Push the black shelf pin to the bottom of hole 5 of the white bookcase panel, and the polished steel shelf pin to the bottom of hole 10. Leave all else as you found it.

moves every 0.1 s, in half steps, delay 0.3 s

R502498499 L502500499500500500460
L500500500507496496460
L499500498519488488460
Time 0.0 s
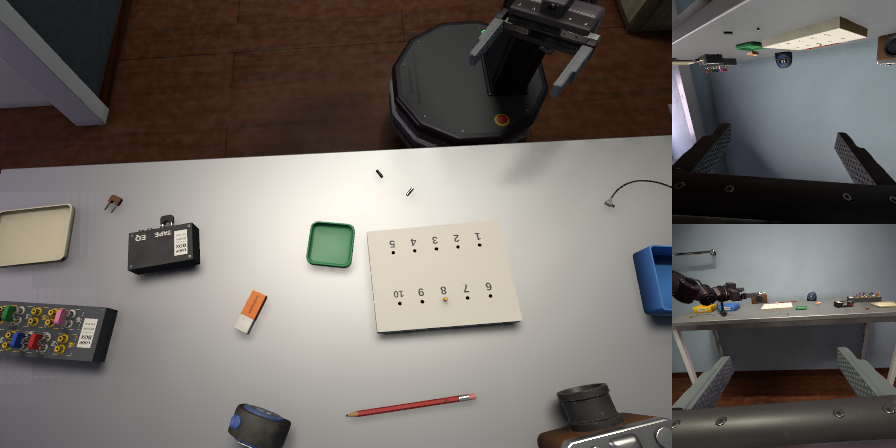C569 R500614504507507401400498493110e540542599 L553614345438507422576484437110e637554435

L494500494531482480500
L484502490543476476460
L475502489549470476460
L469504487550466478460
L459506484551464482464
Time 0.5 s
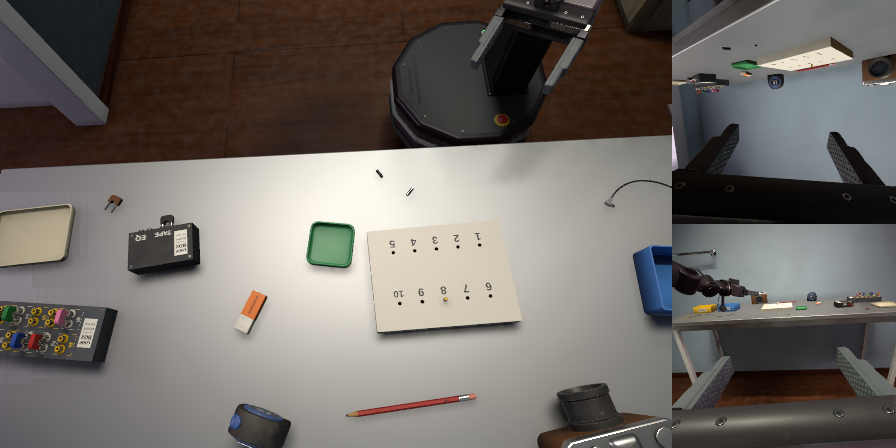C569 R500614505507507401400498493110e540542599 L552614344448528419581486443086e639552435

R502500499 L447508479550460486500e419572438
L434508477548454491500e394572410
L422508472542448495500
L412506474531444499500
L407506477516442503500
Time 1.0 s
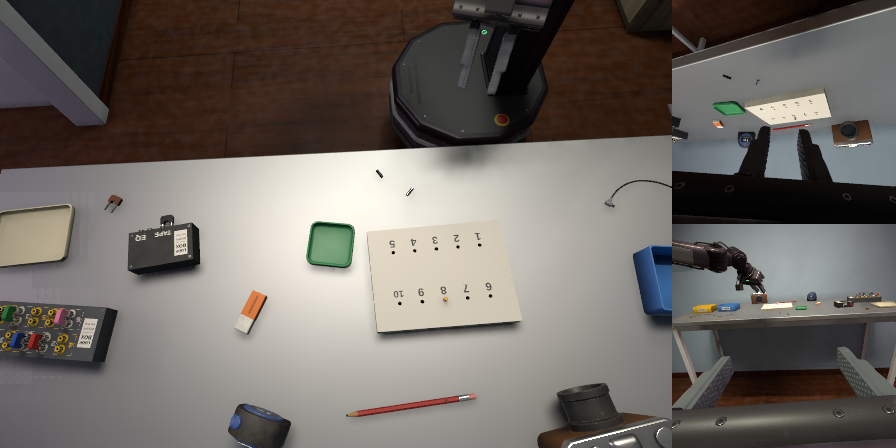C569 R500614505507507401400498493110e540542599 L539615339482570431595493469028e627563426

L414504479497442503500
L426502484479442498500e378446381
L445498486466446492500e384438407
L468494491458454486500e391448442
L484494497462466487500
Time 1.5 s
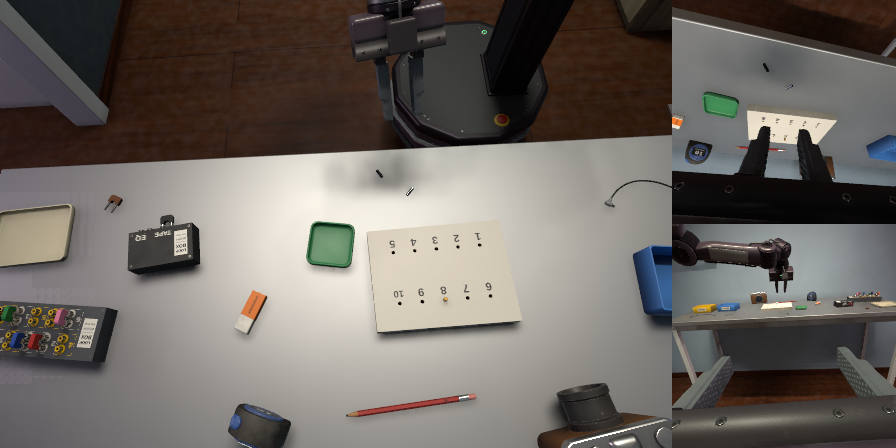C569 R500614504507507401400498493110e540542599 L514618332515580441598497522028e592569393

L496494501472478490500
L501496504483490493500
hold
L501500504500500500500
L501500502
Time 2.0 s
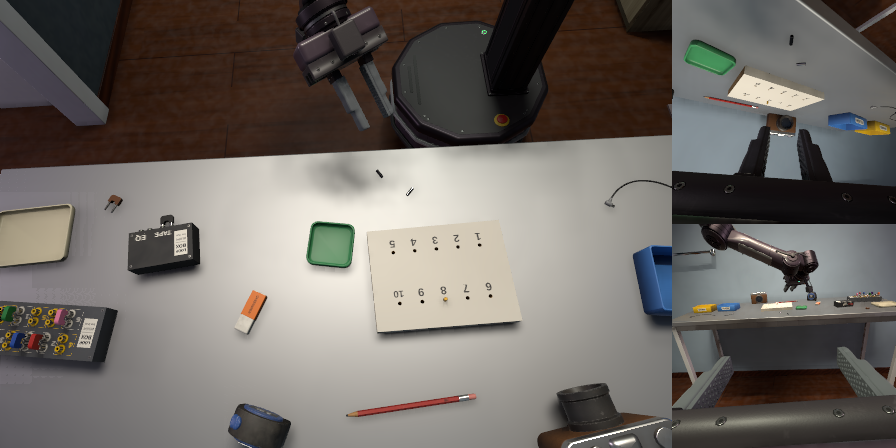C569 R500614504507507401400498493110e540542599 L507617330545554429584500554028e566556378

hold
R501502502 L501502502
R503514501e497516497 L503514503e497516503
R502528499e497532499 L503528501e498532501
R502542499e499544496 L503542501e497544503
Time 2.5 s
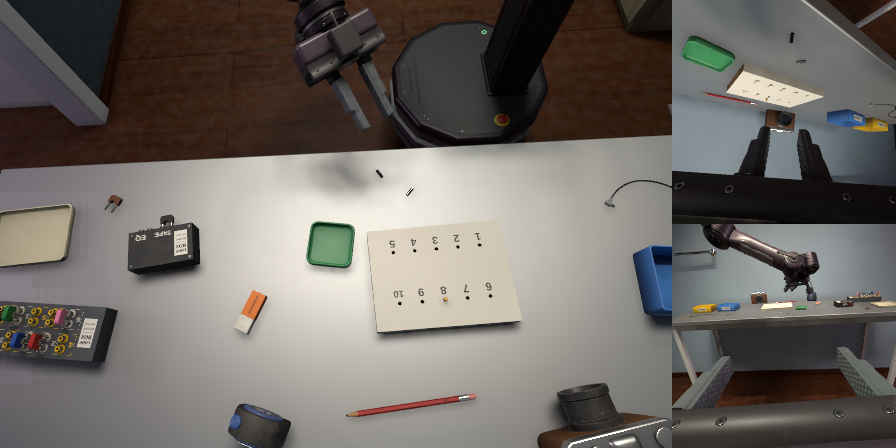C569 R500614504507507401400498493110e540542599 L507617330546553429584500554028e564556378

R501550502e498550492 L501550502e492546507
R501550502e498548492 L501548502e494546506
R503540501e499544498 L503538501e496542501
R503540501e499542498 L504538501e496542501
R503540501e499542498 L503538501e497542503
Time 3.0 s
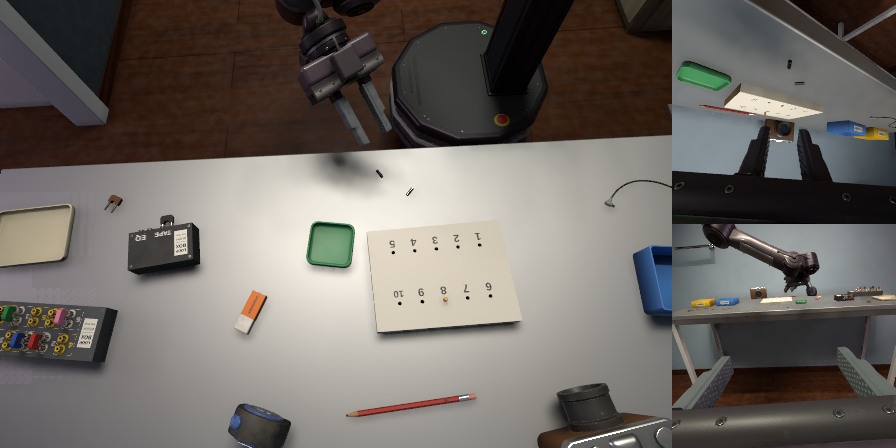C569 R500626504507507401400498493110e540554598 L507629330546553429584500554028e564567379

R503538501e499540498 L501536502e496540501
R503534501e500538500 L501534502e496540501
R503526501e499534504 L503526501e499536496
R501512502e499520504 L503512501e499522496
hold
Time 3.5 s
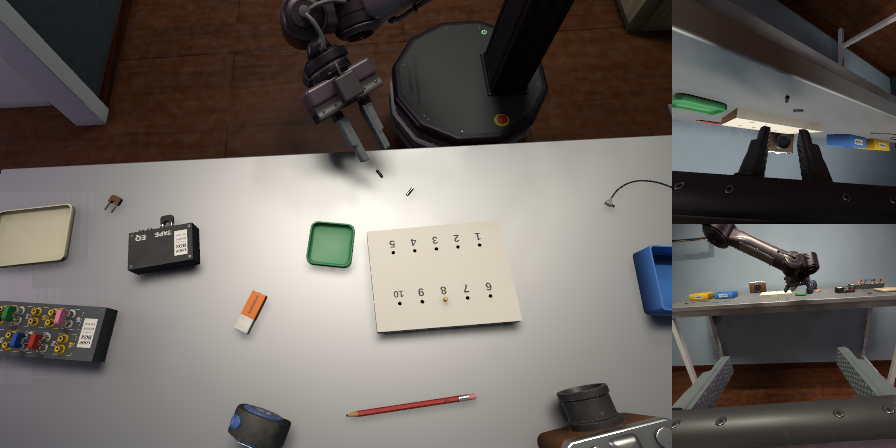C569 R500637504507507401400498493110e540563598 L507639330546553429584500554028e564576379

hold
hold
hold
R502500499 L510516491
L515530482
L511526488
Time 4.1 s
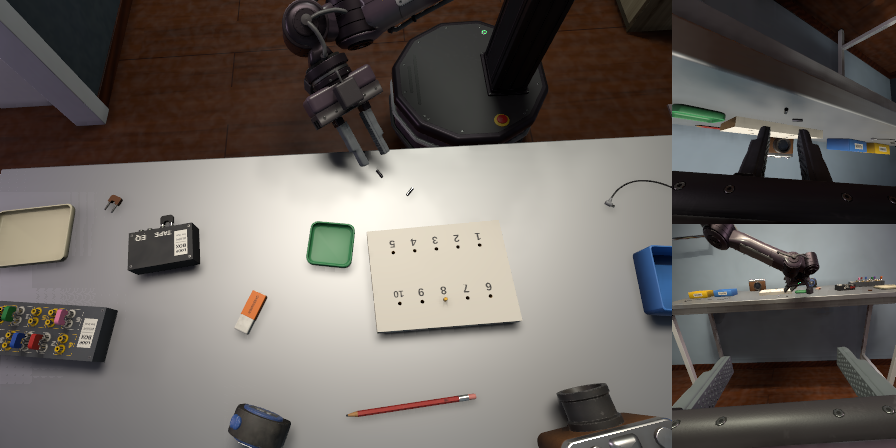C569 R500639504507507401400498493110e540567599 L507642330546553429584500554028e565581378

L506516498
L503508501
L501504502
L501502502
hold
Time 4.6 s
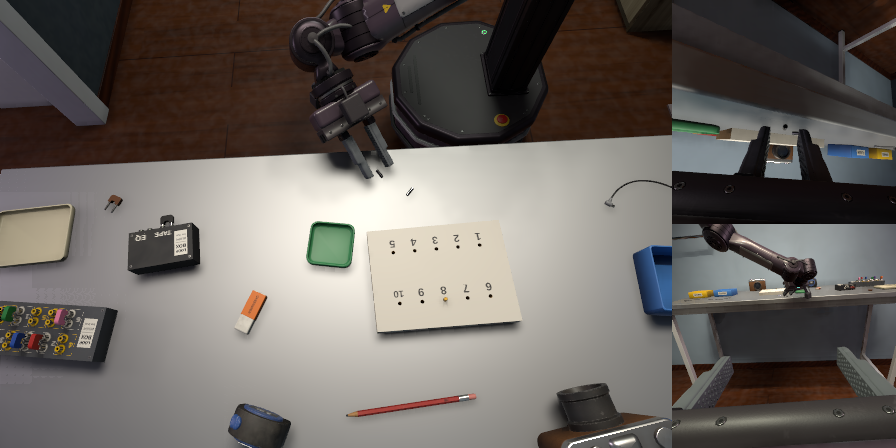C569 R500639504507507401400498493110e540567599 L509647327546553429584500554028e564583380

hold
L501502502502500499478
hold
L501502502501500502500
hold
hold
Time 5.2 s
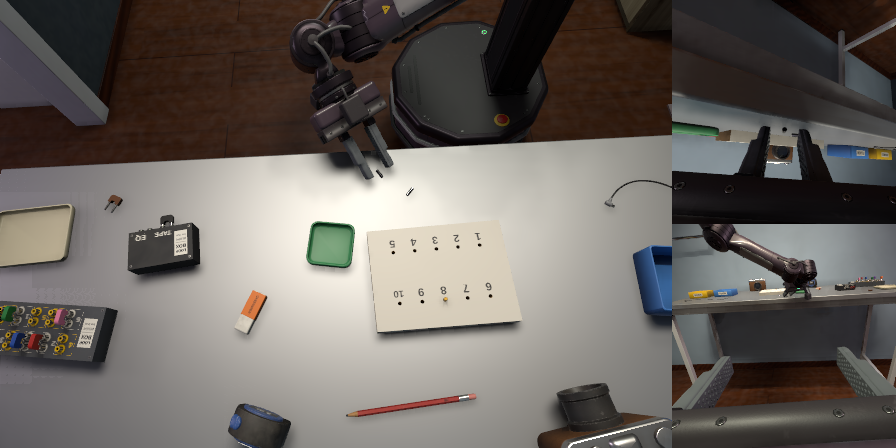C569 R500639504507507401400498493110e540567599 L509648328546553429584500554028e564583380

hold
L503496501
L503488501
L502472499
L503456501
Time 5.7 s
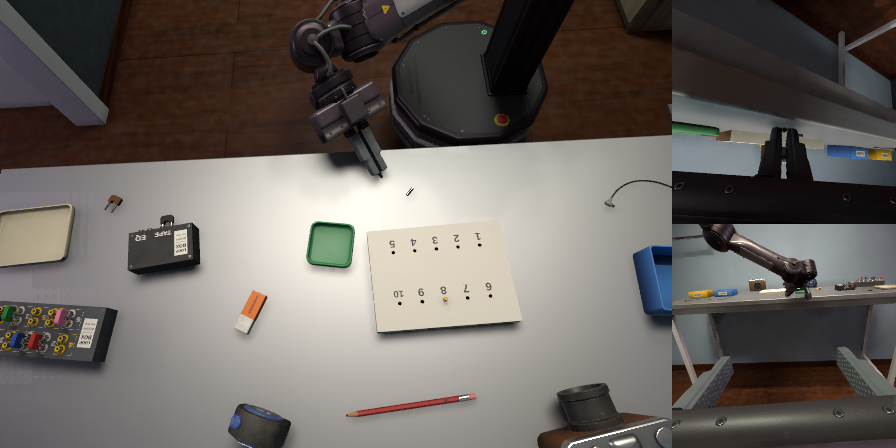C569 R500639504507507401400498493110e540567599 L509648328546553429584500554005e564583381

L504460501
L503480501
hold
hold
hold
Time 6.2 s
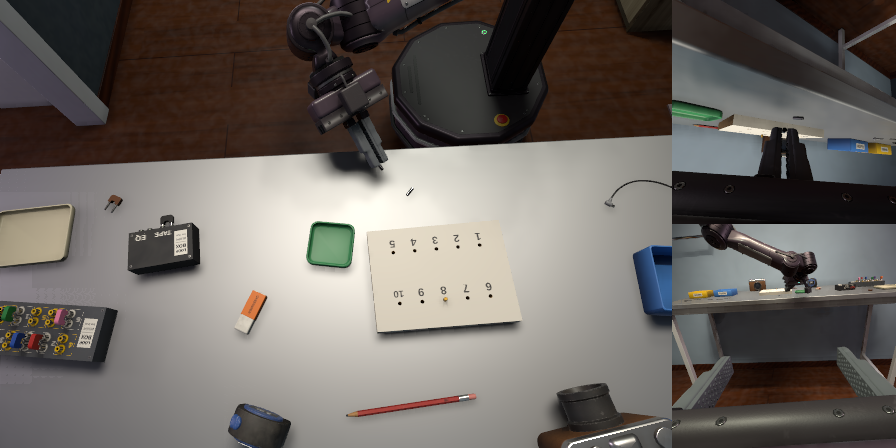C569 R500639504507507401400498493110e540567599 L509641328546553429584500554005e567580377

hold
hold
L505496503
hold
hold
hold
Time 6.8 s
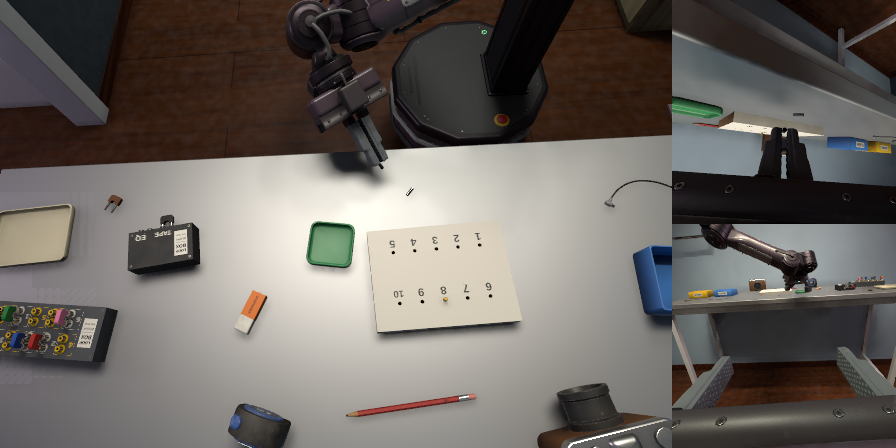C569 R500639504507507401400498493110e540567599 L509640328546553429584500554005e566580377

L504492499494496521500
L505486496491492545500
L505482490495488563500
L505478482500484573500
L506478473508478571500
L506480465515474567500e521574586
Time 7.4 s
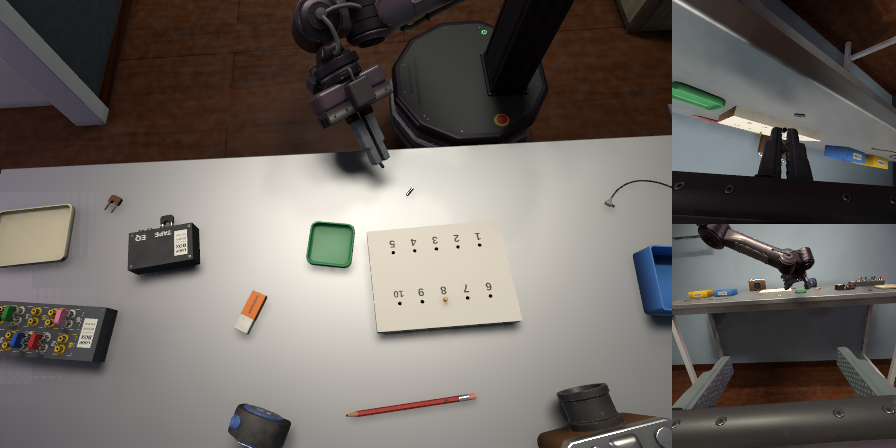C569 R500639504507507401400498493110e540567599 L509638327536560429579521557005e575581376

L506484454519468565500
L508486447522462562500
L510492438519456565500
L510498432514448569500
L508506432516444569500
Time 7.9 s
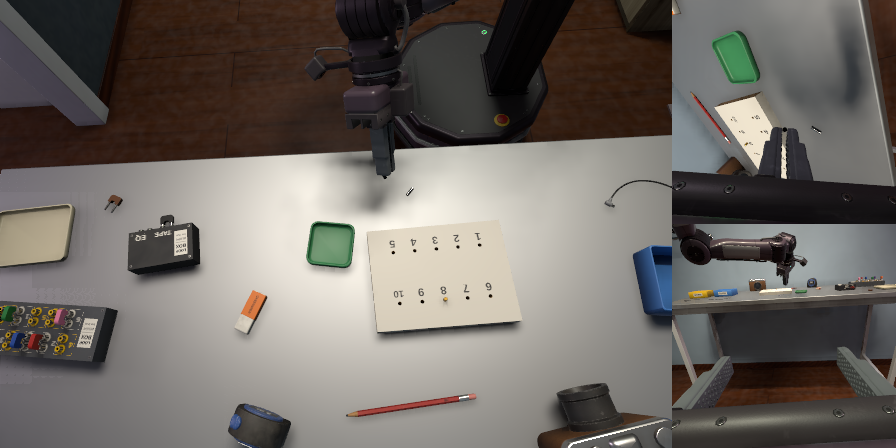C569 R500639504507507401400498493110e540567599 L511633317505582442534553578005e577598399

L505512436521444567500
L501520449529444564500
L498526461533446559500
L497524476530458547500
L499516490522470531500
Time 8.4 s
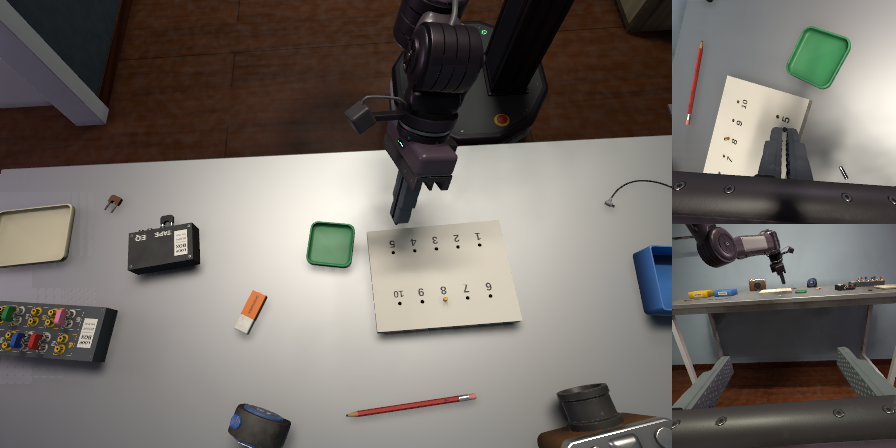C569 R500639504507507401400498493110e540567599 L514634300480585452467540585005e552597409

L499512498514484517500
L498510501
L501508502
L501502502500500500500
L501500502
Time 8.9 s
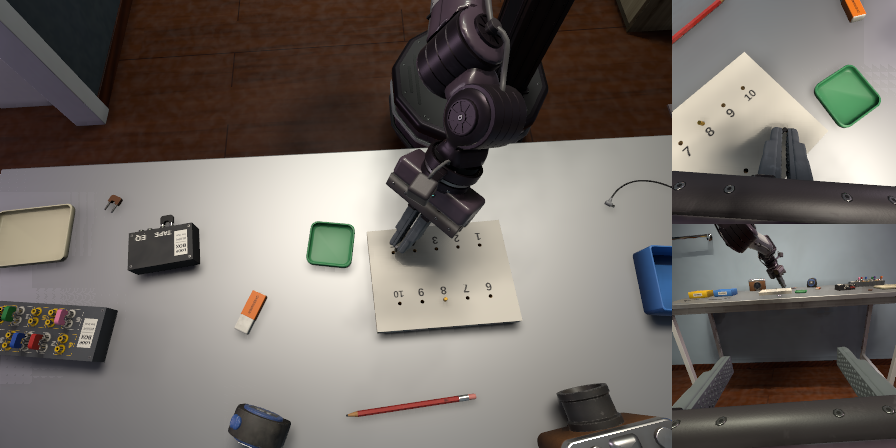C569 R500639504507507401400498493110e540567599 L514641293463585463430500571005e539587403

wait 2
L501498502
hold
L501502502
L501504502
L500504500
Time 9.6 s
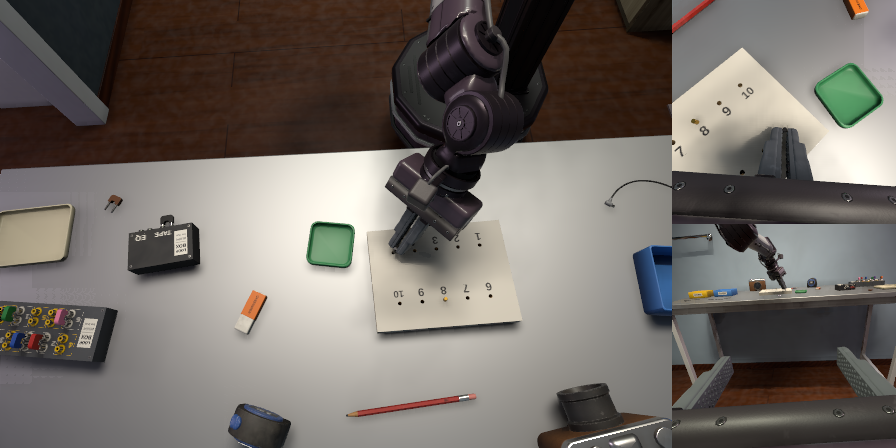C569 R500639504507507401400498493110e540567599 L514643293462585463430500571005e539587402

L502504499
L503500501
L503496501
hold
hold
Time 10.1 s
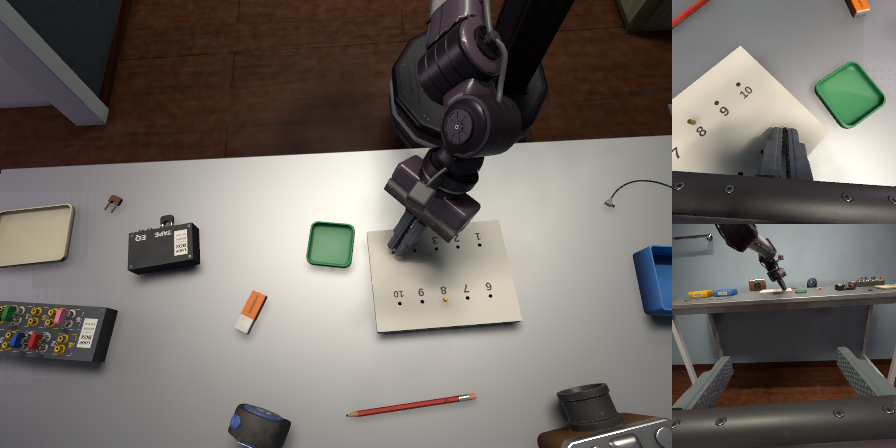C569 R500639504507507401400498493110e540567599 L513644293462585463430500571005e539587402

hold
L503496501500500500508
hold
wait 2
L501496502
L495488497
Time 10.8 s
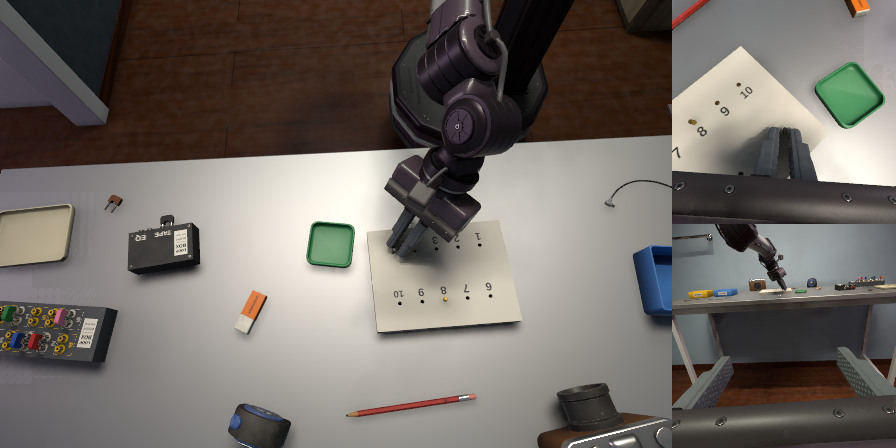C569 R500639504507507401400498493110e540567599 L514644293462585463430500571013e539587402

L491480492
L493478492
L498480492e494490489
L505488490
L510496491
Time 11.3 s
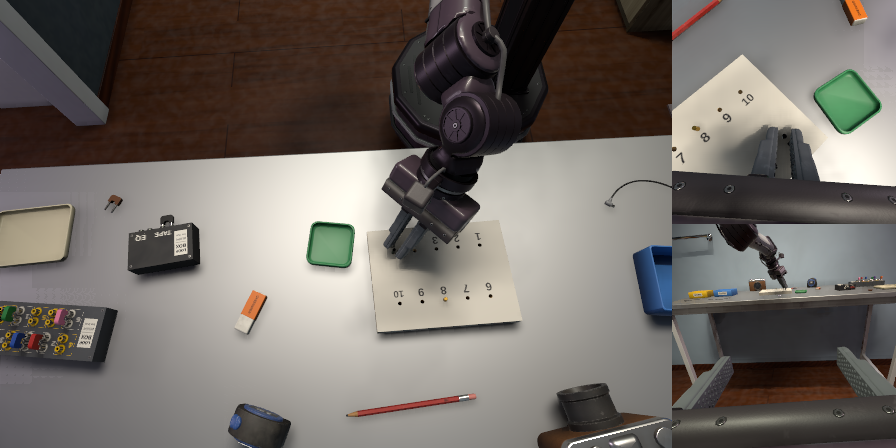C569 R500639504507507401400498493110e540567599 L512641292462585463430500571013e539586401

L509504495
L504506501
L503508501
L501508502
L501510502
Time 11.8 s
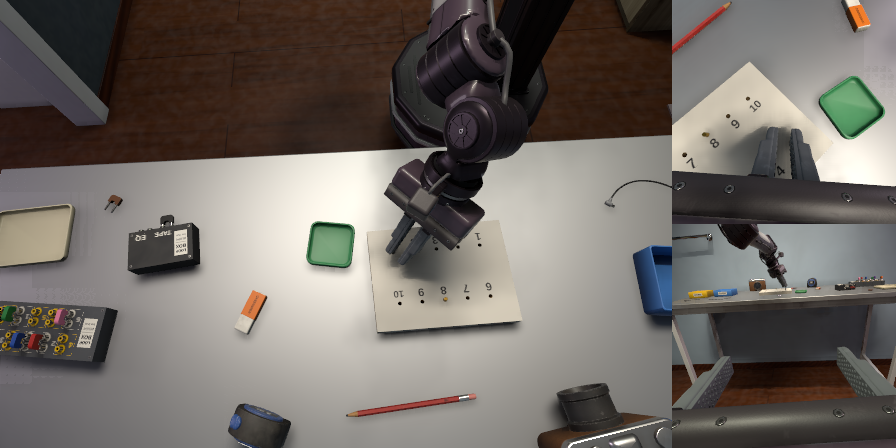C569 R500639504507507401400498493110e540567599 L513640290462585463430500571013e539585398

L501512502
hold
hold
hold
L504490473489502493515
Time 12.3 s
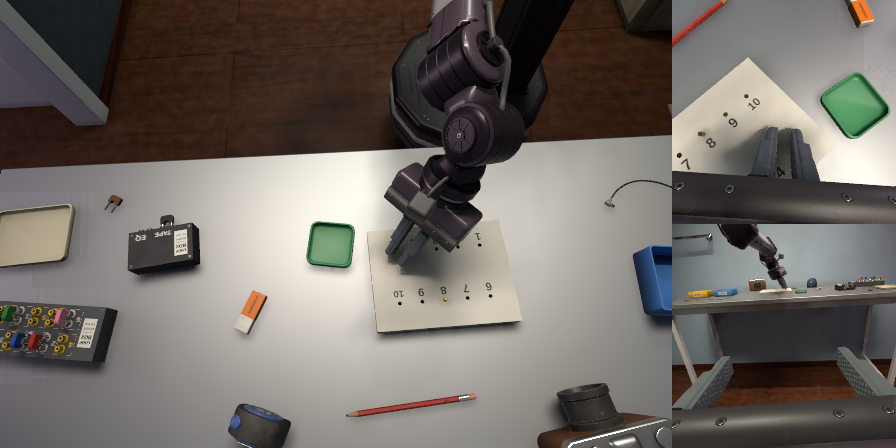C569 R500639504507507401400498493110e540567599 L513642290462585463430500571013e539585398

L505474444475504487500
L503454417462508481500
L494442409452510473500
L478436419442512470500
L460438439437516468500e506502500
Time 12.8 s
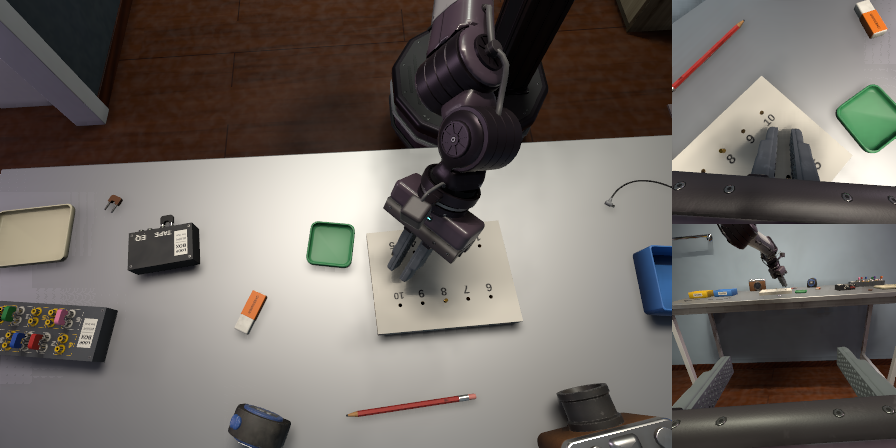C569 R500639504507507401400498493110e540567599 L513639281467582453432514572013e540584396

L440440469437520466500e500510515
L422446498437520466500e501516523
L411456524441520466500e500518527
L406464542447522466500e498516528
L407470557452522469500
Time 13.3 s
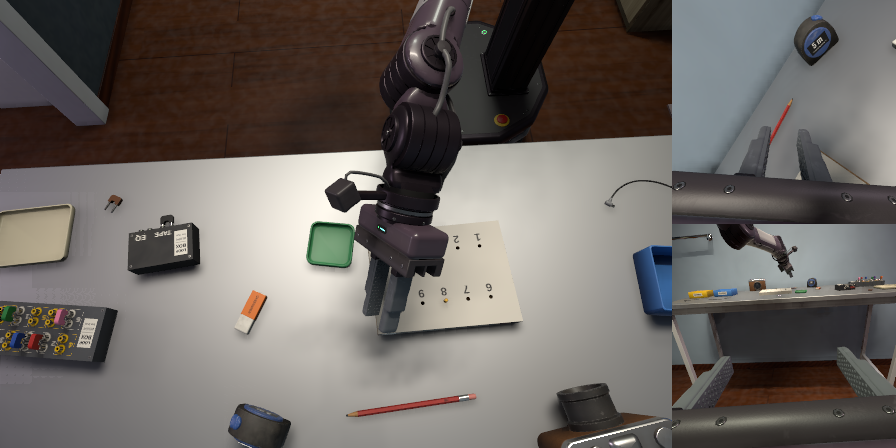C569 R500639504507507401400498493110e540567599 L503623264479554419455569557028e543584393

L411476564457520472500
L415482569462520472500
L418484572464520472500
L422488577466520471500
L423490581468522470500
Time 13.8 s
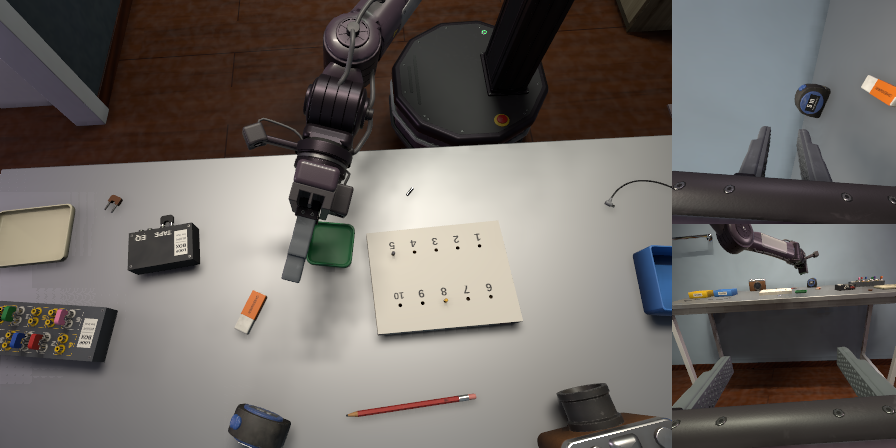C569 R500639504507507401400498493110e540567599 L475615279471518406493598521028e543589402

L428494584469524468500
L434496588468524466500
L442502594468526458500e521520521
L453508597468530451500e540526514
L484518595467534443500e578534500
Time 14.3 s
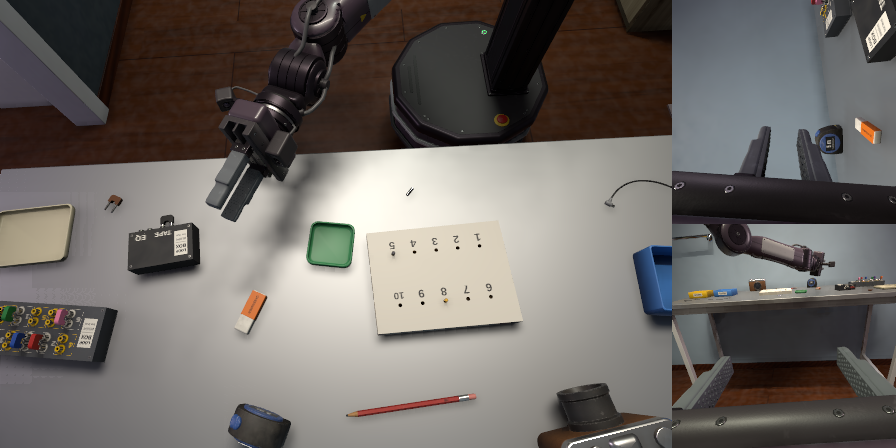C569 R500639504507507401400498493110e540567599 L455614299456502410522597492028e544592406

R503498501 L522528588469534436500
L560534563476530436500
L587536537481524441500
L600536518486518450500
L604534505491514459500e608482476
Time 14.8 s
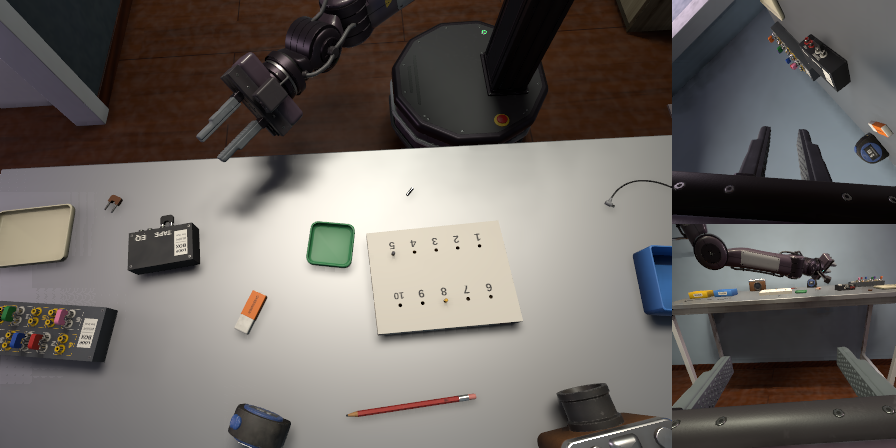C569 R500639504507507401400498493110e540567599 L451619324433508426559567454028e562600408

L605530494495510464500e595476482
L608528489495506466500e589470484
L609526486495504470500e584468488
L608526484495504472500e577466492
L606528485497502471500
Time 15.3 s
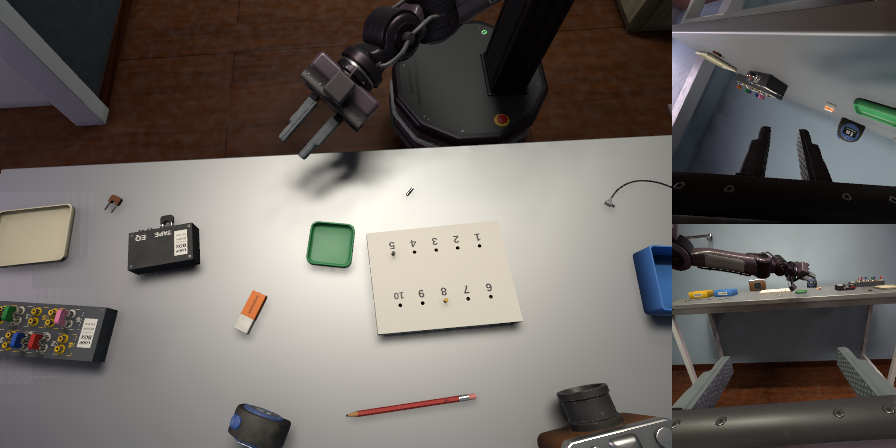C569 R500639504507507401400498493110e540567599 L478629328432532434573532439028e595597401

L606528485498500473500
L604526484498500475500
L598526484499500477500
L574518489499500484500
L550512492499500490500e522486510
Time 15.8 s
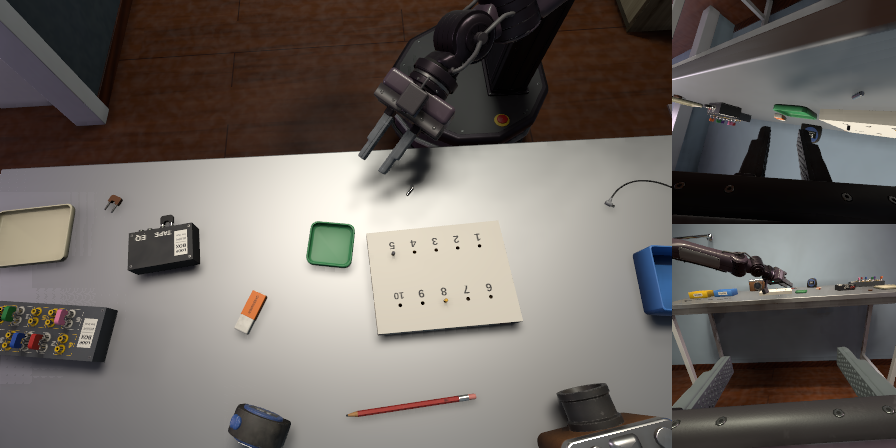C569 R500639504507507401400498493110e540567599 L508637324441547435577509437028e616587399

L526506496
L510502499499498498500
hold
L501498502
L500500500
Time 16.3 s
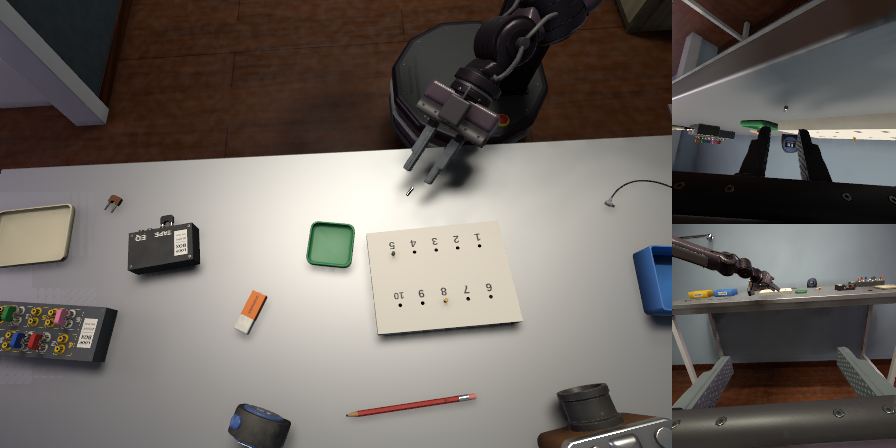C569 R500639504507507401400498493110e540567599 L523641322446553434577500437028e626580400

L493514492
L486528483
L490526488
L497516497
L503510501
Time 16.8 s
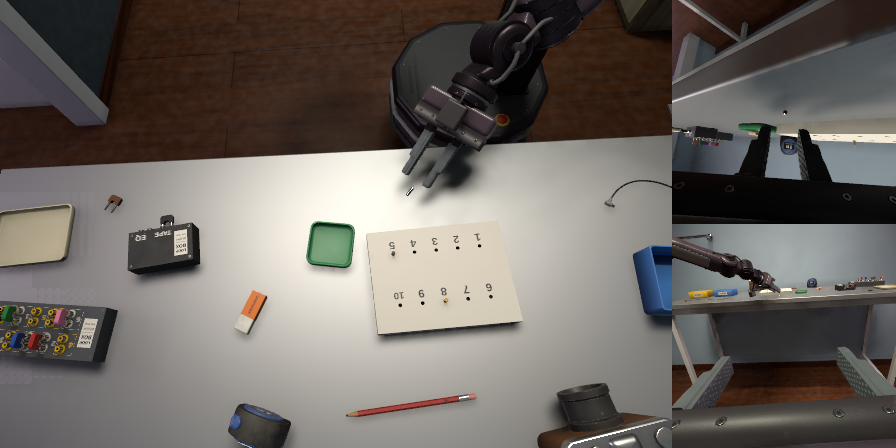C569 R500639504507507401400498493110e540567599 L522644320447553434578500437028e624581400

hold
L503500501
L501500502
hold
hold
L501498502500502500479
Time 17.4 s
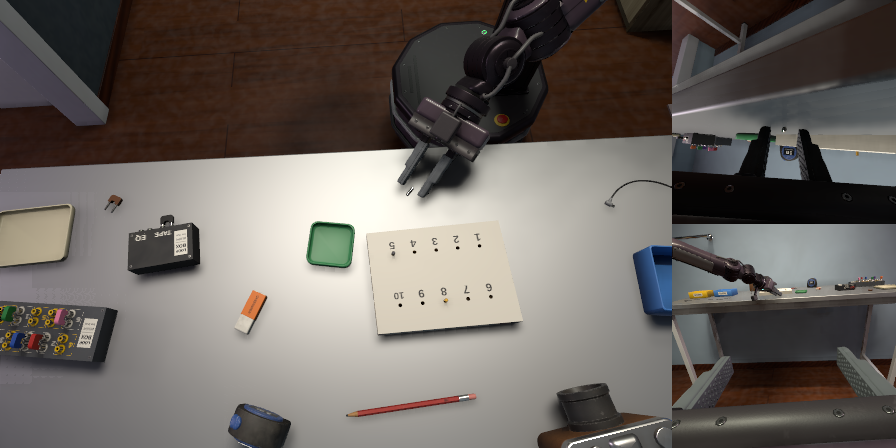C569 R500639504507507401400498493110e540567599 L521648319447553434578500437028e621583399

hold
L502498499500500500500
hold
hold
hold
L501494502
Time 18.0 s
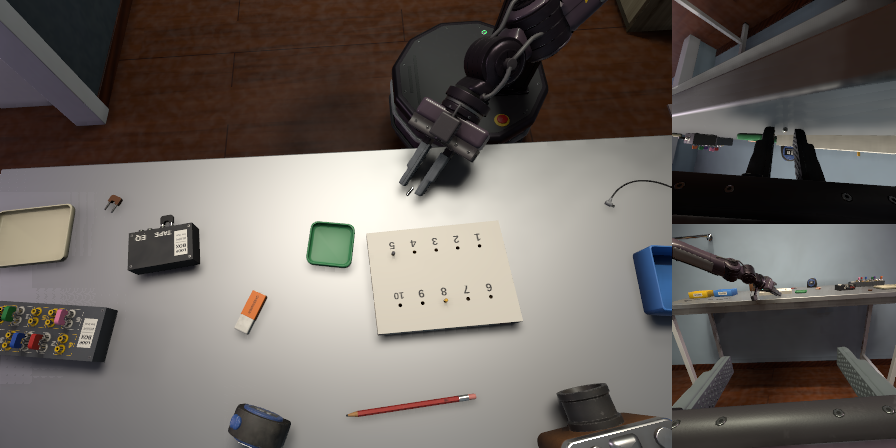C569 R500639504507507401400498493110e540567599 L521648319446553434577500437012e621583399

L501484502
L503470501
L503458501
L503462501
hold
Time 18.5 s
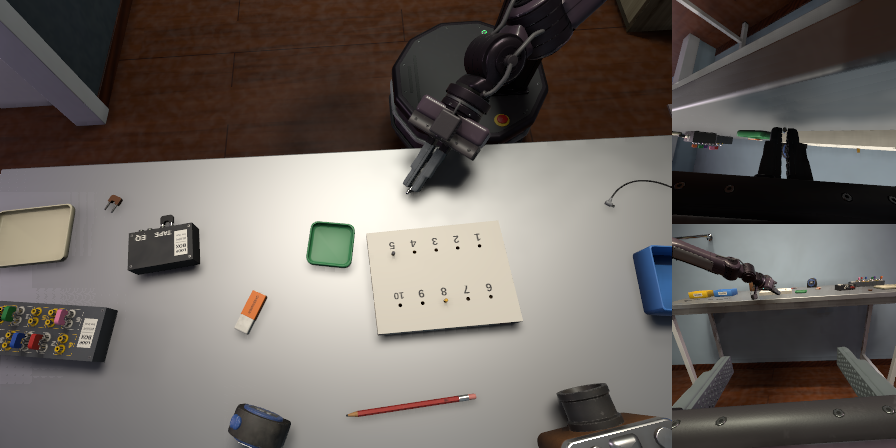C569 R500639504507507401400498493110e540567599 L521646319447553434578500437005e622583399

hold
L500498500
hold
hold
L502492499516488512500
L501486496535474525500
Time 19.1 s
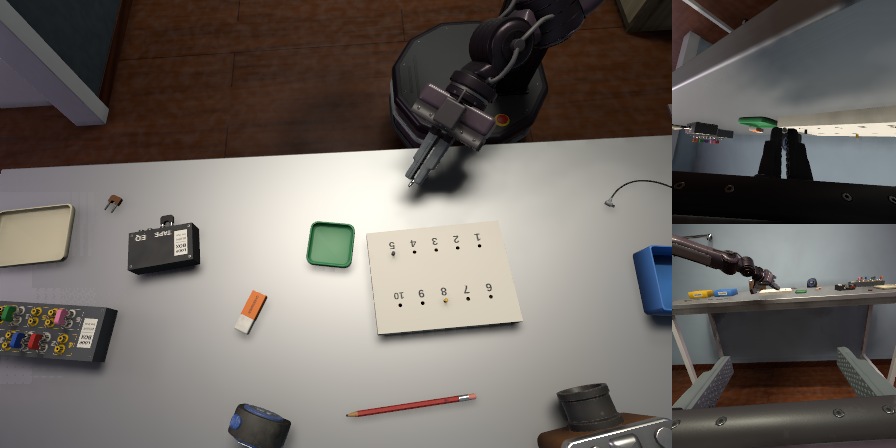C569 R500639504507507401400498493110e540567599 L521640319447553434578500437005e624580398

L500482485550462530500e471538522
L498480475558452532500
L497482465562448529500
L497484459562444524500
L496486453560440523500
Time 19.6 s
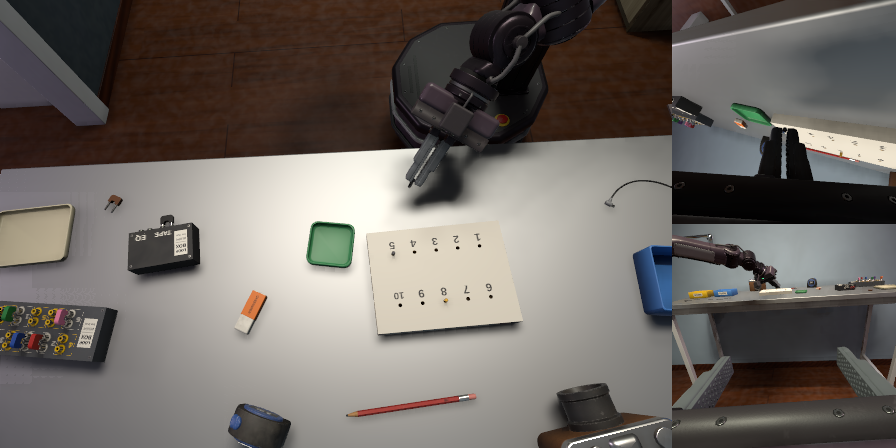C569 R500639504507507401400498493110e540567599 L520637317450562439587531460005e621585401

L494488447557438522500e374524467
L492490442552432525500e374510467
L493490437547428529500
L494494435540424533500
L494496435534422535500
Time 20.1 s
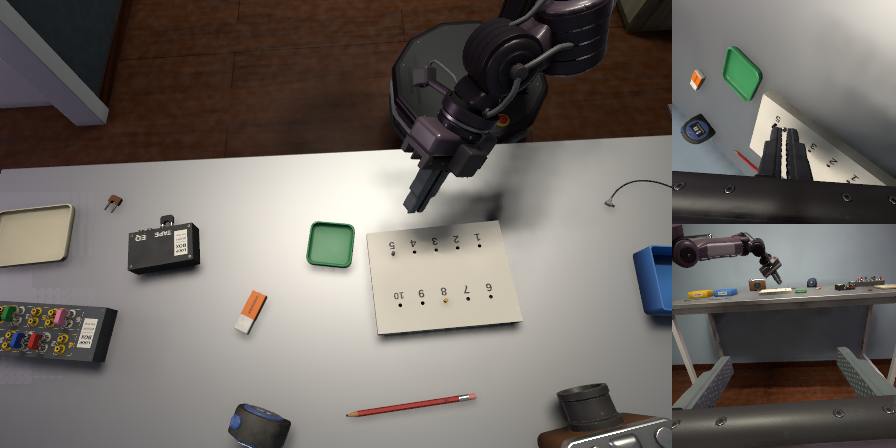C569 R500639504507507401400498493110e540567599 L519633303463581456576554536005e595595396

L495502437532420536500
L495504439533420538500
L495510445533420538500
L497514451530420536500
L499518463530420535500
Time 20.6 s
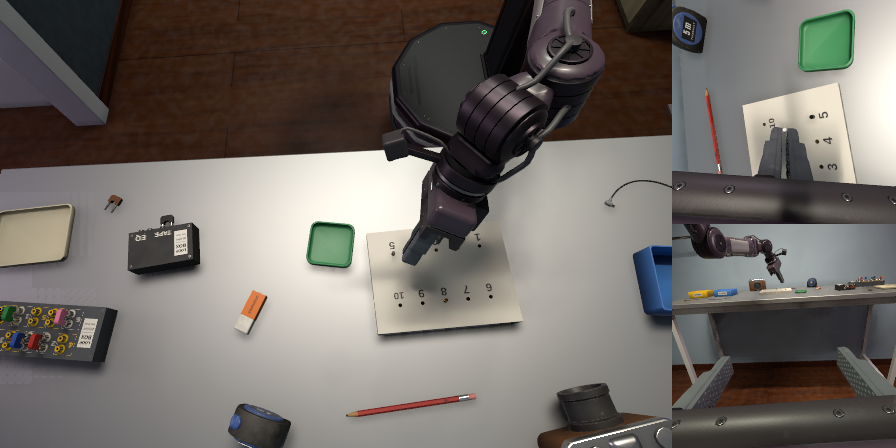C569 R500639504507507401400498493110e540567599 L516634285465585461508544589005e571591388

L502518472529426533500
L503516484522442524500
L505512494514462517500
L504512501507480508500
L503510501
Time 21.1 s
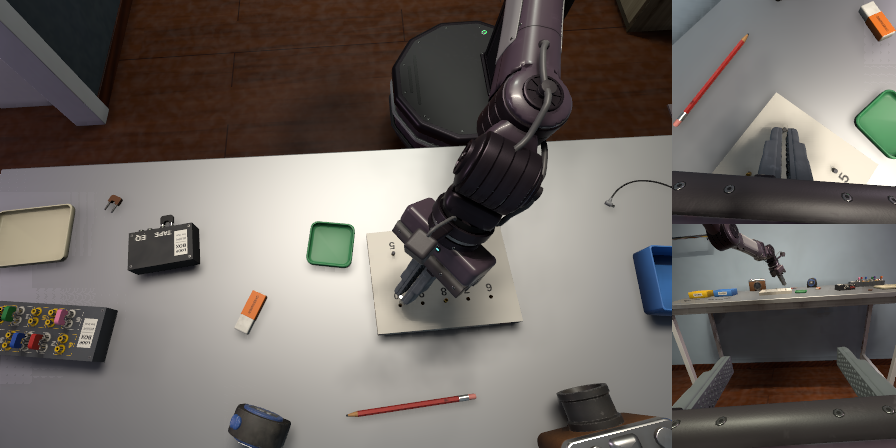C569 R500639504507507401400498493110e540567599 L515639274464585462435507576005e560583382

L503506501497500499500
L503502501
hold
hold
hold
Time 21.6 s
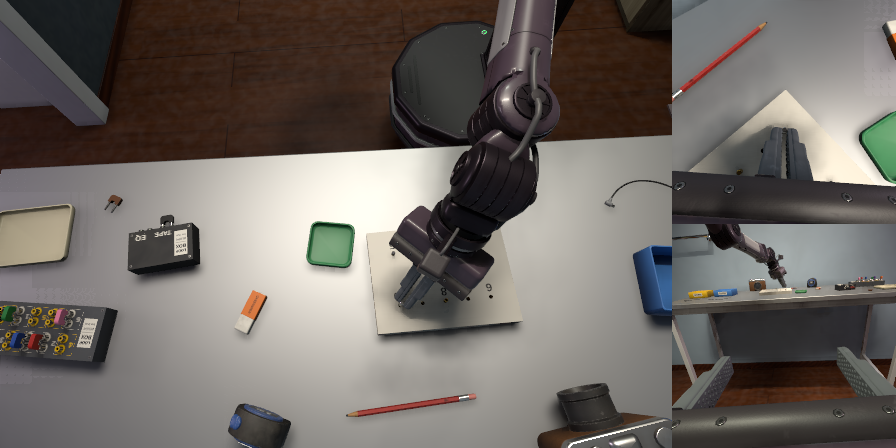C569 R500639504507507401400498493110e540567599 L515642274464585461426500567005e558582382

L501500502
L501502502
L501502502
L503502501
L503504503
L503504503
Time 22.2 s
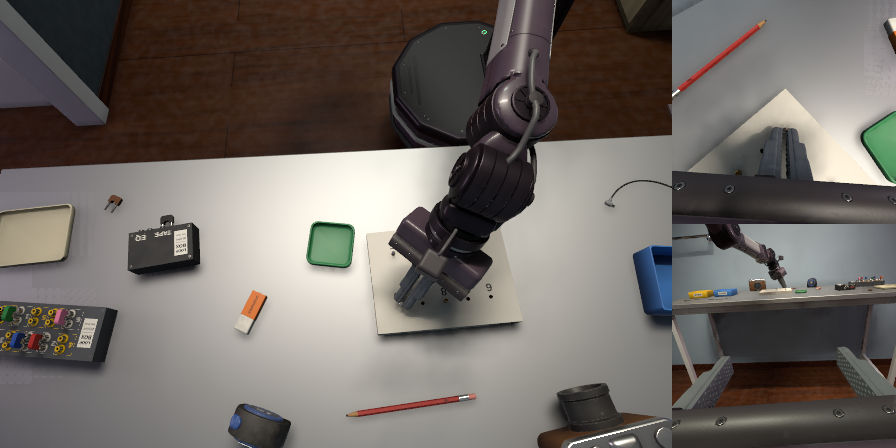C569 R500639504507507401400498493110e540567599 L515643274465585461426500567005e558582382

hold
L501496502
hold
hold
hold
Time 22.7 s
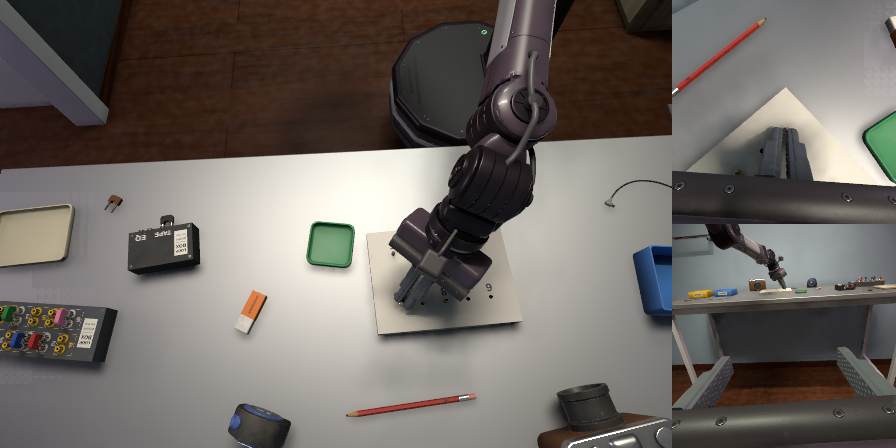C569 R500639504507507401400498493110e540567599 L515644274464585460426500567005e558582382

hold
hold
hold
L501494502
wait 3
L503500503
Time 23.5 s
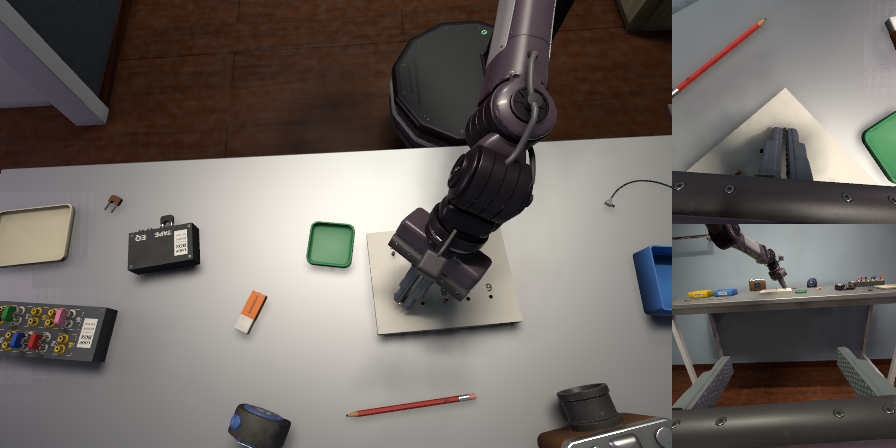C569 R500639504507507401400498493110e540567599 L515644274465585460426500567005e558582382

L503502503
L501504504
L501504504
L501500504
L501496504
hold
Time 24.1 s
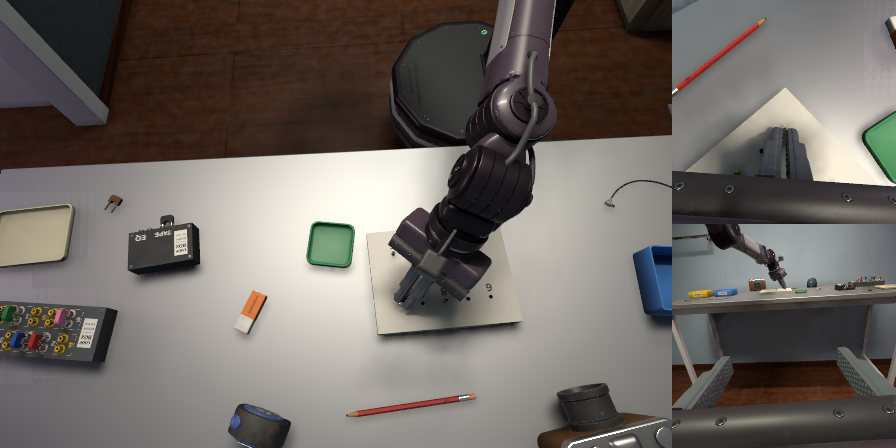C569 R500639504507507401400498493110e540567599 L515644274464585460426500567005e558582382

hold
hold
L503496501500500500508
hold
hold
hold
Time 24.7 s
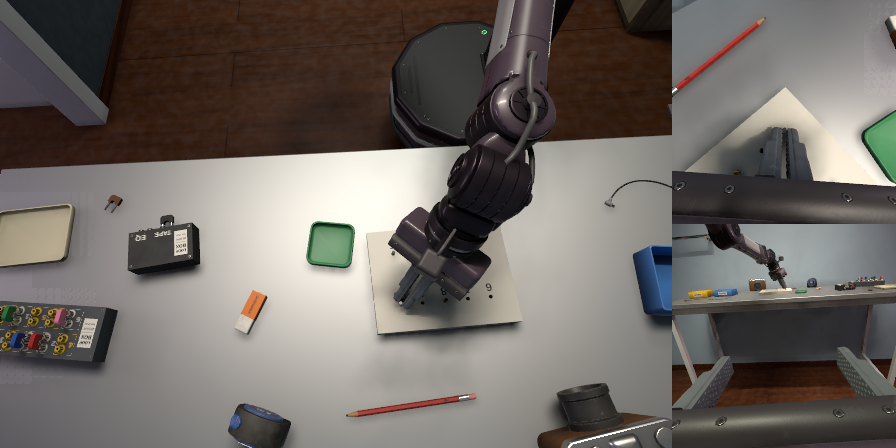C569 R500639504507507401400498493110e540567599 L515644274465585460426500567005e558582382

hold
hold
hold
hold
hold
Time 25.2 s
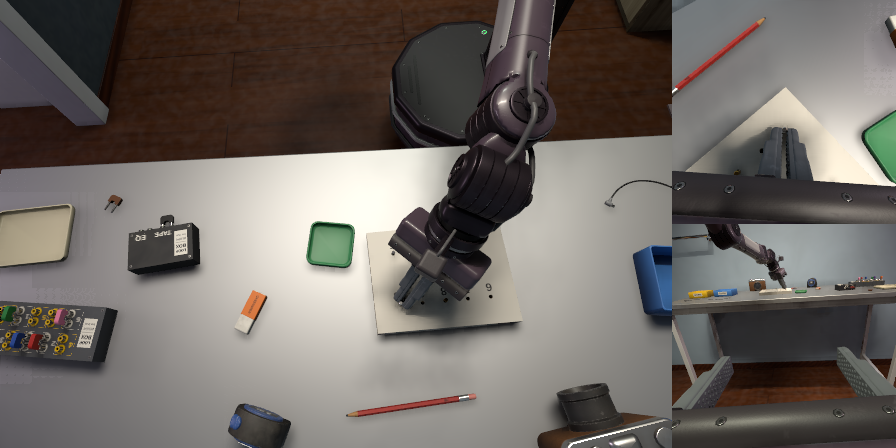C569 R500639504507507401400498493110e540567599 L515644274465585461426500567005e558582382

L501496504
L498490501
L494482494
L494476489
L499478490
L502486493
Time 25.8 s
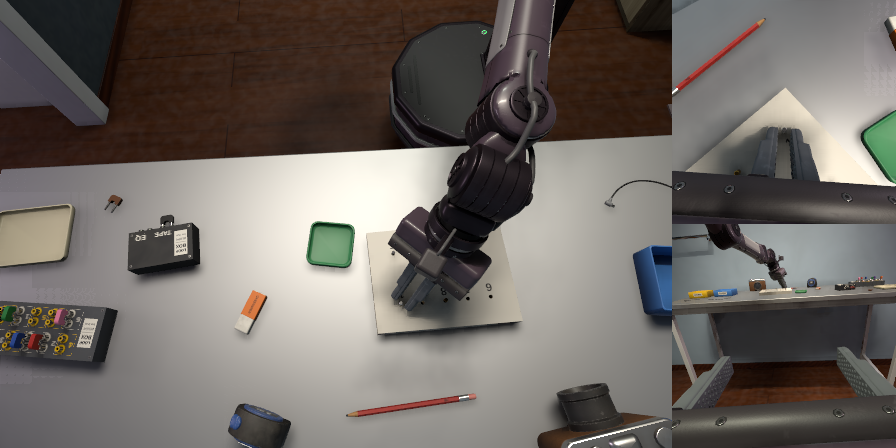C569 R500639504507507401400498493110e540567599 L514643274465585461426500567013e558582382

L508492491
L510498493
L506504498
L503508501
L503508503
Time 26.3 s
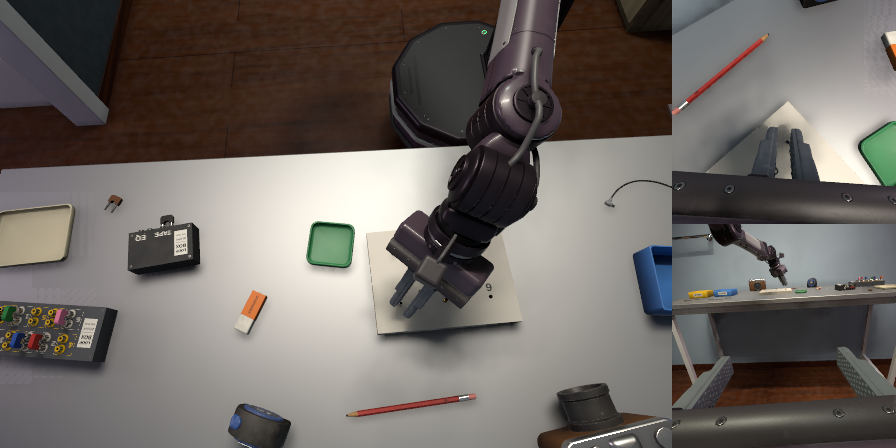C569 R500639504507507401400498493110e540567599 L514639271465585460426500567013e558579378

L503506503
L501510504
L501510502
hold
hold
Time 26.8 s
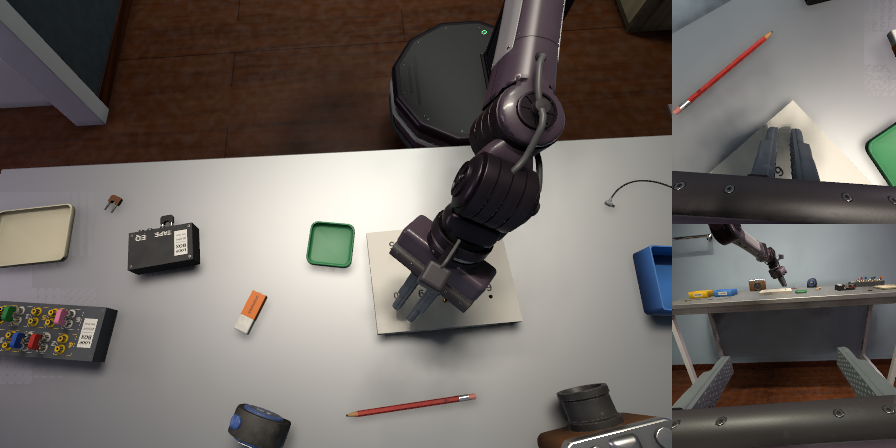C569 R500639504507507401400498493110e540567599 L515641270464585460426500567013e558578377

L501484504500500500540
L504462507500500500540
L519436519500500500540
L536424539500500500540
L549422554500500500540
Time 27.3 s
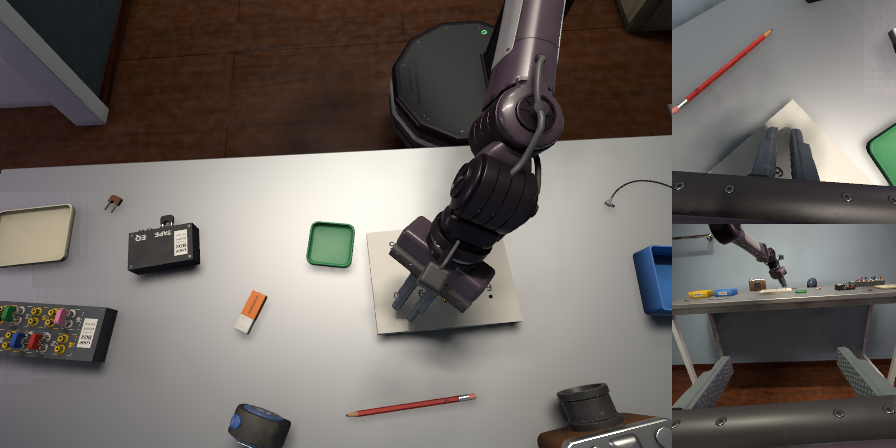C569 R500639504507507401400498493110e540567599 L515640270464585461426500567013e558579379

L555428560500500500540
L551446553500500500540
L541466542502500499540
L524482524503500501538
hold
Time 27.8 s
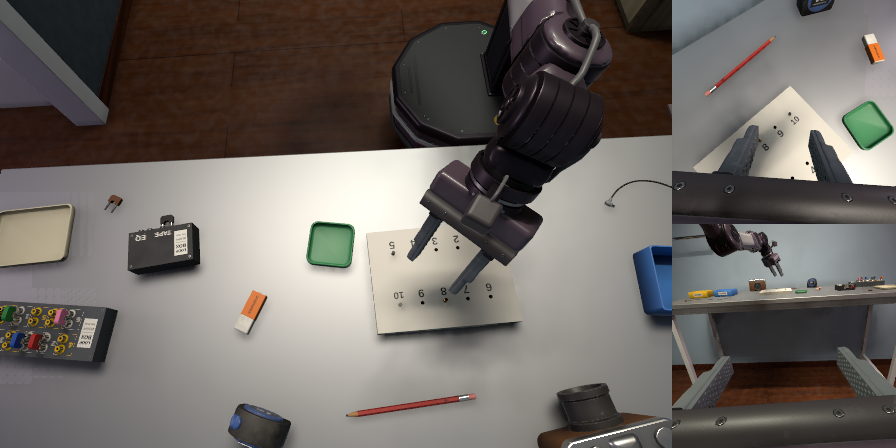C569 R500639504507507401400498493110e540567599 L524622281465585460426501567058e557590391

hold
L501498502
hold
hold
hold
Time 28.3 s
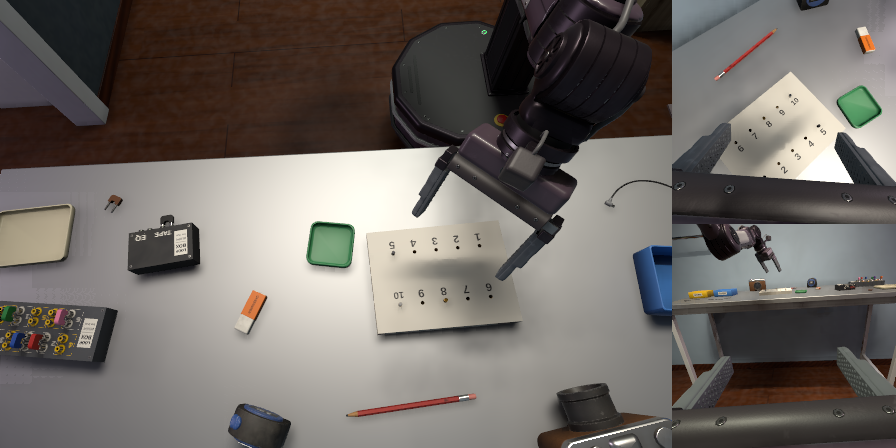C569 R500639504507507401400498493110e540567599 L529618286464585461426500567110e556592395

hold
hold
hold
hold
hold
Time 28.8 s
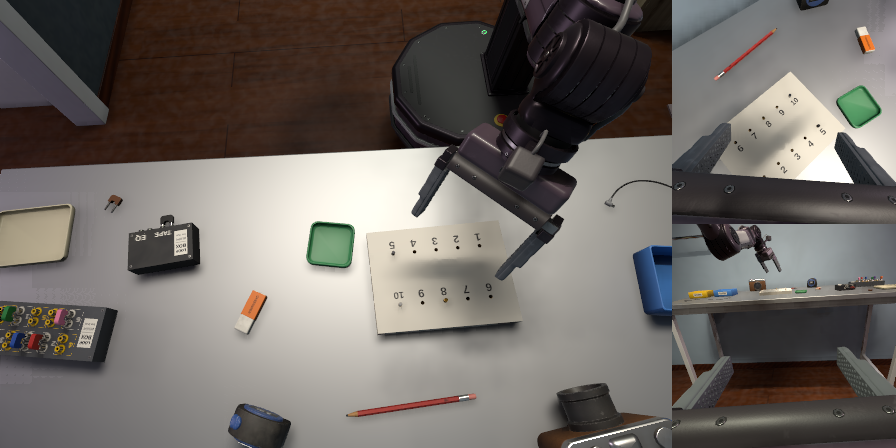C569 R500639504507507401400498493110e540567599 L529618287464585461426500567110e556592395

hold
hold
hold
hold
hold
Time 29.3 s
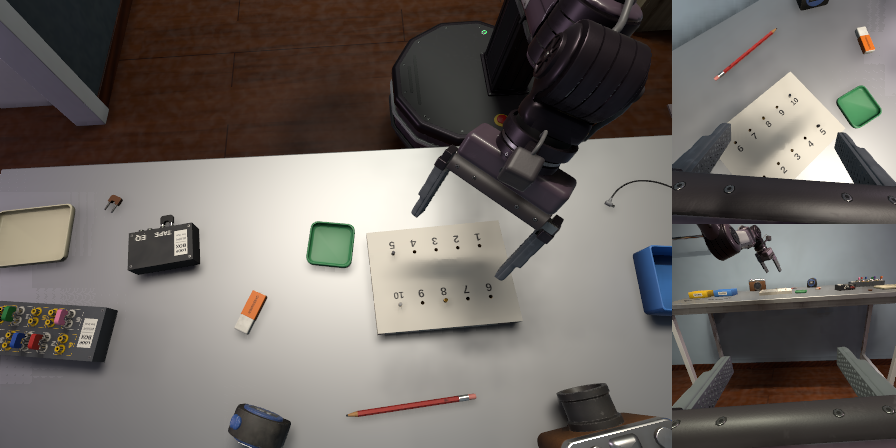C569 R500639504507507401400498493110e540567599 L529618287464585461426500567110e556592395

done
